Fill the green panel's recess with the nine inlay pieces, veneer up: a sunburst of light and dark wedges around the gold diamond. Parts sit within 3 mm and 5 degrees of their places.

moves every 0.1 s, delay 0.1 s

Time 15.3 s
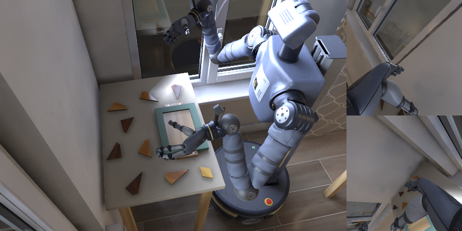C551 R504694518480509402412543522096t515488623i521606624m504606625r487607622l472604602e564755559 L495700385408518535534492594096t515512623i521394624m504394625r487393622l472396602e573761365

hold
R500498500 L500498500
R500494500e500494500 L500494500e500494500
R500488500e501488499 L500488500e501488500
R501482500e501482499 L500482500e502482500
R501478500e500478500 L501478500e500479500
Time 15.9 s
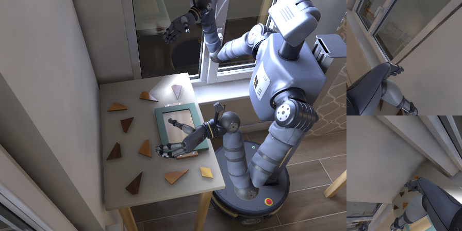C551 R504690519480509402412543522096t515488623i521606624m504606625r487607622l472604602e563752559 L495696385408518535534492594096t515512623i521394624m504394625r487393622l472396602e572759365

R500474500e497475502 L501474500e495475500
R500474500e497475503 L500474500e494476500
R500477500e499478501 L499477500e497478500
R500479500e500479500 L500479500e500479500
R500479500e500479500 L501479500e501479500
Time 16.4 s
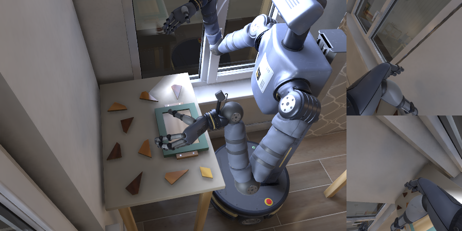C551 R504677519480509402412543522096t515488623i521606624m504606625r487607622l472604602e562740559 L495684385408518535534492594096t515512623i521394624m504394625r487393622l472396602e571746365

R500479500e500479500 L501479500e500479500
R500480500e501480500 L500480500e501480500
R500480500e501480500 L500480500e501480500
R500479500e500479500 L500480500e501480500
R501479500e500479500 L500479500e500479500
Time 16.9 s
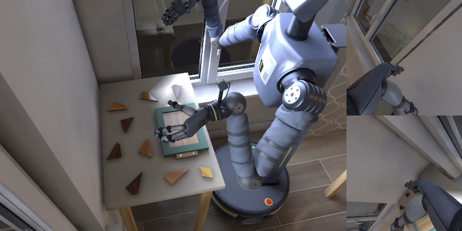C551 R504666519480509402412543522096t515488623i521606624m504606625r487607622l472604602e563729560 L495672385408518535534492594096t515512623i521394624m504394625r487393622l472396602e571735365

R501480500e501480499 L500480500e501480500
R500480500e500480499 L500480500e501480500
R500480500e500480499 L500480500e501480500
R500479499e500479500 L500479499e500479500
R500479500e500479500 L500479499e500479500
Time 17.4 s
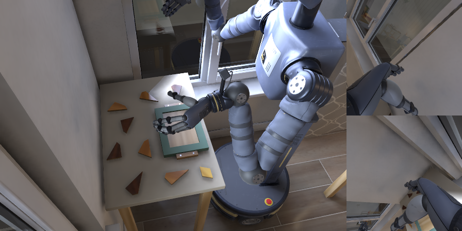C551 R505655519480509402412543522096t515488623i521606624m504606625r487607622l472604602e563718559 L495661385408518535534492594096t515512623i521394624m504394625r487393622l472396602e571724365

R500482500e502482499 L500482500e504481500
R500488500e504487497 L500488500e507485500
R500494500e503493498 L501494500e505493500
hold
hold
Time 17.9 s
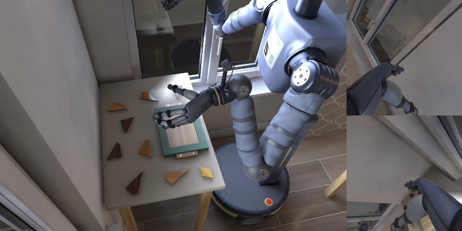C551 R505649518480509402412543522096t515488623i521606624m504606625r487607622l472604602e564710559 L495655385408518535534492594096t515512623i521394624m504394625r487393622l472396602e573716365

hold
hold
hold
B506500504
B519500512
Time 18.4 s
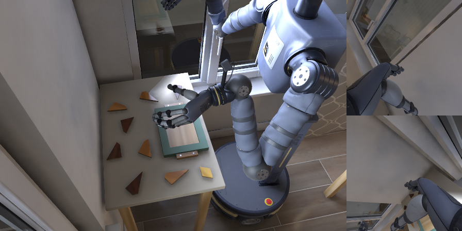C551 R504649519480509402412543522096t515488623i521606624m504606625r487607622l472604602e564710559 L495655385408518535534492594096t515512623i521394624m504394625r487393622l472396602e573716365

B535501522
B547501530
R491503497 B552502533
B550501531
B540501525
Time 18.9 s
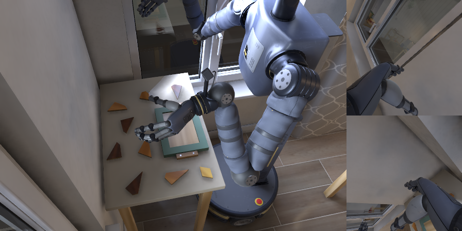C551 R477649505490509401411543514096t515488623i521606624m504606625r487607622l472604602e537710552 L480655371405519526525492597096t515512623i521394624m504394625r487393622l472396602e562716359

B524500515
hold
hold
hold
hold
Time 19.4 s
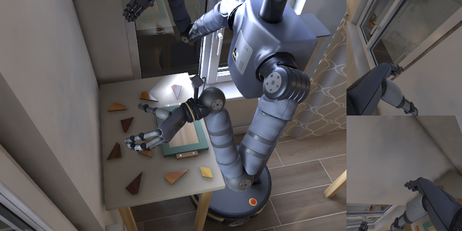C551 R468648499493509401410543510096t515488623i521606624m504606625r487607622l472604602e521710546 L477654365404518522521492597096t515512623i521394624m504394625r487393622l472396602e556716356

R497501499
hold
hold
hold
hold
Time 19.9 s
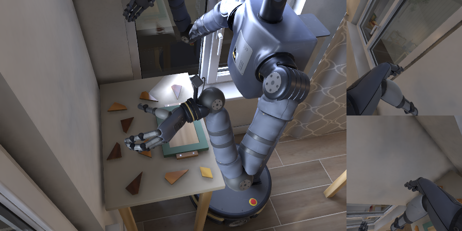C551 R468649499493509401410543510096t515488623i521606624m504606625r487607622l472604602e521710547 L476655365404518522521492597096t515512623i521394624m504394625r487393622l472396602e556716356

hold
hold
Li499500500m500504500
Li498500500m500524497r500516501l500505502
Li496500500m501550480r500543492l502529507
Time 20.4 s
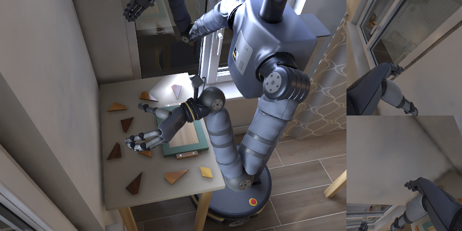C551 R468649499493509401410543510096t515488623i521606624m504606625r487607622l472604602e521710547 L476655365404518522521492597096t515512623i521394624m504397625r487394622l472396602e556716356

Li495500500m502554456r502562465l506558491
Lm502533457r503547448l507558463
Lm501511475l505531455
Lm500503493r501503481l501506468
Lm500501495
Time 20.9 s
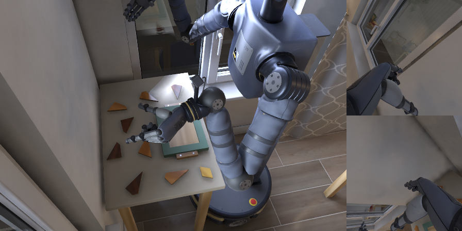C551 R468649499493509401410543510096t515488623i521606624m504606625r487607622l472604602e521710547 L476655365404518522521492597071t515512623i515396624m506456579r490461571l479462567e556716356

Lr500499496l500500495
Ri499500500m500496500
Ri497500500m500476497r500484501l500495502 Lr500500498
Ri496500500m501450480r500456492l502471507 Lr500500499
Ri495500500m502446456r502438465l506442491
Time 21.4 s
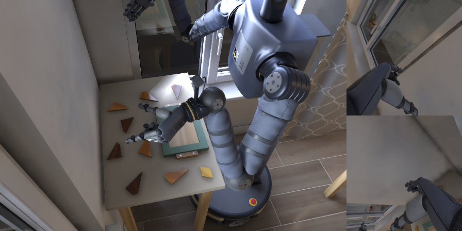C551 R468649499493509401410543510094t515488623i519606624m504589624r487596623l472600604e521710547 L476655365404518522521492597071t515512623i515396624m506456574r490460567l478461559e556716356

Rm502467457r503454448l507442463
Rm501488475l505469455
Rr501497481l501494468
Rm500499495
Rr500500496l500500495
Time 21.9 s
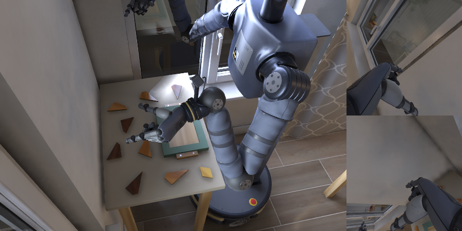C551 R468649499493509401410543510071t515488623i515605624m506543578r490540570l479539563e521710547 L476655365404518522521492597071t515512623i515396624m506456574r490460566l478461559e556716356

hold
Rr500500498
Rr500501499
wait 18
R500503499500500502500t500507502i500487502 L500502502496499493500t500493501i500507501
R499506498500500504500t500512502i500483502 L499504504492499487500t500488501i500512501
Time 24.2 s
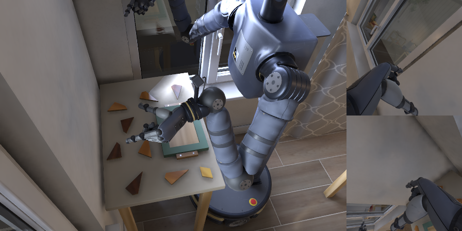C551 R468649499493509401410543510072t515488623i515605624m506544574r490540566l478539559e521710547 L476655365404518522521492597071t515512623i515396624m506456574r490460566l478461559e556716356

R498508497501500504500t500511501i500485501 L498505504491499486500t500487501i500511500
R498508498501500504500t500511500i500489500 L499506504492499488500t500487500i500506499
R499509498501500504500t500509500i500496500 L500505504492499489500t500489500i500508499
R500509499501500504500t500510500i500496500 L500505504493500489500t500495500i500503500r500500499
R500508498501500504500t500501500 L499506504493500489500t500497500r499500500
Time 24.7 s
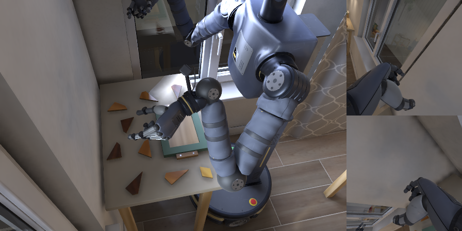C551 R467653498492510401407536511045t515504625i515585626m506544574r490540566l478539559e525714544 L476658367410542516518502598045t515494624i515412626m506456574r490460566l478461559e548709352

R500508498501500504500t500503500i500492500m500500498r500500498l500501499 L497504505492500490500t500498500i500502500r499500500e481501519
R499511498501500504500i500498500m501500500r500499500l501500500 L497506506492500489500t499500500i500501500r500500501e472520562
R498518499503500505500m500500501 L497513509490501485500t500498500i500502500r501500500e472526587
R498523501505501506500t500502500m500500501r500500501l500500501 L497518512487501481500t499500500e481517577
R499525501506501506500t500502500 L497518512486502480500t500497500i500503500e489507555
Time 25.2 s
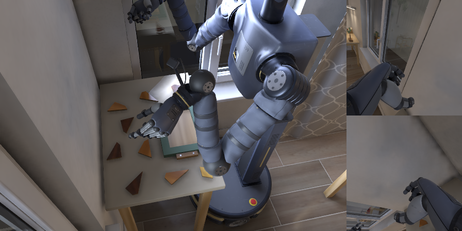C551 R467659497492513401405528512037t515510625i515580626m507544574r490540566l479539559e531719540 L475663370422562509521512597040t515491624i515415625m506456574r490460566l478461559e537713372

R501530499507501506500t500499500i500499500 L498522512485503481500t500493500i500508500m500500498r500500498l501499498e498505534
R502539498511502507500t500504499i500494499m500500498r500500499l500500499 L497531515484506480500t501500500i500501500m500501500r499500500l501500500e508509515
R502546499514502506500t500500499i500499500m500500499r499500500l501500500 L495537518485509483500t500502500i500498500m500500501l500500501e517514503
R503549502515502505500t500501500i500502500m500500501 L496538519489511490500m500500501r500500501
R506550504516501504500i500504500m500500501 L497539520492513495500
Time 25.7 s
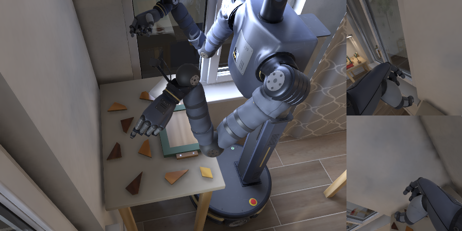C551 R467678497487528405403515518033t515513624i515577625m506544573r490540566l479539559e546726536 L474678377448585494536529589036t515488624i515418626m506457574r490460566l479461559e538718388

R508549504516500503500 L498539520494514498500
R510548504517499502500r501500500 L499539519495514500500e543518490
R511547505517499501500 L498539518496514500500e539511473
R512546506517499500500 L497540518496514500500e534505464
R514546506517498500500 L497541518496514500500e534506477
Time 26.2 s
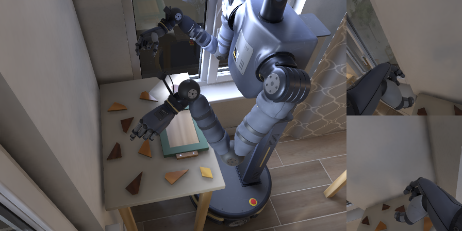C551 R471705500485554417402504520035t515512625i515581625m506544574r490540566l479539560e566729536 L473699388451587495558537573038t515490624i515417626m506456574r490460566l478461560e558727382

R516546507518498499500 L498540519495514500500e534506490
R518545509518497499500 L498539520495514500500
R519543509518496499500 L498539519495514500500
R521542509518496499500 L498539518496514500500
R522541509518496499500e529493499 L497539518496514500500
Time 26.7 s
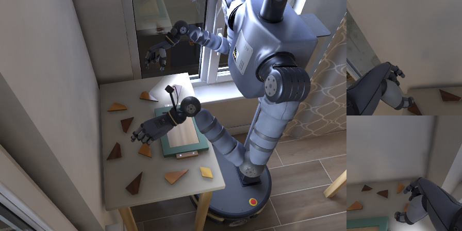C551 R480730505489578438401499516035t515512625i515581625m506544574r491540566l479539560e582726538 L472721398451587500574542552038t515490624i515417626m506456574r490460566l478461560e574729374

R523541509518495498500e527492498 L497540519495514501500
R524539509518495498500 L498539519495514501500
R526538510518495498500 L498539519495514500500
R527537510519494499500 L497539519495514498500e499497490
R527534509519494499500 L496539518495514494500e490496489
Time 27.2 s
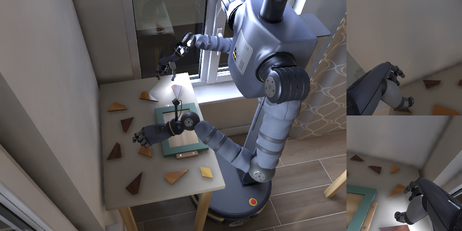C551 R493753511496594467400498506035t515512625i515581625m506544574r491540566l479539560e597721537 L470742409451587504584546527038t515490624i515417626m506456574r490460566l478461560e581729369

R524530507518494500500 L495538518495514489500e480494491
R520524505516495500500 L495537518494514484500e469493493
R515517504513496500500e512492500 L494533517493513480500
R509509502508498500500e506493507 L494527515494511478500
R504504502e502495507 L495518511495508479500
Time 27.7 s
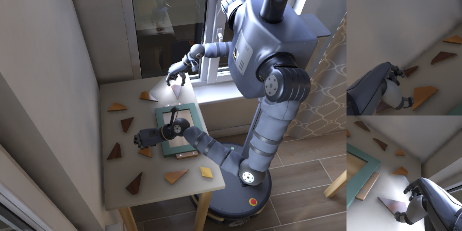C551 R505767516498600497400498496035t515512625i515581625m506544574r491540566l479539560e608716535 L469762418473596504596527500038t515490624i515417626m506456574r490460566l478461560e569725366

R501502501501500500500e501499503 L497511507497505484500
L499505504498503490500
L500502501
L500500500500500499500
hold
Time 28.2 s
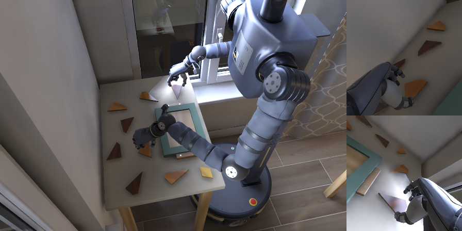C551 R506768516498600500400498495035t515512625i515581625m506544574r491540566l479539560e608715536 L468768422498600500600502490038t515490624i515417626m506456574r490460566l478461560e556722368

hold
R500505500 L500504500
R500510500 L500509500
R500513500 L501514500
R499514500 L501515500
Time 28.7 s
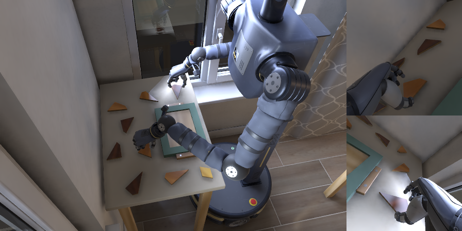C551 R506771516498600500400498495035t515512625i515581625m506544574r491540566l479539560e608715536 L468771422498600500600502491038t515490624i515417626m506456574r490460566l478461560e556723368

R500514500500499500500 L500513500
R500512500 L500511501
R500509500 L500509501
R500506500 L500507500
R500503500
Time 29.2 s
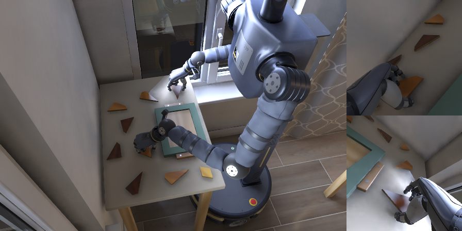C551 R505777516498600500400498494036t515511625i515581625m506544574r491540566l479539560e607716535 L468777422498600500600502491039t515490624i515417626m506456574r490460566l478461560e557724370

hold
L500503500
hold
Lt500498500
R501501501t500505500i500495500m500500499r500500499l500500499 L500501500t500494500i500505500m500500499r500500499l501500499
R501500501t501509499i501491499m500500497r500500497l500500497 L500500500t500490500i500508500m500500497r500500497l501500497
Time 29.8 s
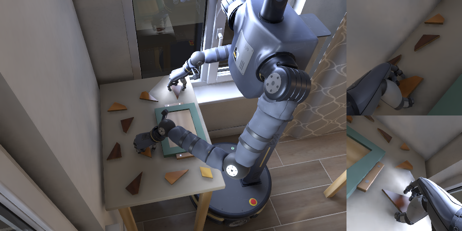C551 R505777516499600500400499494035t515512625i515581625m506544574r491540566l479539560e607716536 L468777422498600500600502491038t515490624i515417626m506456574r490460566l478461560e557724370

R500500500t501512499i501489499 Lt501487499i501511499
Rt501512498i501490499m500500497r500500497l501500497 Lt501487499i501511499m500500497r500500497l501500497
Rt500510499i501491499m500500497r499500497 Lt501488498i501510498m500500497r500500497l501500497
R500499500t500510499i501490499m500500497l501500498 L500498500i501510498m500500497r500500497
R500495500m500500497r500500497l500500498 L500491500t501488498i501511498m500500497r500500497l500500498
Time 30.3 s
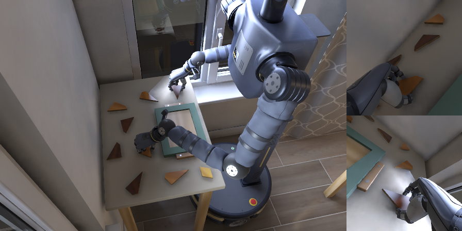C551 R506777516499600500400499494023t516520624i516573625m506544570r490540562l479539556e607716535 L468777422498600500600502491026t515482624i516425625m506456570r490460562l480461555e557724370

R500492500t500511498i500489498m500500497l500500498 L500482500m500500497r500500497l500500498
R500489500t500508499i500493499m500500497r500501497l500500498 L502477500500499500500m500500497
R500487501t500504499i500496499m500500497l500501498 L506477501500498500500
R500489500m500501499l500501499 L514479503500495500500m500500497r499499498l500499499
R500493500r500501500l500501500 L523483505500492500500
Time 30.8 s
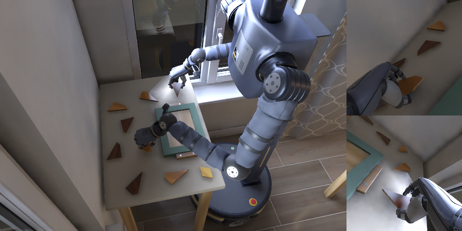C551 R505772516498600500400498494023t515520624i515573625m506544565r490541558l479540553e608716536 L470767422498600500600502493026t515481624i516425625m506456565r491460558l479461553e557723368

R500496500m500500501l500501501 L533489508500489500500e520509505
Rt501506499i501494499 L541495511500486500500m500499499r500498499l500499499e525511509
Rt501508499i501493499 L547499512499484499500
Rt501509499i501492499m500500499r499501499l500500499 L549500512499484499500
Rt501510499i501491499m500501498r499501498 L549501513500484500500
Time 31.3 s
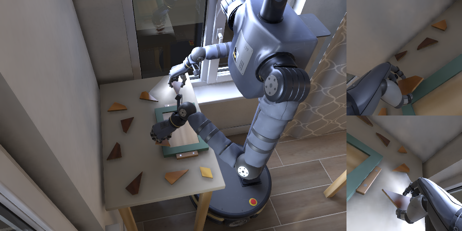C551 R505771516498600500400498494023t515520624i515573625m506544566r490541558l478541553e608715537 L490763427498600500599502517027t515481624i516425625m506455563r490458556l478459551e569728372

Rt501510498i501489498l500501498 L549502513500484500500r500499499l500499500
Rt500506499i500493499 L546505512500485500500e532506518
Rt500504499i500495499l501500500 L540508510500486500500e528503515
Rt500504500m500499502r500500501l501499501 L530511508500489499500e522502512
Rr500500502l501499502 L520512506499493499500
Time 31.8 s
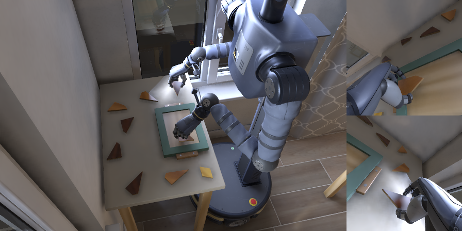C551 R506771516498600500400498494024t515519624i515572625m506545564r490542557l478542552e608715537 L514766433498600500590502543027t515481624i516425625m506455563r490457556l478458551e587732381

Rm500499502 L511510503
L504507501500499500500
hold
L500501499
hold
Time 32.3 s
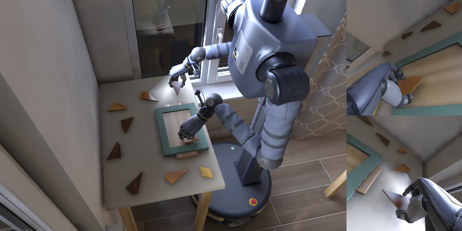C551 R505771516498600500400498494024t515519625i515572625m506544566r490542559l479541553e608715537 L518769434498600499588502547027t515481624i516425625m506455563r490457556l478458551e592732383

hold
L500502500500499499500
L499504500
L499505500
L500506500
L501505499
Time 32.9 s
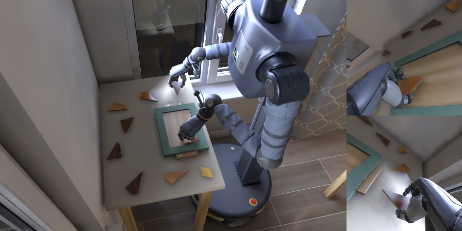C551 R505771516498600500400498494024t515519625i515572625m506544566r490542559l479541553e608715537 L518771434499600499588501548027t515481624i516425625m506455563r490457556l478458551e592732384

L502504499
L502502499
L502501499t501492499i500508499
Lt500497500i500503500
Lt500501500i500499500
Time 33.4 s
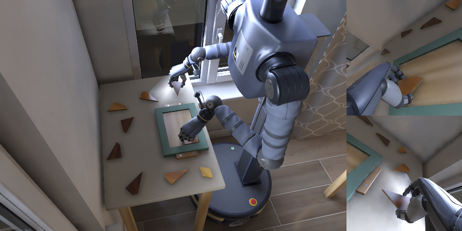C551 R505771516498600500400498494024t515519625i515572625m506544566r490542559l479541553e608715537 L519773433499600499588501548027t515482624i516424625m506455563r490457556l478458551e593732383

Lt500502500i501498500
Lt500503500i500497500
Li500498500
Lt500502500m500501503r500501502l500501502
Lt500502500m500501507r500501504
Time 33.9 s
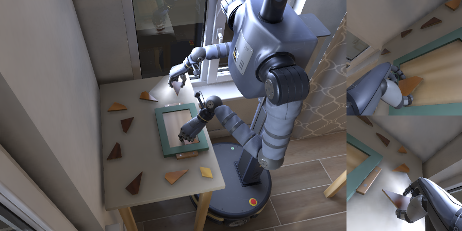C551 R505771516498600500400498494024t515519625i515572625m506544566r490542559l479541553e608715537 L519773433499600499588501548032t515485624i516421625m506455563r490457556l478458551e593732383

Li499499500m500502507r500503505l501502505
L500497500m500500506r500501506l500501504
L500493500m500500505l500500503
L500489500r500499503l500500502
R501499499 L500488499t500503500i500497500r500500502
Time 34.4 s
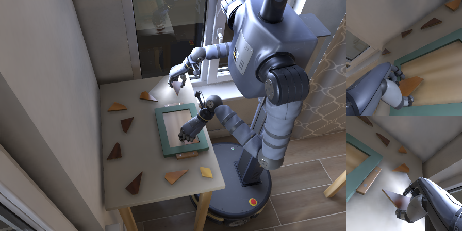C551 R505771516498600500400498494024t515519625i515572625m506544566r490542559l479541553e608715537 L519771433499600499588501548033t515486624i515420625m506457572r490460563l478460556e593732383

R501493496 L496486498501500503500r500500502l501500502
R502486490500498500500 L491485498503501506500t500503500i500497500
R504485481500496499500 L482486495505504511500r500500501l500500501e496497482
R507488471500494498500 L473489493506506515500l500501501e494494473
R509490461500493498500e496504495 L463492491506508519500e491493471
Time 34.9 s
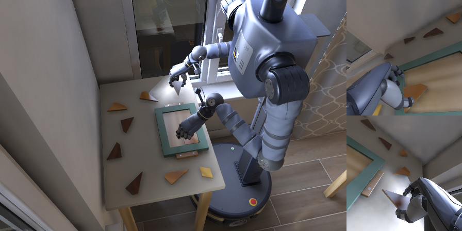C551 R507766512499600500400499491024t515519625i515572625m506544566r490542559l479541553e608716536 L514764432490599503588507546038t515490624i515417625m506457574r490459566l479460559e592732380

R510493454501491498500e492506498 L456496489504509520500e488492472
R511496451500490497500t499506499m500500501r500500501e490509494 L452498489502509520500e484493477
R511498450500490497500t499508499i501494499m500501500r500499500e486510495 L450500489500509518500e480494483
R512500450500490497500t500509499i501493499m500501499r500500499l500500499e484511494 L449500489497508514500e473495488
R512500450499490497500t501507499i501494499e479513496 L448500490495508509500e467495492
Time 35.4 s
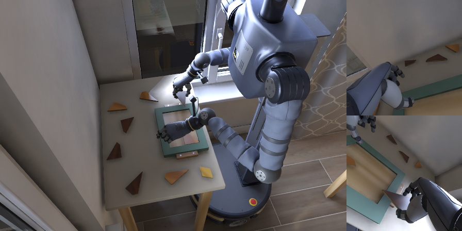C551 R512763488503600501403503476024t514519625i515572625m506544567r490542559l479541553e604719533 L490761428459590513588535533038t515490624i515416625m506457574r490459566l478461560e584728367

R511500450499491497500t501508499i501493499m500500498e478514491 L447500490494508505500e463493495
R511502451499491497500t501509498i501491498r500501498l500501499e475514490 L447500490493508502500e460491496
R511504453499491497500t501510498i501490498m500500498e474513490 L447500490492509496500e452486496
R510507459499491497500t501511498i501489498l500501499e473511493 L447502491491509490500e445480496
R507508469499493498500e480508493 L446504491492509485500e438473499
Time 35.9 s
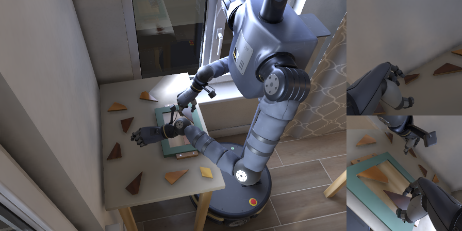C551 R518764462508600501409508459023t515520624i516572625m506545564r490543557l478542552e592726528 L462762422455589509589544514038t515490624i515416625m506457574r490459566l478461560e563724365

R504509480499496499500e484505498 L448508491492509481500
R503507489t501509499i501491499e487503503 L455510492494507479500
R501505496t501506499i500495499e489501506 L465511495496506479500
R501503500t501504499i500496499m500500501r500500501l501499501 L478509497497504483500
Rm500500502r500499502 L488505498498502489500
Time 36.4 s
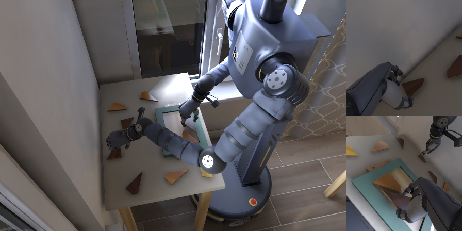C551 R521768452510600501412509453023t515520624i516572625m506545563r490543556l478542551e584729528 L438767418488599502599512497038t515490624i515416625m506457574r490459566l478461560e533708369

Rm500499503l501499502 L496503499
L499501500500500498500
hold
L500500500
hold
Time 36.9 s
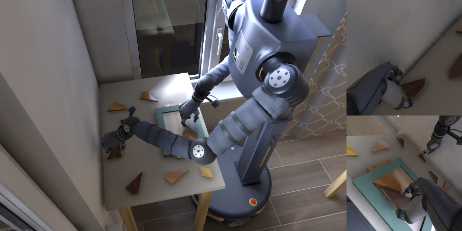C551 R521768452510600501412509453023t515519624i515573625m506544566r490542558l479541553e583729528 L435768417498600500600502495038t515490624i515416625m506457574r490459566l478461560e527704373

hold
L501504500
L501509500
R499502499501500499500 L501513500
R499504498 L500514500
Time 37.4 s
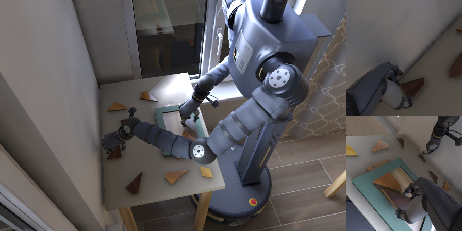C551 R521768452510600501412509453023t515519624i515573625m506544566r490542559l479541553e583729528 L435770417498600500600502495038t515490624i515416625m506457574r490459566l478461560e527704374

R499505498 L500513501
R500505500 L500511501t500499500i500501500
R500505500 L501508500t500495500i500505500
R500505500t500504500i500496500r500500501 L501505500t500497500i500504500
R500503500t500501500i500499500r500500501 L500502500t500495500i500505500
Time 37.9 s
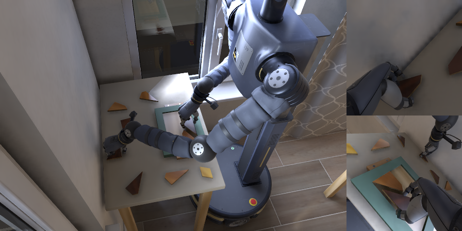C551 R520771451511599502412510453023t515519624i515573625m506544566r490542559l479541553e583729527 L435776417498600500600502495036t515489624i515418625m506457574r490459566l478461560e527706377

Rt500499500i500501500r500500499 Lt500496500i500505500
Rt500498500i500502500r500500499 Li500505500
Rt500497500i500503500 Lt500496500i500505500
Rt500496500i500504500m500500501r500500501 Lt500498500i500502500
Ri500504500m500500504r500498503l500499502 Lt501493499i501506499m500500498r500500498l501500498
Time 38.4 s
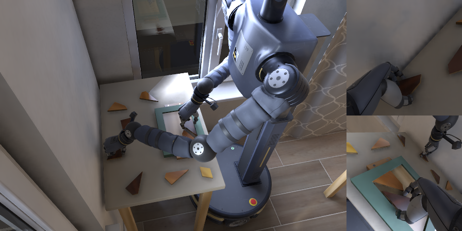C551 R520772451511599502412510453027t515517624i515575625m506544566r490542559l479541553e583729528 L435777417498600500600502495029t515484624i515424625m506457574r490459566l478461560e527706377

Ri500503500m500500506r500498503l500498503 Lt501489498i501510498m500500497r500500497
Rm500500505r500498503l501498503 Li501511498m500500497l501500497
Ri500501500m500500504r500500502l501499503 Lt500488498i501512498m500500497r500500497
Rr500500502 Lm500500497r500500497l501500497
R499496502r500500502 Lm500500497
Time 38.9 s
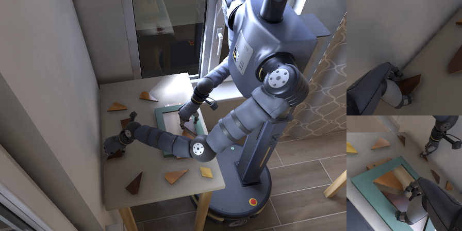C551 R520772451511599502412510453032t515514624i515579625m506544573r490540563l479538557e583729528 L435777417498600500600502495027t515483624i515425625m506457570r490460563l479461557e527706377

R498492505r500500502l500500501 Lm500500497r500500497l500500498
R497492513 Lt501489499m500500497l500500498
R496495521r500501502l500501501
R495498526 Lm500500497r499499498l500499498
R494502526
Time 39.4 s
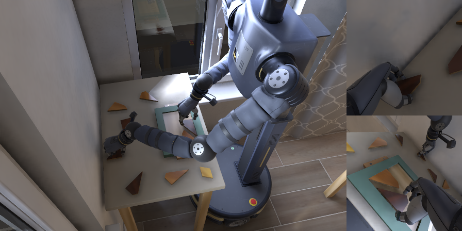C551 R519769457511599502412510453032t515514624i515579625m506544574r490540565l479539559e583728532 L435777417498600500600502495027t515483624i515425625m506457566r491460559l479461553e527706377

R496505518
R499507507 Lt501488498m500499499r500499499l500499499
R501505497
R503502490
R504500485 Lm500499500r500499499l500499499
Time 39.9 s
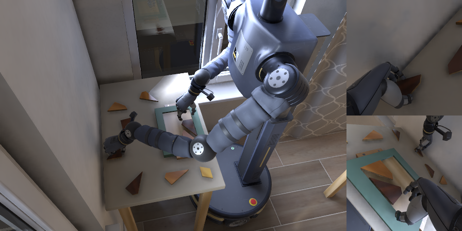C551 R518771464511599502412511453032t515514624i515579625m506544574r490541566l479539559e583726538 L435777417498600500600502495027t515483624i515425625m506456563r490458557l478459551e527706377

R504500483
R504500482
R504500483
R503500486
R502500489
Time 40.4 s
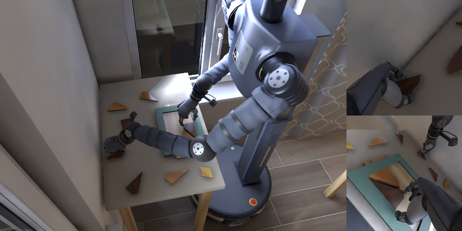C551 R520771455511599502412510453032t515514624i515579625m506544574r490541566l479539559e583728530 L435777417498600500600502495028t515483624i515425625m506455563r490458556l478458550e527706377

R501500493
R501500496
R500499499
R499497501 L500498500
R498491502 L500491500
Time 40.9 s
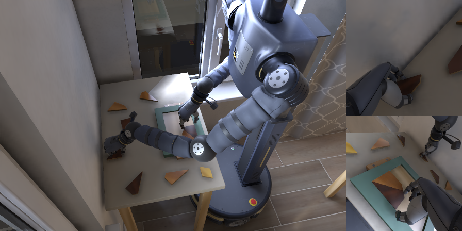C551 R520771452511599502412510453032t515514624i515580625m506544574r490541566l479539559e583729527 L435777417498600500600502495028t515483624i515425625m506455563r490458556l478458550e527706377

R498486501t500498500i500502500 L501482500
R496488502 L503478500
R491493504500501500500 L506478500
R480495508500504500500 L514480502
R469493512500506501500 L523483504500501499500
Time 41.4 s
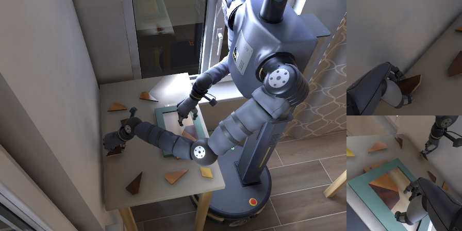C551 R518766453511599502412510454035t515513624i515581625m506544574r490541566l479539559e582730527 L436768417498600500600502495028t515483624i515425625m506455563r490458556l478458550e528705373

R460489516499507501500 L533489507501501498500e514503480
R454485519499508500500 L541494509501501497500
R452481521498509499500 L547499509501501497500
R453478522497509499500 L549500509500501497500
R454474522496509499500e465500499 L550500510500501497500
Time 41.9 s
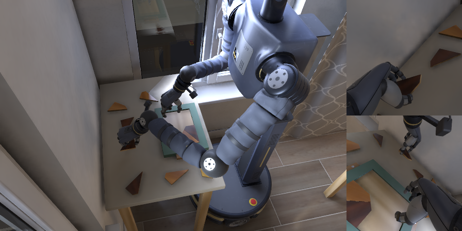C551 R499761460511599499407510464035t515512624i515581625m506544574r490541566l479539559e569732525 L452763421501600501600500493028t515483624i515425625m506455563r490458556l478458550e537708362

R456471522496509498500e463499499 L550501511501501497500
R459468523494509497500 L549501510501501496500
R463465523492508495500 L549501509e519506490
R471464525489504492500 L549501510500501497500
R480468525487500490500 L549502510501501497500
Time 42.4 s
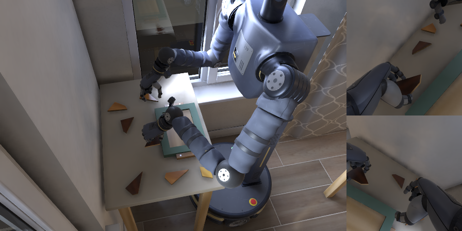C551 R474744473515598486403512480035t515512624i515581625m506544574r490541566l479539559e550731524 L481763426506600502600495492027t515483624i515425625m506455563r490458556l478458550e549713356

R495488523488490489500 L546504509501501497500
R508510519490481490500 L541506508500501497500
R514526515493477495500 L531508506
R512533513495476502500 L521508504500500498500e509502499
R508536514498476508500 L510507502
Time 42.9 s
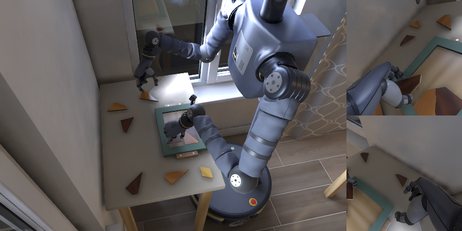C551 R472739483534590473411523461035t515512624i515581625m506544574r490541566l479539559e544728531 L503765430510599502599491491027t515483624i515425625m506455563r490458556l478458550e560717354

R503536516500478511500 L503505501
R497535518502479514500 L501503501
R492531520503480517500e508497512
R488527522504482518500
R486523523504484518500
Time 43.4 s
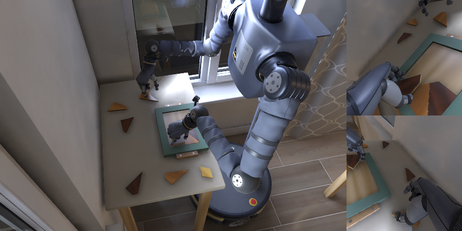C551 R473759493524596488434507425035t515512624i515581625m506544574r490541566l479539559e550726540 L507768431511599503599489491027t515483624i515425625m506455563r490458556l478458550e561717354

R486517521505487516500
R488512518504490513500
R492507511503494508500
R496504506502497504500
R498501502501499502500
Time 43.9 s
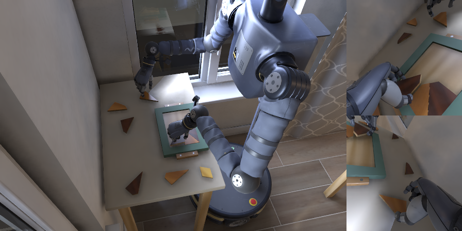C551 R466768504501600498451498413035t515512624i515581625m506544574r490541566l479539559e551724545 L507768431511599503599489491027t515483624i515425625m506455563r490458556l478458550e561717354

hold
hold
R501504499
R501509499
R500513499 L499502500
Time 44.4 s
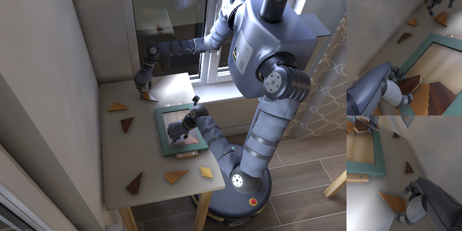C551 R466770504499600498452498412035t515512624i515581625m506544574r490541566l479539559e551724545 L507768431511599503599489491027t515483624i515425625m506455563r490458556l478458550e561717354

R500514500 L499504499
R500513500 L499505499
R500511500t500502500i500499500 L500506500
R500507500t500506500i500494500m500500499r500500499 L500505501
R500504500t500501500i500499500m500500501r500499500 L500504500
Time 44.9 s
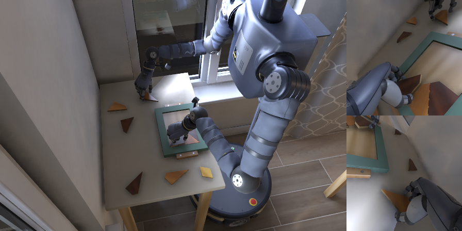C551 R466776504499600498452498412034t515513624i515581625m506544574r490541566l479539559e551724543 L507770431511599502599489491027t515483624i515425625m506455563r490458556l478458550e562717354

R500502500i500499500
Rt500498500i500502500m500500501
L500500500
Rt500505500i500495500r500501500 Lt501494499i500506499
Ri500495500 Lt499500500i500501500
Rt500505500i500495500 Lt500501500i500498500
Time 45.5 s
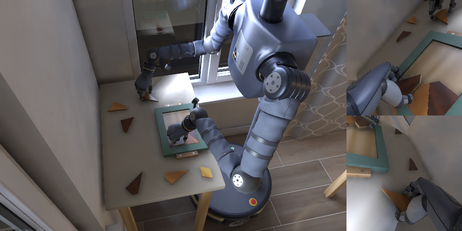C551 R465777504499600498452498412031t515515624i515578625m506543575r490540566l479539559e551725543 L507771431511599503599489491028t515483624i515425625m506455563r490458556l478458550e562717354

Rt500504500i500495500 Lt500502500i500497500
Rt500500501 Lt500503500i500496500
Rt500503500m500500499r500500499 Lt500504500i500496500m500501503r500501502l500501501
Rt501508499i501493499m500500497r500500497l500500498 Lm500501507r500503503l501502505
Rt501512498i501490498 Li500498500m500502507r500502506l500501504
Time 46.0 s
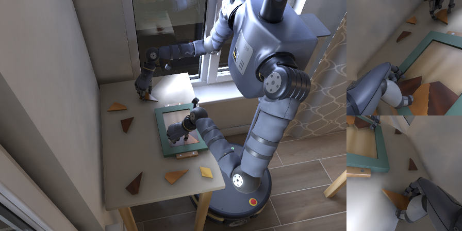C551 R465777504499600498452498412025t515518625i515574626m506543574r490541566l479539559e551725543 L507771431511599503599489491034t515487624i515420625m506455564r490458556l478458551e562717354

Rm500500497r500500497l501500497 Lm500500506l501502504
Rt500513498i501488498m500500497r500500497 Lm500500504r500500503l500501504
R500499500m500500497l501501498 L500499500m500500503r500500502l501501504
R500496500m500500497r500500497l500500498 L500495500m500500502r500500502l500500503
R500491500t501512498m500500497l500500498 L500491500r500500502
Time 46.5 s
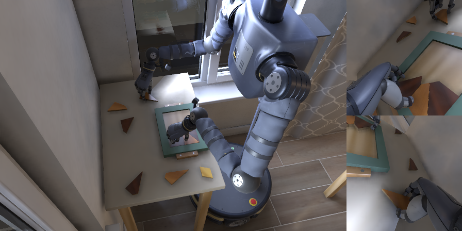C551 R466777504499600498452498412023t515520625i515573625m506544569r491540562l479540556e551725543 L507771431511599503599489491036t515488624i515419625m506457573r490460563l479461558e562717354

R500486500m500500497r499500497l500500498 L500489500r500500502
R500488500 L500490500r500500502
R500494500m500500497r500501498l500501498
hold
hold
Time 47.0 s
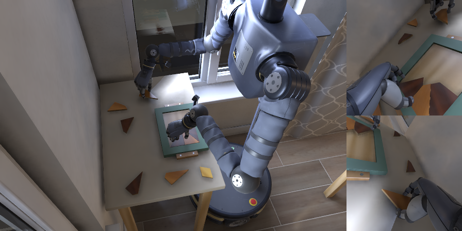C551 R466772504499600498452498412023t515520625i515573625m506544565r490540558l479540553e551724544 L506767431511599503599489491036t515488624i515419625m506457574r490460566l478461559e561717354

Rm500501499r499501499l500501499
Li500498500
Lt500506501i500492501
Rr500501499 Lt500514501i500484501
Lt500520499i500481499
Lt501517498i501485497
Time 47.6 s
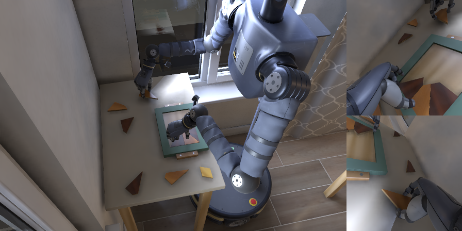C551 R465772504499600498452498412023t515520625i515573625m506545563r490542556l478542551e551724544 L506767431511599503599489491053t515499625i514405626m506457574r490460566l478461559e561717354

Lt500510498
hold
Li500498499
hold
Re500498504
R500499499e497490517
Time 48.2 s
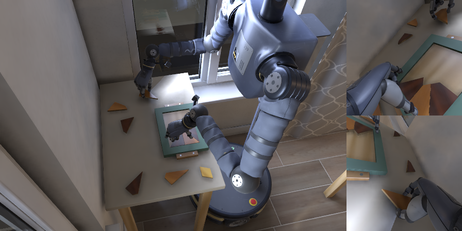C551 R465772504499600498452498412023t515520625i515573625m506545563r490542556l478542551e551724544 L506767431511599503599489491070t515512623i515398625m506457574r490460566l478461559e561717354

Re493483528
Re490479530
Re489478528
Re488476526
Re487476524
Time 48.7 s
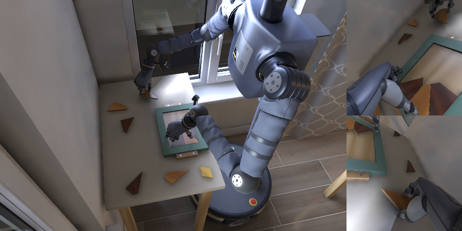C551 R465772504499600499452498412023t515520625i515573625m506545563r490542556l478542551e547715557 L506767431511599503599489491070t515512623i515398625m506457574r490460566l478461559e561717354

Re487476521
Re486476518
Re486476516
Re485477513
Re486478511
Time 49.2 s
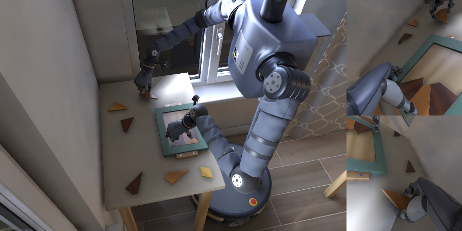C551 R465772504499600499452498412023t515520625i515573625m506545563r490542556l478542551e539703567 L506767431511599503599489491070t515512623i515398625m506457574r490460566l478461559e561717354

Re486479509
Re486480508
R500500500e486481506
Re487482505
Re487482504
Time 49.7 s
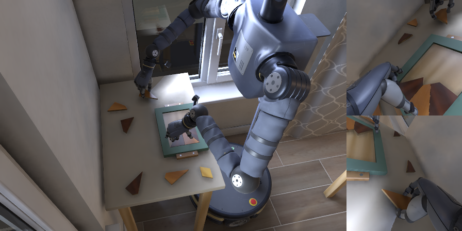C551 R465772504499600499452498412023t515520625i515573625m506545563r490542556l478542551e532692572 L506767431511599503599489491070t515512623i515398625m506457574r490460566l478461559e561717354

R501498499500501500500e489483503 L501498499501499501500t500496501i500504500
R502490497500502500500e495486504 L503494497502497505500t500489501i500511500
R505484493500504500500e500489506 L506491494502495510500t500487501
R510483485500509501500e504495505 L511491489504489517500t500488499i500506498
R515486477499513501500e508505502 L515492485506484521500t500490493i500508487
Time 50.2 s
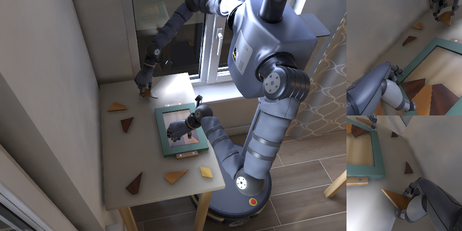C551 R467768502499600499448498415023t515520625i515573625m506545563r490542556l478542551e527684574 L507764429500600506600500496052t515500624i515410626m506457574r490460566l478461559e565717352

R518489470499516501500e514518498 L518494481507480521500t500488485i500511483
R520493467499519502500 L519496479508478520500t501490491i500505496
R520496465499521503500 L520498477509476516500t500500498i500498500e541499498
R520498463499523503500 L520500476509475512500t500498495i500501496
R520499462499523502500 L519501475508475507500t499497496i500503497
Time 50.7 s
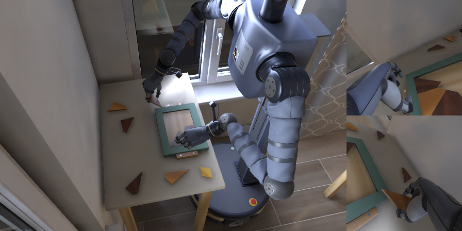C551 R477764485495600498423495436023t515520625i515573625m506545563r490542556l478542551e535694571 L516761419464592512588530536035t516487614i515418615m506457574r490460566l478461559e588718349

R521499462499523502500 L519501476508475502500t500500497i500501497
R522499462499523503500 L518500476507475499500t499500500i500501500
R522500462498523503500e521543452 L518501476507476498500t500497500i500503499m500500498r500499498l501500499e517502507
R522501462498522502500e521538448 L518501476507476498500t500500501i500499500m500500501r500499500l501500500e515501505
R522502462498522502500e523533445 L518503476508476497500t500498500i500502499m500500499r500500499e515500506
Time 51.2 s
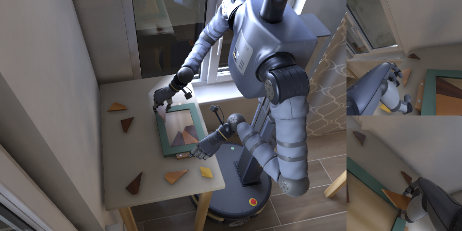C551 R488763465490599497404490474023t515520625i515573625m506545563r490542556l478542551e546719551 L525761406457590507562524575030t515484610i515422611m506456573r490460565l479461559e601718351

R521504464498521502500e523526446 L517508477509476498500t501496500i501504499m500500497r500500497l500500498e516497504
R519506468498519502500 L517513477511478500500t501495499i501506499
R514508476499514502500 L515517480511481502500t501502497i500498498m500500502r500500502l500500501
R510509484499509501500 L513518483511485504500t500504500i500497500m500500503r500500503l500500502
R505508492500505500500 L508515489509491504500t500504499i500495499m500500503
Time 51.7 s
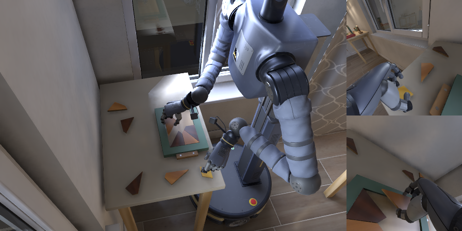C551 R497766449486599498401486507023t515520625i515573625m506545563r490542556l478542551e557731525 L534767394455589507528507596027t516482609i516424609m506457572r490460564l479461558e610716352

R502506497500502500500 L504511495506496502500t500502499i500498499
L502506498503498501500
Lt500500499
hold
hold
L500504500
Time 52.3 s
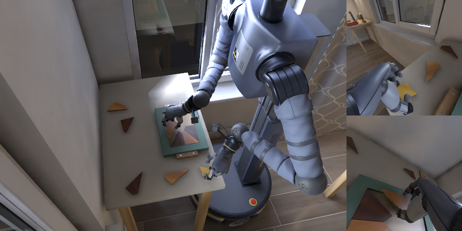C551 R498768447486599498401486510023t515520625i515573625m506545563r490542556l478542551e559732521 L536771391451586511521500598031t516485608i516421608m506457574r490460566l479461559e614713351

L500509501
R499502500 L500512501
R499504500 L500513501
R500505500499501500500 L500513500500499500500e496504503
R500505500 L500511500
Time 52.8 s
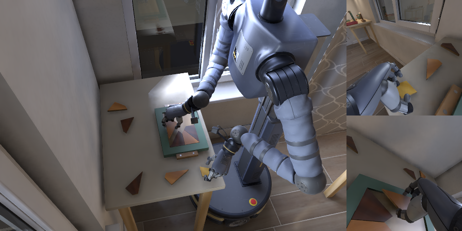C551 R498769447486599498401486510023t515520625i515573625m506545563r490542556l478542551e559732521 L536776392451587511521500598031t516485608i516421608m506457574r490460566l479461559e614714352

R500505500500500500500 L500507500
R500505500t501509498i501491498 L500504500t500497499i500504500
Rt500503500i500497500 L500502500t500496499i500505500
Rt500499500i500501500 Lt500496499
Rt500498500i500502500 Lt501495499i501506499
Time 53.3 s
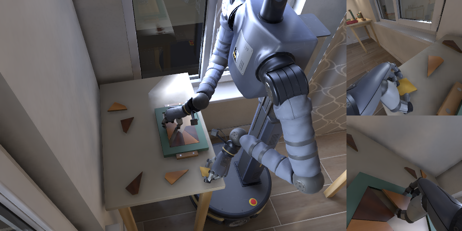C551 R498772447486599498401487510024t515519625i515573625m506545563r490542556l478542551e559732522 L536780392451586511520500598027t516483607i516424608m506457574r490460566l479461559e613715353

Rt500497500i500503500 Lt501496500i501506500
Rt500496500i500504500 Li501505500
R500500500t500496500i500504500m500499505r500500503l501498502 Lt499500500i500502499
Rt500498500m500500506r500499504l501497503 Lt499497498i500504497m500500498r500500498l500500498
Rm500500506r500498507l500499504 Lt500494498i501506497m500500497r500500497
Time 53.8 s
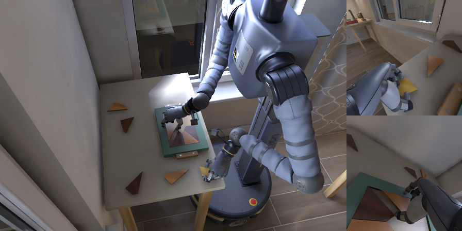C551 R498771447486599497401486510031t515515625i515578626m506544564r490542557l478541552e559732522 L536779392451586510520500598023t517481607i517428609m506457574r490460566l479461559e613715353

Rm500500506r500500504l500499503 Lm500500497l501500497
R500499500m500499505r500500503 Lt500493498i501508498m500500497r500500497
R500496502r500500502l500500502 Lm500500497r500500497l501499498
R500492505r500500502l501500502 Lm500500497l500500498
R498493514r500500502 Lm500500497r500500497l500500498
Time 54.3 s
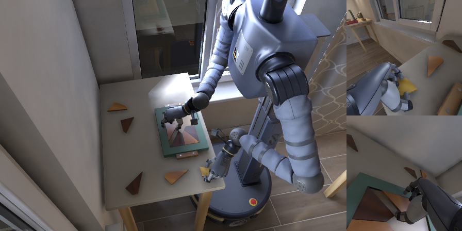C551 R498771447486599497401486510032t515514625i515579626m506543573r490541563l478539556e559732522 L536780392451587510520500598023t517480607i517428608m506456570r491460561l479461556e613715353

R496495522l501500502e498495521
R495499526r500499501e498494525 Lm500500497r499499497l500499498
R495502525r500499501e500494524
R498505517l500500501 Lm500500497l500499498
R499506507
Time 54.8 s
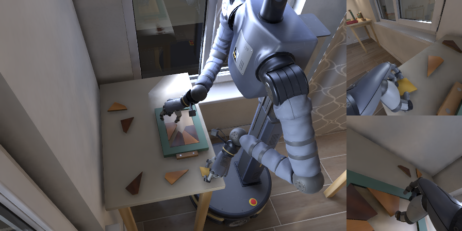C551 R496769458486599497401487510032t515514625i515579626m506543574r490540566l479539559e559730532 L536779392451587510520500598023t517480607i517428608m506456565r490459558l479460553e613715353

R500505497 Lm500499498r500499499l500499499
R501502490
R502500485
R503500483 Lm500499500r500499499
R504500482
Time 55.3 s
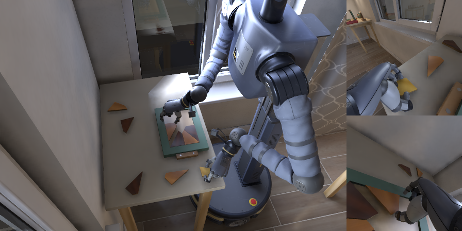C551 R496771456486599497401486510032t514514625i515579626m506543574r490540566l479539560e559731530 L536779392451587510520500598024t517480607i517428608m506455563r490458556l478459551e613715353

R504500483
R503500486
R502500489
R501500492t501500500
R501500496
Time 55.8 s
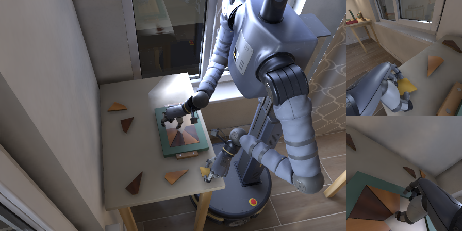C551 R498771448486599497401487510032t514514625i515579626m506543574r490540566l479539560e560732522 L536779392451587510520500598024t517480607i517428608m506455563r490457556l478458551e613715353

R501499499
R501497501t503501500e498499503 L500499500
R501491502t503501499e497499503 L500491500
R500486502t502497500i501504500e497500501 L500482500
R496488500t500496500 L499478502500501500500
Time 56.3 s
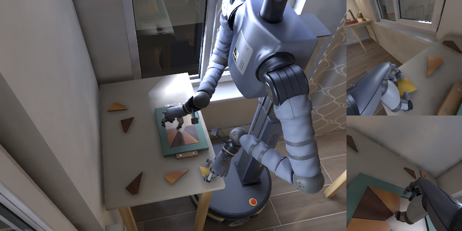C551 R498769448486599497401486510031t516514624i515579626m506543574r490540566l479539560e559732522 L536778392451587510520500598024t517480607i517428608m506455563r490457556l478458551e613715352

R490493498499501499500t499496500 L498478505
R479493494498501498500i500501500 L494480511499503500500
R468490492498500497500 L490483519499505499500
R458487491498499494500 L485489528500508499500e487513513
R451487493499497490500 L483494535500510499500e483516516
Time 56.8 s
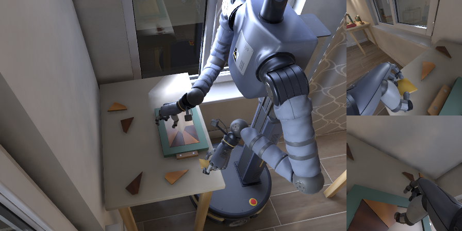C551 R490764446489599495401489511038t515510624i515583626m506543574r490540566l479539560e554732518 L534767396452587512525500597024t517480607i517428608m506455563r490457556l478458551e612716353

R449488496500493487500e446486489 L481498539500511499500e481518520
R452490500502489484500e439479497 L480500540500512499500e481518523
R458492507503485482500e446477501 L480500541500512500500e480516523
R466495512502481480500 L481500541500512500500e479514522
R473497516500477480500 L481500541500512500500e478513522
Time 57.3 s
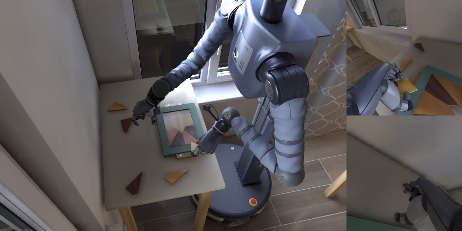C551 R466758445515599498401515496038t515510624i515583626m506543574r490540566l479539560e527724513 L524766417457588521544500590024t517480607i517428608m506455563r490457556l478458551e602725364

R477498519497476482500e474482504 L481500541501512500500e478511522
R481500521494475484500e481485505 L481500541501511501500e478510522
R484501523491474487500 L481501540501511501500e478508521
R485502525488474490500 L482503537501511501500e479506519
R486503526486474494500 L484506534501510501500e482504517
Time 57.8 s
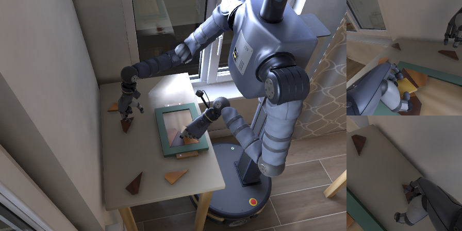C551 R455757455544590506422541453038t515510624i515583626m506543574r490540566l479539560e513715516 L514766439461587530561500579024t517480607i517428608m506455563r490457556l478458551e590731376

R486504528484475498500 L489508525501507501500e486503513
R485506528482477502500 L493509516501505500500
R484508529482479506500 L496507508
R483510529483481510500 L498505503500501500500
R481512529486483515500
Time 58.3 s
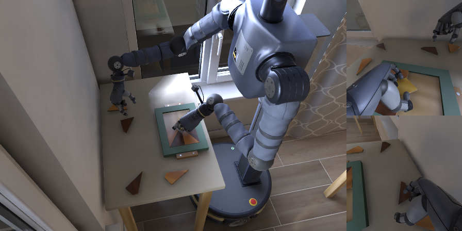C551 R447760470544590499452523415038t515510624i515583626m506543574r490540566l479539560e508709522 L508770451465587535570500571024t517480607i517428608m506455563r490457556l478458551e584732383

R479513528489484518500
R477513524493486520500 L501500500
R476512521498488521500
R478508514502490519500
R481504508505493515500
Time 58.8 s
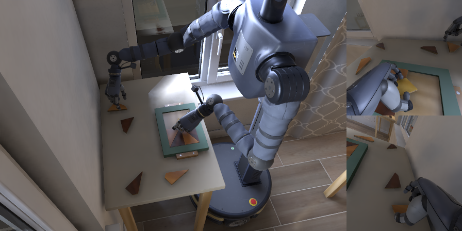C551 R435767483515599492475496403038t515510624i515583626m506543574r490540566l479539560e506706525 L508771452465587535571500571024t517480607i517428608m506455563r490457556l478458551e584732383

R487502503504496509500
R493500501503498505500
R497500500
hold
hold
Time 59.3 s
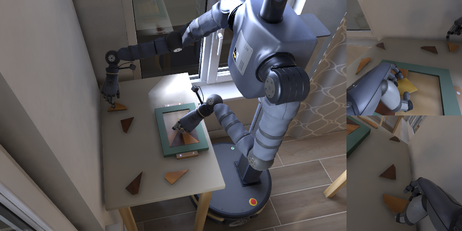C551 R428768486500600498483498401038t515510624i515583626m506543574r490540566l479539560e504705524 L508771452465587535571500571024t517480607i517428608m506455563r490457556l478458551e584732383

hold
L500502500
L500504500500501501500
L500505500
L500506499
L500506499
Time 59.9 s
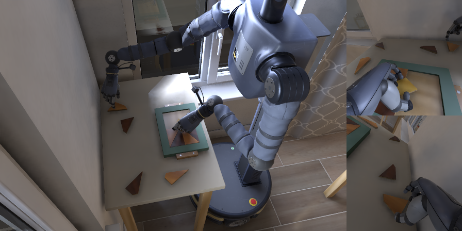C551 R428768486500600498483498402038t515510624i515583626m506543574r490540566l479539560e504705524 L508772452464586535571501570024t517480607i517428608m506455563r490457556l478458551e584732382

L500504499
L501502499
L501501497t499495498i501506498
Lt500498499i501502499
Lt500501500i500499500
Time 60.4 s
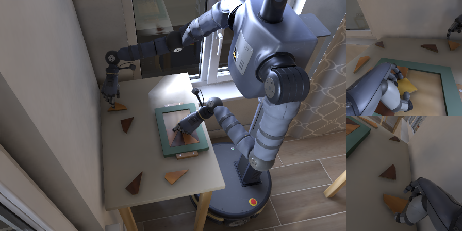C551 R428768486500600498483498402038t515510624i515583626m506543574r490540566l479539560e504705524 L508774451464586535571501570024t516480607i517428608m506455563r490457556l478458551e584732382

Lt500503500i500498500
Lt498504501i499496500
Lt499505502i499493501m500501504r500500503l500501501
Li499495501m500502507r500501504l501502505
Lm500502507r500502507l500501504
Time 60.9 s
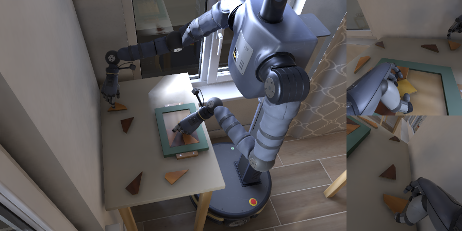C551 R428768486500600498483498402038t515510624i515583626m506543574r490540566l479539560e504705524 L508774451464586535571501570030t515484608i516423609m506455564r490458557l478459551e584732382

Lm500500506l500501503
L500497500m500500505r500500503l500500502
L500493500r500500502
L500489500r500500502l501500502
L500489500r500500502
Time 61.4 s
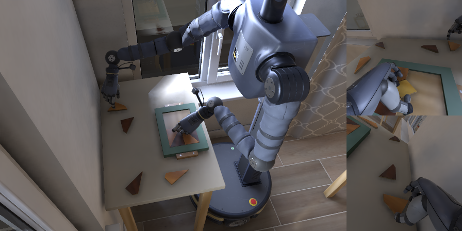C551 R428768486500600498483498402038t515510624i515583626m506543574r490540566l479539560e504705524 L508773451464586535571501570032t516486609i516421609m506457574r490459564l478460557e584732382

L500493500r500500502l500500502
hold
Ll500500501
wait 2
Lt500501503i499497505
Lt503508511i499489513
Lt500517514i499480514
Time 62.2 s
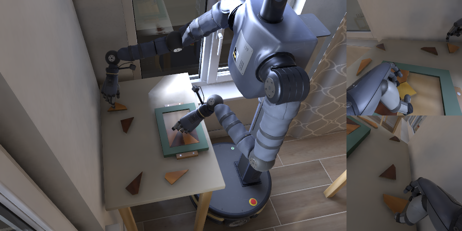C551 R428768486500600498483498402038t515510624i515583626m506543574r490540566l479539560e504705524 L508770451464586535571501570033t516486609i515420611m506457574r490459566l478461559e584732382

Lt499522510i501482508
Lt498517503i501487501
Lt500508500
Lt499504500
hold
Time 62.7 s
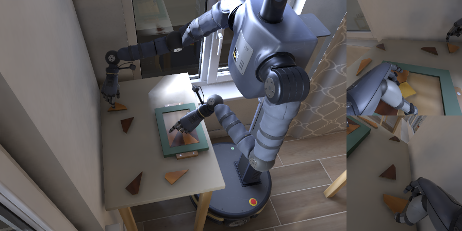C551 R428768486500600498483498402038t515510624i515583626m506543574r490540566l479539560e504705524 L508770451464586535571501570070t516511623i515395624m506457574r490459566l478461559e584732382

hold
L498491497499501500500t500496501i500508502
L496484493497502501500t500488502i500518502e493498493
L491483486493504502500t501486501i500517501
L487486480490507503500t501488501i500512500
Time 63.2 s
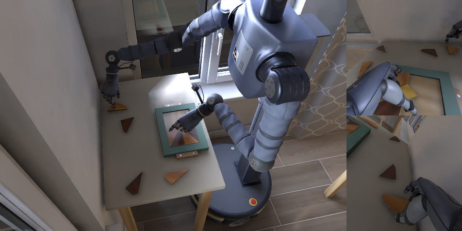C551 R428768486500600498483498402038t515510624i515583626m506543574r490540566l479539560e504705524 L507766449464587534572502569064t514508624i515403625m506457574r490459566l478461559e583732380

L482489473487510505500
L479492468486512507500i500505500
L478496465485512509500t499498498i500504500e486485463
L478498464485512510500t499493499
L477500464485513508500t500501500i500503500
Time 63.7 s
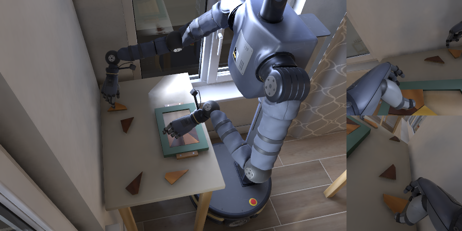C551 R428768486500600498483498402038t515510624i515583626m506543574r490540566l479539560e504705524 L498761434460589520582525552043t515495625i515417625m506457574r490459566l478461559e576727366

L477500465486514506500t500496500i500508500m500500498r500500498l501500499
L477500464487514505500i500499500m500500501r500501500l501500500
L477500464487513504500t500497500i500497500m500500501e490475467
L477500464487513503500t500497500i500496500r500500501e489474469
L477500464487514502500e491474472
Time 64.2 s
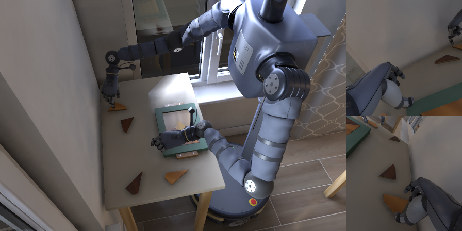C551 R428768486500600498483498402038t515510624i515583626m506543574r490540566l479539560e504705524 L485761415453588508587545522037t515490625i515420625m506457574r490460566l479461559e571716348

L477500464488514501500e492474475
L477499464488514500500e491473477
L476501464489514495500e486469478
L476502464491515489500e479464479
L475504465493515484500e470458482
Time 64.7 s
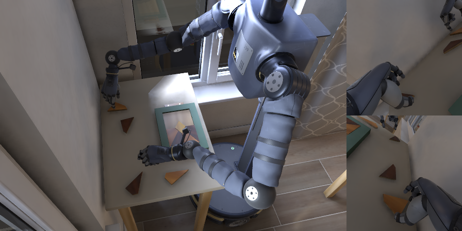C551 R428768486500600498483498402038t515510624i515583626m506543574r490540566l479539560e504705524 L472762395455589500588545488035t515488625i515419625m506457574r490460566l479460559e565701335

L476508467495514481500e461453488
L480509474497512481500
L485508482499509482500
L488507486500507484500
L491506489501504487500
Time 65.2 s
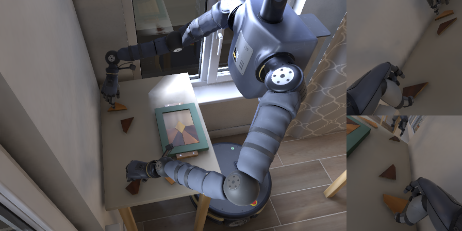C551 R428768486500600498483498402038t515510624i515583626m506543574r490540566l479539560e504705524 L462767380484599500592514463035t515488625i515419625m506457574r490460566l479460559e545678330

L494505492500502491500
L498503496500501495500
hold
L502500500
hold
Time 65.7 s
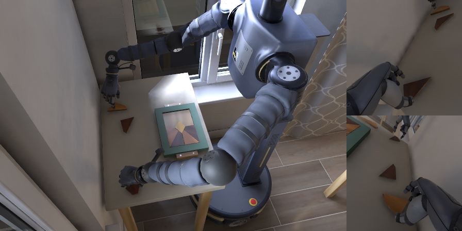C551 R428768486500600498483498402038t515510624i515583626m506543574r490540566l479539560e504705524 L460768377498600501591502459035t515488625i515419625m506457574r490460566l479460559e531665337

hold
L500505500
L501509500500499500500
L501513501
L501514500
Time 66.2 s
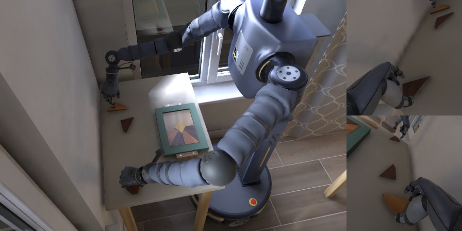C551 R428768486500600498483498402038t515510624i515583626m506543574r490540566l479539560e504705524 L460770377498600501591502460035t515488625i515419625m506457574r490460566l479460559e531666337

L500513501
L500511500
L500508500t500495500i500505500m500500499r500500499
L500504500t500498500i500502500m500499500
L500502500t500496500i500504500m500500499
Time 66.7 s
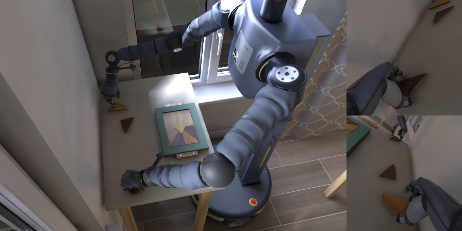C551 R428768486500600498483498402038t515510624i515583626m506543574r490540566l479539560e504705524 L460777377498600501592502460034t515487625i515420625m506457574r490460566l479460559e531672339

Lt500501500i500499500m500500501
hold
Lt500496500i500505500
Lt500495500i500505500
Li500505500
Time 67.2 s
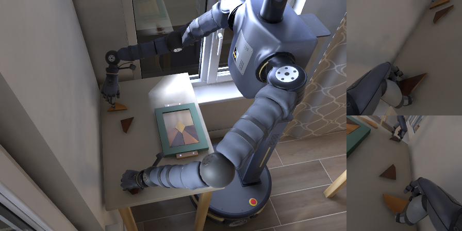C551 R428768486500600498483498402038t515510624i515583626m506543574r490540566l479539560e504705524 L460777377498600501592502460030t515485625i515424625m506457575r490460566l479461559e531672339

Lt500495500i500505500
Lt500499500i500501500
Lt500495499i500505499m500500499
Lt501490498i501509498m500500497r500500497l500500498
Lt501487498i501511498
L500495500m500500497r500500497l500500497
L500486501t501491499i501508499m500500497r500500497
L500479501t500495499i500505499m500500497r500500497l500500498
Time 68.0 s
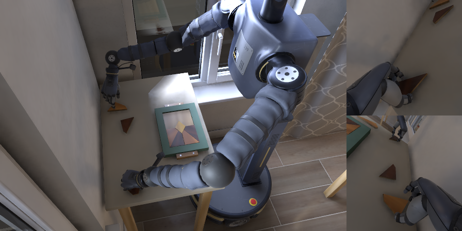C551 R428768486500600498483498402038t515510624i515583626m506543574r490540566l479539560e504705524 L460776377498600501592502460024t515481624i515427625m506457572r490460563l479460557e531672339

L501477503500499500500m500500497l500499498
L504478508500497500500m500500497r500499498
L508481516500495500500
L512486525500492501500
L515492534500489501500e512523498
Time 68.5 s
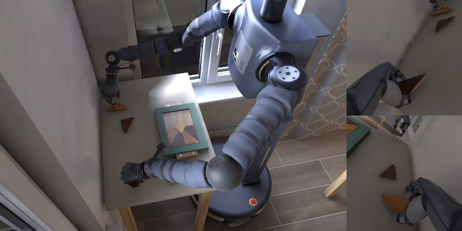C551 R428768486500600498483498402038t515510624i515583626m506543574r490540566l479539560e504705524 L462766380498600501593502464025t515482624i515427625m506456567r490459559l479459554e535668334

L516497539499487501500t500493499i501506499r499499500e505525505
L517499542500487502500t500492499i501507499l500500499e500526510
L518500544500486502500t500493499i501506499m500499499r500499499e496527515
L519500544500486502500t500492499i501507499e492526520
L519500544500486502500t501491499i501508499m500499498r500499499l500500499e489526524
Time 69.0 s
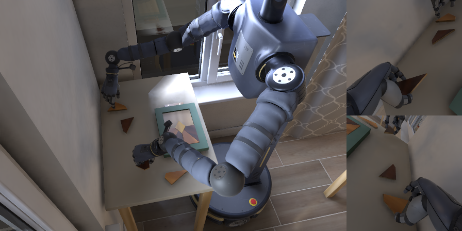C551 R428768486500600498483498402038t515510624i515583626m506543574r490540566l479539560e504705524 L470763401495600500599505486025t515482624i515427625m506456566r490458559l478459553e538681337

L519500543500486502500t501490499i501510499r500499498l500499499
L519500543500486501500t501489498i501511498m500500498l500499498
L519500543500486501500t501491499i501510498
L519500544500487502500t501494499i501506499e488525540
L519500543500487502500t501495499i501505499m500500501r500500501l501501501e489524544
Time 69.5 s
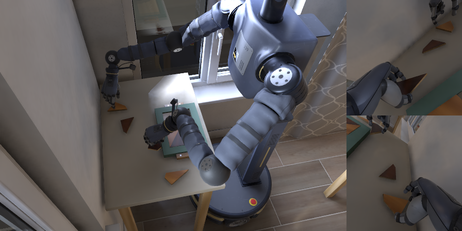C551 R428768486500600498483498402038t515510624i515583626m506543574r490540566l479539560e504705524 L481763424492600499599508512025t515481624i515428625m506455564r490457557l478458551e533696352

L519501543500486502500t500494499m500500502r500501502l501501502e493524547
L519501543501486501500e496524550
L518503541501487501500m500500502e499522549
L517506538500488502500e503519547
L514508531500490502500e505515540
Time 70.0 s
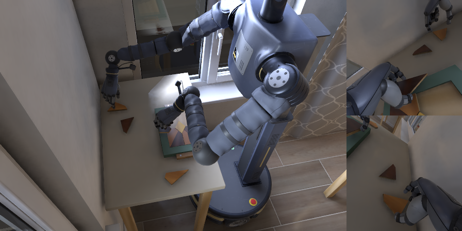C551 R428768486500600498483498402038t515510624i515583626m506543574r490540566l479539560e504705524 L490764447490599498593510536026t515482624i515427625m506455566r490458559l479459553e529708377

L510508522500493501500
L506508513500496500500
L502506506
L501504501
hold
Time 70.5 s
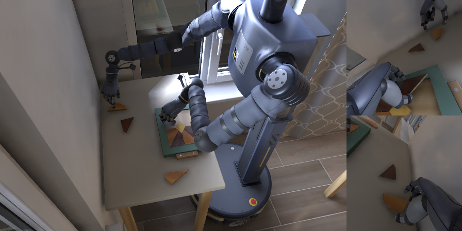C551 R428768486500600498483498402038t515510624i515583626m506543574r490540566l479539560e504705524 L495768457488599497588512547026t515482624i515427625m506455566r490458559l479459553e532713391

hold
hold
L500502499501499501500
R500501500 L499504499501498501500
R500504500 L500505499
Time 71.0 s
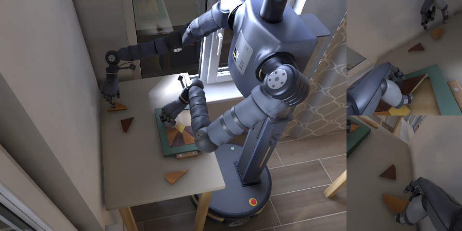C551 R428768486500600498483498402038t515510624i515583626m506543574r490540566l479539560e504705524 L495769457488599497587512548026t515482624i515427625m506455566r490458559l479459553e532714391

R500508500 L500504500
R500512500 L500504500
R500514500 L500503500
R500513499 L501502500
R500511500t500501500 L502502499
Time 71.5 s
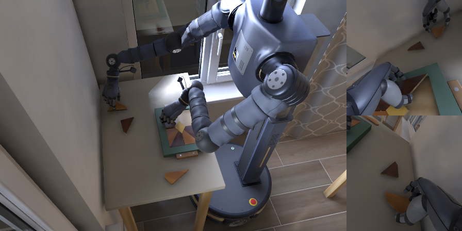C551 R428774486500600498483498401038t515510624i515583626m506543574r490540566l479539560e503704522 L495771457488599497587512548026t515482624i515427625m506455566r490458559l479459553e533714391

R500507500t500506500i500495500r500500499l500500499
R500504500t500504500i500497500r499500500l501500500 L501501499t501496500i500504500l500500501
R500502500t500505500i500495500r500500501l501500500 L500501500t500499500i500501500l500500501
R500501500t500504500i500495500r500500501l500500501 Lt500501500i500499500l500500499
Ri500495500 Lt500502500i500498500l500500499
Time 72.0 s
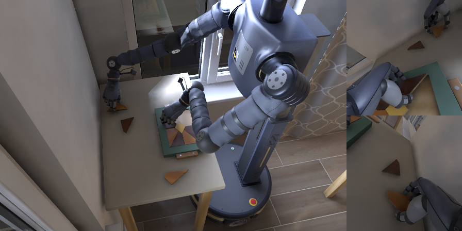C551 R428777486500600498483498402030t515515624i515578626m506543574r490540566l479539559e502703519 L495772457487599497587512548027t515482624i515427626m506455566r490458559l478459554e533715391

Rt500503500i500495500 Lt500503500i500497500
Ri500497500r500500499l500500499 Lt500504500i500496500
Rt500507499i500493499m500500498r500500497l500500498 Li500495500m500501503r500501503l501501502
Rt501512499i501489498m500500497l501500497 Lm500501505r500501505l501502503
Rm500500497r500500497 Lm500500505l500501505
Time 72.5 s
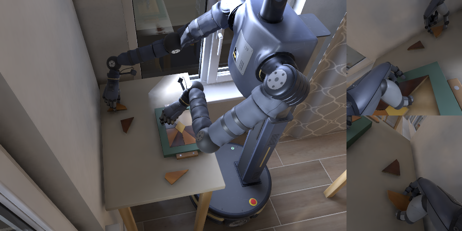C551 R428777486500600498483498402027t515517624i515575626m506543573r490540565l478539559e502703519 L495772457488599497587512548033t515486624i515422626m506456567r490459559l478460553e533715391

Rt501513498i501488498m500500497r500500497l501501497 Li500499500m500500504r500500504l500500504
Rm500500497r500500497 Lm500500503
Rm500500497r500500497l501501498 L497500498l500500502
R500498500i501487498m500500497r500500497l500500498 L494500497
R500491500 L493500497r500501501
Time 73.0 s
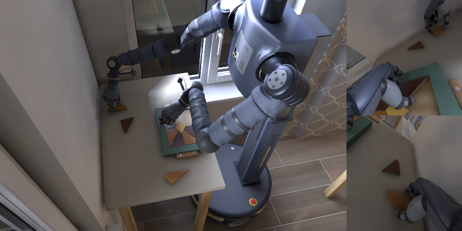C551 R428777486500600498483498402026t515518624i515575625m506543568r490540560l479540555e502703519 L494772456488599497587512548034t515487624i515420626m506456574r490459565l478461559e533715391

R501483500m500500497r500501497l500500498 L495499498
R503478499 L498498499
R505477499500502500500 L501497500t501496500
R512480497500505500500t500512498i502487498m500501498r500501499l500501499 L501491500t501495500
R520483495500507500500 L501485499t501496500i500499500
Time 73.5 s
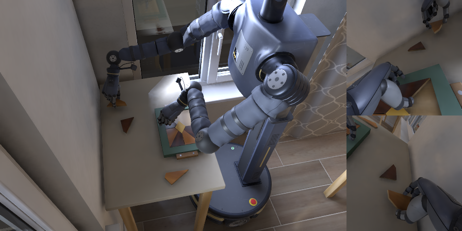C551 R429767486500600499481498402026t515518624i514575626m506543564r490541557l479540552e505706525 L493771456488599497587512548036t515489624i515420626m506456574r490460566l478461560e533714390

R530489492501510500500 L501483497502502502500e495494490
R537494490501513501500m500501500r499501499l500501499 L502486493504505505500t500499500e496493480
R543498489500515501500 L503489484505510508500t500501500
R544498488500516501500 L504491476506515511500
R544499487501516501500 L506494468505520514500
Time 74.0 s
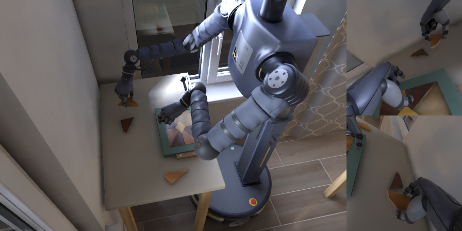C551 R447764481498600500460499409027t515518624i515575626m506545563r490542556l478542551e524717537 L494763451479598505590518540034t515487624i515419626m506456574r490460566l478461560e531711382

R544499488501516501500 L507496464502523516500t500501500e510478439
R544499488500516501500 L508498462498524516500e510474444
R544500488500515500500 L507500462495523515500e511472450
R544500489501515500500 L507501462491523511500e511470457
R544500489501516501500 L506500462487522508500
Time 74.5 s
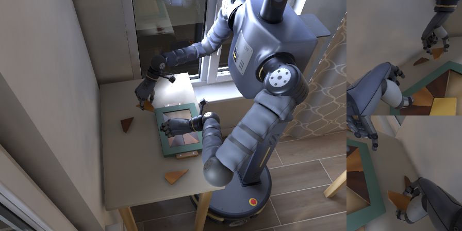C551 R471763475497600502435499424027t515518624i515575626m506545563r490542556l478542551e547725541 L497761433458589516591543500035t515488624i515419626m506456574r490460566l478461560e536700352

R544501489501516501500 L505500463484522505500e518470463
R543502489501516501500 L505500463484521504500e526473463
R540503489501514501500 L505500463484521502500e531474465
R536505491501513501500 L505500462483522500500e531472468
R527507493501510501500 L504500463484523496500e517462475
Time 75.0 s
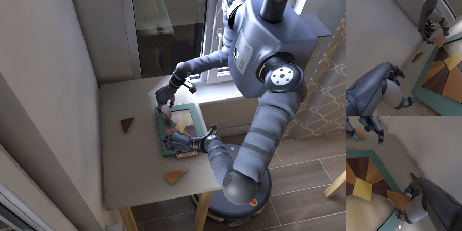C551 R493764469496600504416499445027t515518624i515575626m506545563r490542556l478542551e573729533 L499761412456590508577542453035t515488624i515419626m506456574r490460566l478461560e547685332

R518508496500506501500 L503502464485523490500e503454482
R508506498500503500500 L501505464487523484500e493454491
R503505500 L500509466490523481500e485457498
L500511470494520480500
L500512475498516481500
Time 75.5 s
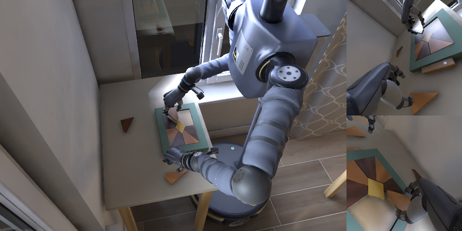C551 R500767468495600505412498453027t515518624i515575626m506545563r490542556l478542551e585729528 L501764393479598500555512417035t515488624i515419626m506456574r490460566l478461560e549663324

L500510484500510485500
L500507492501506489500
L499504498
hold
R500500500
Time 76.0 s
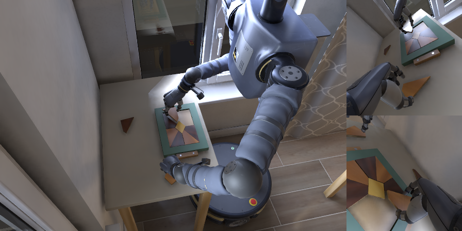C551 R500767468495600505412498453027t515518624i515575626m506545563r490542556l478542551e585729528 L502769387499600502544502410035t515488624i515419626m506456574r490460566l478461560e544659327

hold
L501500500
R500502500500501501500 L500504500
R499504500e499499503 L500509500
R500506500500501500500e497499504 L500513501500499499500
R499506500 L500514501
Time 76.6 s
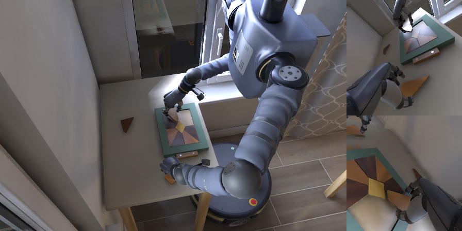C551 R500768468495600505412498453027t515518624i515575626m506545563r490542556l478542551e585729528 L502770387499600502544502410035t515488624i515419626m506456574r490460566l478461560e543661327

R500506500 L500513500
R500504500 L500511500t500499500i500501500
R501502498 L500508500t500494500i500505500m500500499r500499499l501500499
R501500497t501509499i501491499r500501500 L500505500t500497500i500503500m500500501r499500500l501500500
Rt500503500i500497500 Lt500495500i500505500m500500501
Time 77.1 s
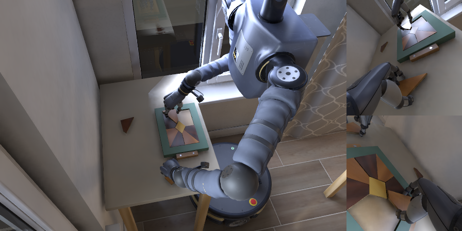C551 R500771467495600505411498454027t515518624i515575626m506545563r490542556l478542551e585729528 L502777387500600502545502411031t515485624i515422626m506456574r490460566l479461559e543666328

Rt500499500i500501500r500499500 Lt500496500i500505500
R500500500t500498500i500502500r500499500 Li500505500
Rt500497500i500503500 Lt500496500i500505500
Rt500496500i500504500 Lt500499500i500502500
Ri500504500m500499505r500500503l500498504 Lt500494499i501506499m500500498r500499499l500500499
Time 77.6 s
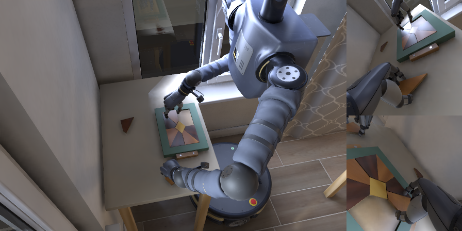C551 R500771467495600505411498454031t515515625i515578626m506545563r490542556l478542551e585729528 L502777387500600502545502411027t515483625i515427626m506456575r490460566l479461560e543667328

Rm500500506r500499503l500499503 Lt500489498i501510498m500500497r501500497l500500497
Rm500500506r500499507l501498506 Lt500488498i501511498m500500497l501500497
R501502500m500500506l501500503 Lm500500497r500500497
R501504500m500499505l500500503 Lt500493499i500506499m500500497r500500497l501499497
R497504500r500500502l500500502 Lt500494499i500505499m500500497r500500497
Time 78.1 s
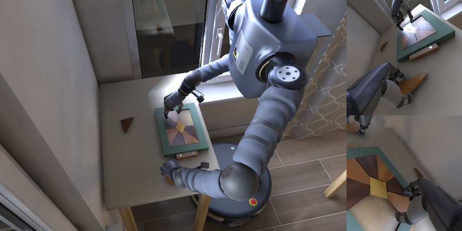C551 R500771467495600505411498454035t515512624i515581626m506544572r490541563l478540557e585729528 L502777387500600502545502411025t515482624i515428625m506456570r490460563l479461556e543667328

R494505500r500500502 Lm500500497
R494505500i500501500 Lr500499498l500499499
R495505501r500500501l501500501 L499499500t501495500
R498504502i499506500 L499491500
R500502502i499507500 L499482500
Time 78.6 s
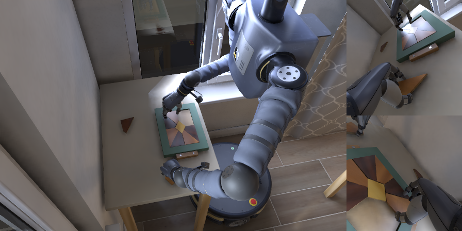C551 R498771466494600504411497454033t515512624i515576625m506544574r490541565l479540559e583729528 L502777387499600502545502411025t515482624i515427625m506456567r491459559l479459554e543667328

R501495502t500501500i499507500 L500478502500499500500
R500488501t500498500i500508500 L501478505500498500500
R497484500498501502500i500503500 L502480512500496500500
R494485500495501505500i501500500 L504483519500494499500
R487487499492503509500i500498500 L506488528500490499500e486492509
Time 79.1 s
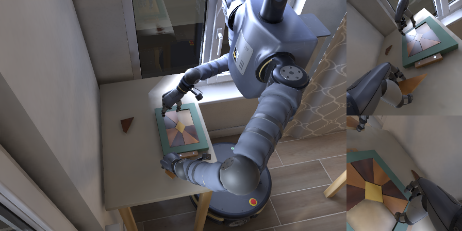C551 R498766467492600503411495455039t515511625i515585625m506544574r490541566l479540559e583729528 L503766390499600502549502413025t515482625i515427625m506456567r491459559l479459554e542657328

R478490498488505513500 L507494536500486498500t500493499r499499500e486503510
R469492497486507516500i500499500e505499497 L510498541499484497500t500494499e486514511
R461495496485509518500e496500497 L511499544500483498500e491526510
R456497494486510516500e483504495 L511500545500482499500e497539509
R454499493489510512500e474508490 L510500546500482499500e500548511
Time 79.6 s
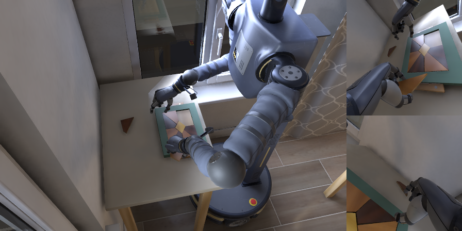C551 R481762464466593483412462470038t515510624i515584625m506544574r490541566l479540559e585729528 L508763411502600502570500429025t515482624i515427625m506456567r490459559l479459554e535660333

R453500491494511504500e461509488 L510500545500482498500e495547518
R452501491498511497500e445507491 L510500544499482498500
R450504492502511489500e432502490 L509500545499482499500
R450508492505511483500e424496487 L509501546499483499500t500492499i501507499
R456510492507509479500e423489485 L509501546499483498500t500494499i501506499m500500499
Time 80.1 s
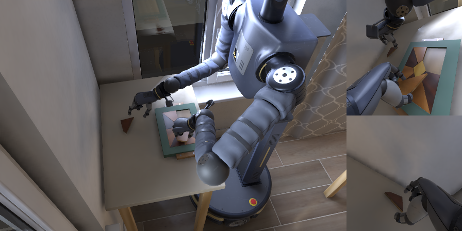C551 R458762460463592484408461489038t515510624i515584625m506544574r490541566l479540559e560732523 L513763433505600502588497453025t515482624i515427625m506456567r490459559l479459554e530682345

R464511493508507478500e428482485 L510501545499482498500t500493499i501507499r500499499
R475509495507505481500e443480488 L510503542499483499500t500494499i500506499
R486506497506503486500e463485489 L509505539499485499500
R495503499503501492500e482492492 L507507531499488499500
R499501499501500497500 L506508521499492499500
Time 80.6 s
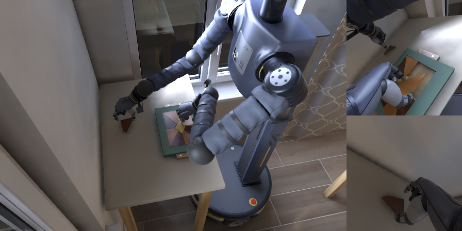C551 R442768458497600499400497498038t515510624i515584625m506544574r490541566l479540559e528724516 L518765458508600502598492484025t515482624i515427625m506456566r490458559l479459554e525700371

R500500500 L503508511499495500500m500500501
L501506505
L500504501
hold
hold
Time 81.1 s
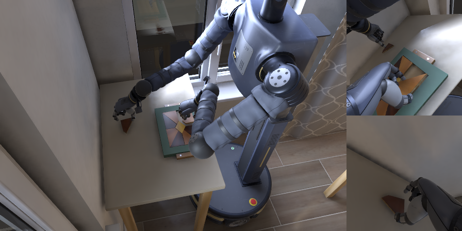C551 R442768458498600500400498498038t515510624i515584625m506544574r490541566l479540559e526724515 L519768462508600502599492491025t515482624i514427625m506456567r490458559l479459554e526705380

hold
L499501500501500500500
R500501500 L499503499
R500505500 L499505499
R500509500 L500505500
R500513500 L500504500
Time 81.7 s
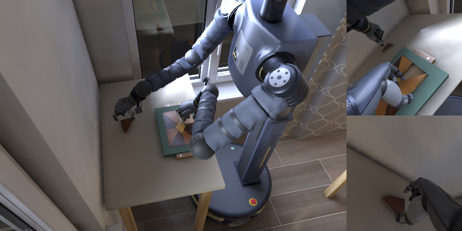C551 R442770458498600500400498498038t515510624i515584625m506544574r490541566l479540559e526724515 L519770462508600503599492490025t515482624i514427625m506456567r490458559l479459554e527706379

R500514500500499500500 L500503500
R501513500 L499503499
R501511500t500502500i500498500 L499502498
R500508500t500504500i500495500 L499501498
R500504499t500502500i500498500 L500501499
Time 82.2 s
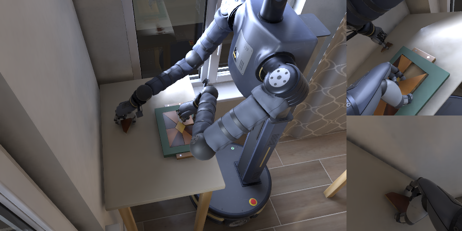C551 R442776458498600500400498497037t515511625i515582625m506544574r490541566l479540559e527724514 L519771461508600503599492490025t515482624i514427625m506456567r490458559l479459554e527706379

R500502499t500504500i500496500 L500501500
R500501500t500499500i500501500
hold
Rt500503500i500496500 Lt500496500i501504500r500500501
Rt500505500 Lt500499500i500501500r500501500
Ri500495500 Lt500501500i500499500r500500499
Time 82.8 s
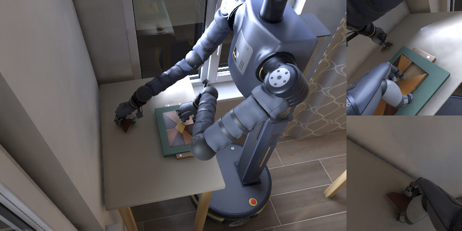C551 R442777458498600500400498497034t515513625i515580625m506544574r490541566l479540559e527724513 L519772461508600503599492490025t515482624i515427625m506456567r490458559l479459554e527706379

Rt500505500i500495500 Lt500502500i500498500r500500499
Rt500504500 Lt500503500i500497500
Lt500504500i500496500
Rt501508499i501493499m500500498r500500498l500500499 Lt500504500i500494500m500500503r500500502l500501502
Rt501512498i502489498m500500497r500500497l500500497 Lm500500505r500500504l500502503
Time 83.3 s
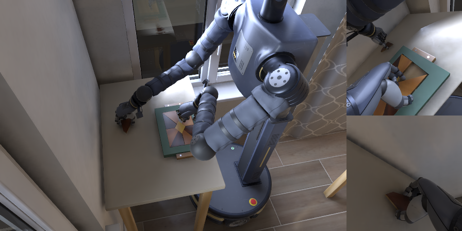C551 R442777458498600500400498497028t515516625i515575626m506544574r490541566l479540559e527724513 L519772461508600503599492490031t515485624i515424626m506456567r490458559l479459554e527706379

Ri501490498m500500497 Lt500501500m500500505
Rt501513498i501488498m500500497r500500497l501501498 Lm500500504r500500503l501501503
Rm500500497r500500497l501501498 L501500500l500500502
Rm500500497l501501498 L504500500r500500502l500500502
R500498500m500500497r500500497l500500498 L508500500
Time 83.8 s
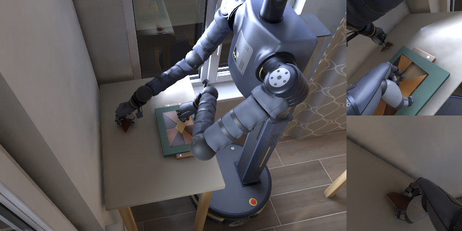C551 R442777458498600500400498497026t515518624i515574625m506544569r490541561l479540556e527724513 L519772461508600503599492490035t515488624i515419626m506457573r490459563l479461558e527706379

R500491500 L508500500r500501501l500500501
R500482500m500500497r500501497l500500498e494497508 L506500500r500501501
R502477500e493496510 L502499500
R506477502e498498508 L499497500r500501501
R514479502500501500500m500501498r500501499l500501499e505501508 L499491500
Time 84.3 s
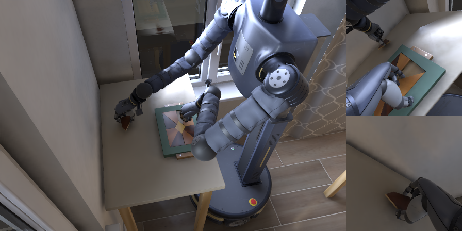C551 R442771458498600500400498497026t515518624i515574625m506544565r490541558l479541552e526723516 L522772461508600503599492490036t515488624i515418626m506456574r490459565l478461559e528708379

R522483504501502500500 L500485499t500503500i500497500
R533489506 L499483496500500501500
R541495507501502500500t500512498r499501499l500500499 L499485492500500502500e495492493
R545499508502502500500 L498488484500500504500e497491486
R547500508502502499500 L497490475500499506500e501491478
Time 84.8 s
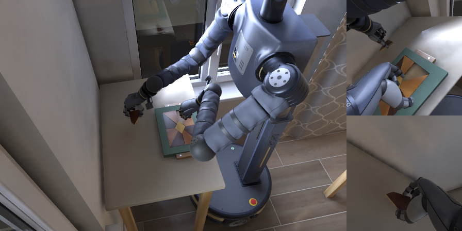C551 R456763460498600501400498500026t515518624i515574625m506545563r490542556l478542551e534726522 L521765460507600503599493490039t515490624i515416626m506456574r490460566l478461559e526705377

R548500508502503499500 L496493465500498508500e505491470
R548500507 L496495459499499510500e508489465
R548500507502502500500 L495498456499499511500e512488463
R548500509502503500500 L495499455500498511500e515487462
R548501509501503499500 L495500455500498511500e517487462
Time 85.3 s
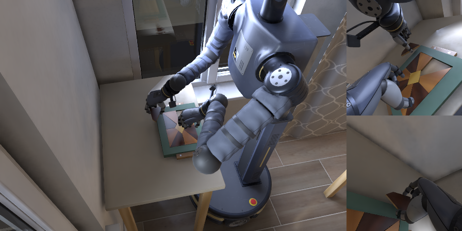C551 R481763465498600504400498504026t515518624i515574625m506545563r490543556l478541551e550729530 L518761441491600502599509492040t515490624i515416626m506456574r490460566l478461559e529699361

R547502508501502499500 L495500456500499511500e519486464
R544504507502502500500 L494498456500499511500e528488462
R539506506502502500500 L494496456500498511500e537490461
R530507505 L496495456500498511500e543490462
R520507504501501499500 L496495458500499511500e541488467
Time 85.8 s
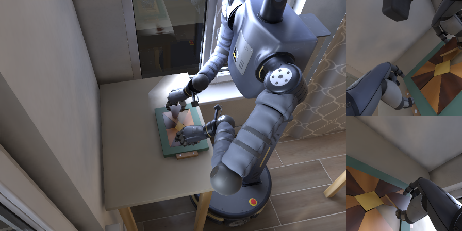C551 R505765469498600506400498509026t515518624i515574625m506545563r490543556l478541551e567729536 L514760418471596502596529495040t515490624i515416626m506456574r490460566l478461559e543692340

R510506502 L496495464500499509500e536488474
R503504501 L496496472500499507500e530491482
L497498482500499505500e520494489
R500501500 L498499490500500503500
hold
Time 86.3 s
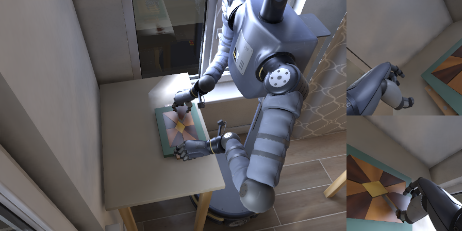C551 R511767470499600507400498509026t515518624i515574625m506545563r490543556l478541551e571728538 L512758400457590502590543497040t515490624i515416626m506456574r490460566l478461559e560687328

hold
hold
R499502499500501501500
R499504499
R500506499
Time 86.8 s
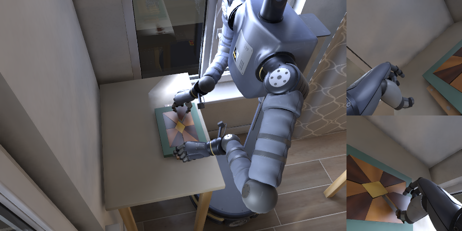C551 R511768470498600507401498510026t515518624i515574625m506545563r490543556l478541551e571728537 L511758400456590502590544497040t515490624i515416626m506456574r490460566l478461559e561686327

R500507500
R500506500t502512498 L500500500
R500504499
R500502498
R500500497t501509499i501491499
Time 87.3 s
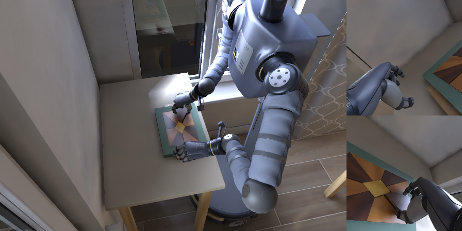C551 R511770469498600507401497510026t515518624i515574625m506545563r490543556l478541551e571728537 L511758400456590502590544497040t515490624i515416626m506456574r490460566l478461559e561686327

R500500497t500503500i500497500
Rt500499500i500501500
Rt500498500i500502500
Rt500497500i500503500
Rt500495500i500504500
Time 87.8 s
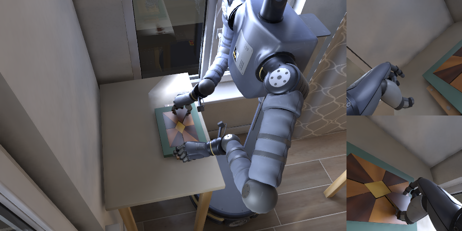C551 R511770468498600507401498510029t515516624i515576626m506545563r490543556l478541551e571728536 L511758399456590502590544497040t515490624i515416626m506456574r490460566l478461559e561686327

Rt501494500i500504500m500499505r500500503l501499504
Rm500498507r500499504l500499503
Rm500499508r500498507l501498506
Rt500498500m500500506l500499503
Rt500499500m500501504r500501503l500500503
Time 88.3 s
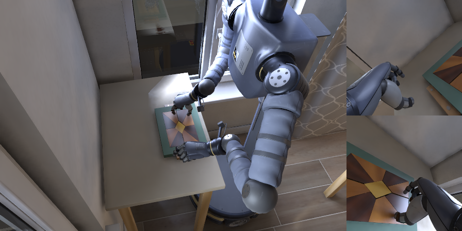C551 R511770468498600507401498510036t515511624i515580626m506543571r490541562l478539556e571728536 L511758399456590502590544497040t515490624i515416626m506456574r490460566l478461559e561686327

R500497500r500500502l500500502
R500493500m500500501r500500502
R500490500t500502500r500499502
R500489500m500500501l501500501
R500492500
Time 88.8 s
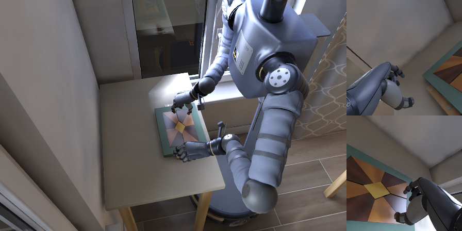C551 R511767468498600507401498510036t515511624i515580626m506544574r490541565l478539559e571728536 L511758399456590502590544497040t515490624i515416626m506456574r490460566l478461559e561686327

hold
hold
hold
R497495500499500501500t500492500i500509500
R492491499498500502500
R484490496496500505500e490501501
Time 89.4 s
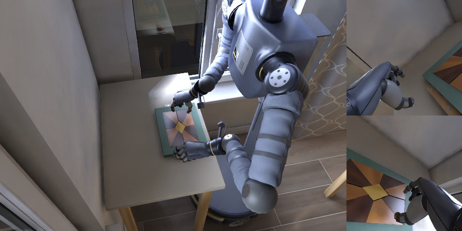C551 R510765468497600506401497510041t515508625i515585626m506544574r490541566l479539559e571729535 L511758399456590502590544497040t515490624i515416626m506456574r490460566l478461559e561686327

R477491494495500508500e488501502
R469489493493500510500e486500501
R463486492491500511500e485500500
R460483491491500512500e484500499
R460482491491501513500e484500498
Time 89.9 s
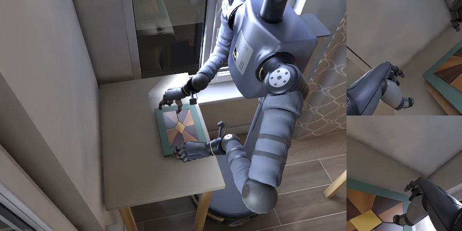C551 R494758464481598494402482512047t516504624i515589626m506544574r490541566l479539559e564729536 L511758400456590502590544497040t515490624i515416626m506456574r490460566l478461559e561687327

R460482490490501513500e484499498
R462482491491500513500e485499498
R467484493492500511500e487500498
R475488494494500509500e490500497
R484493496496500506500
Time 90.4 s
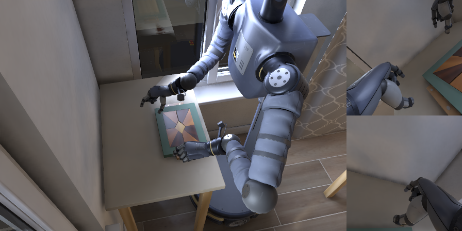C551 R474749459461590480408464516047t516504624i515589626m506544574r490541566l479539559e556729534 L511758400456590502590544497040t515490624i515416626m506456574r490460566l478461559e561687327

R491496498498500503500
R496498499499500501500
hold
hold
hold
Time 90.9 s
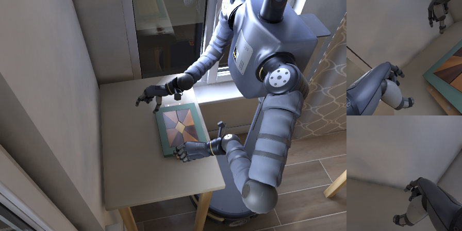C551 R470747458457588478410460517047t516504624i515589626m506544574r490541566l479539559e554729534 L511758399456590502590544497040t515490624i515416626m506456574r490460566l478461559e561687327

hold
hold
hold
hold
hold
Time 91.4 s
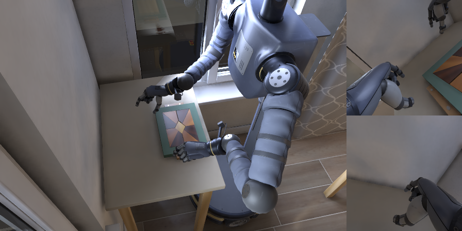C551 R470747458457588478410460517047t516504624i515589626m506544574r490541566l479539559e554729534 L511758399456590502590544497040t515490624i515416626m506456574r490460566l478461559e561687327

done
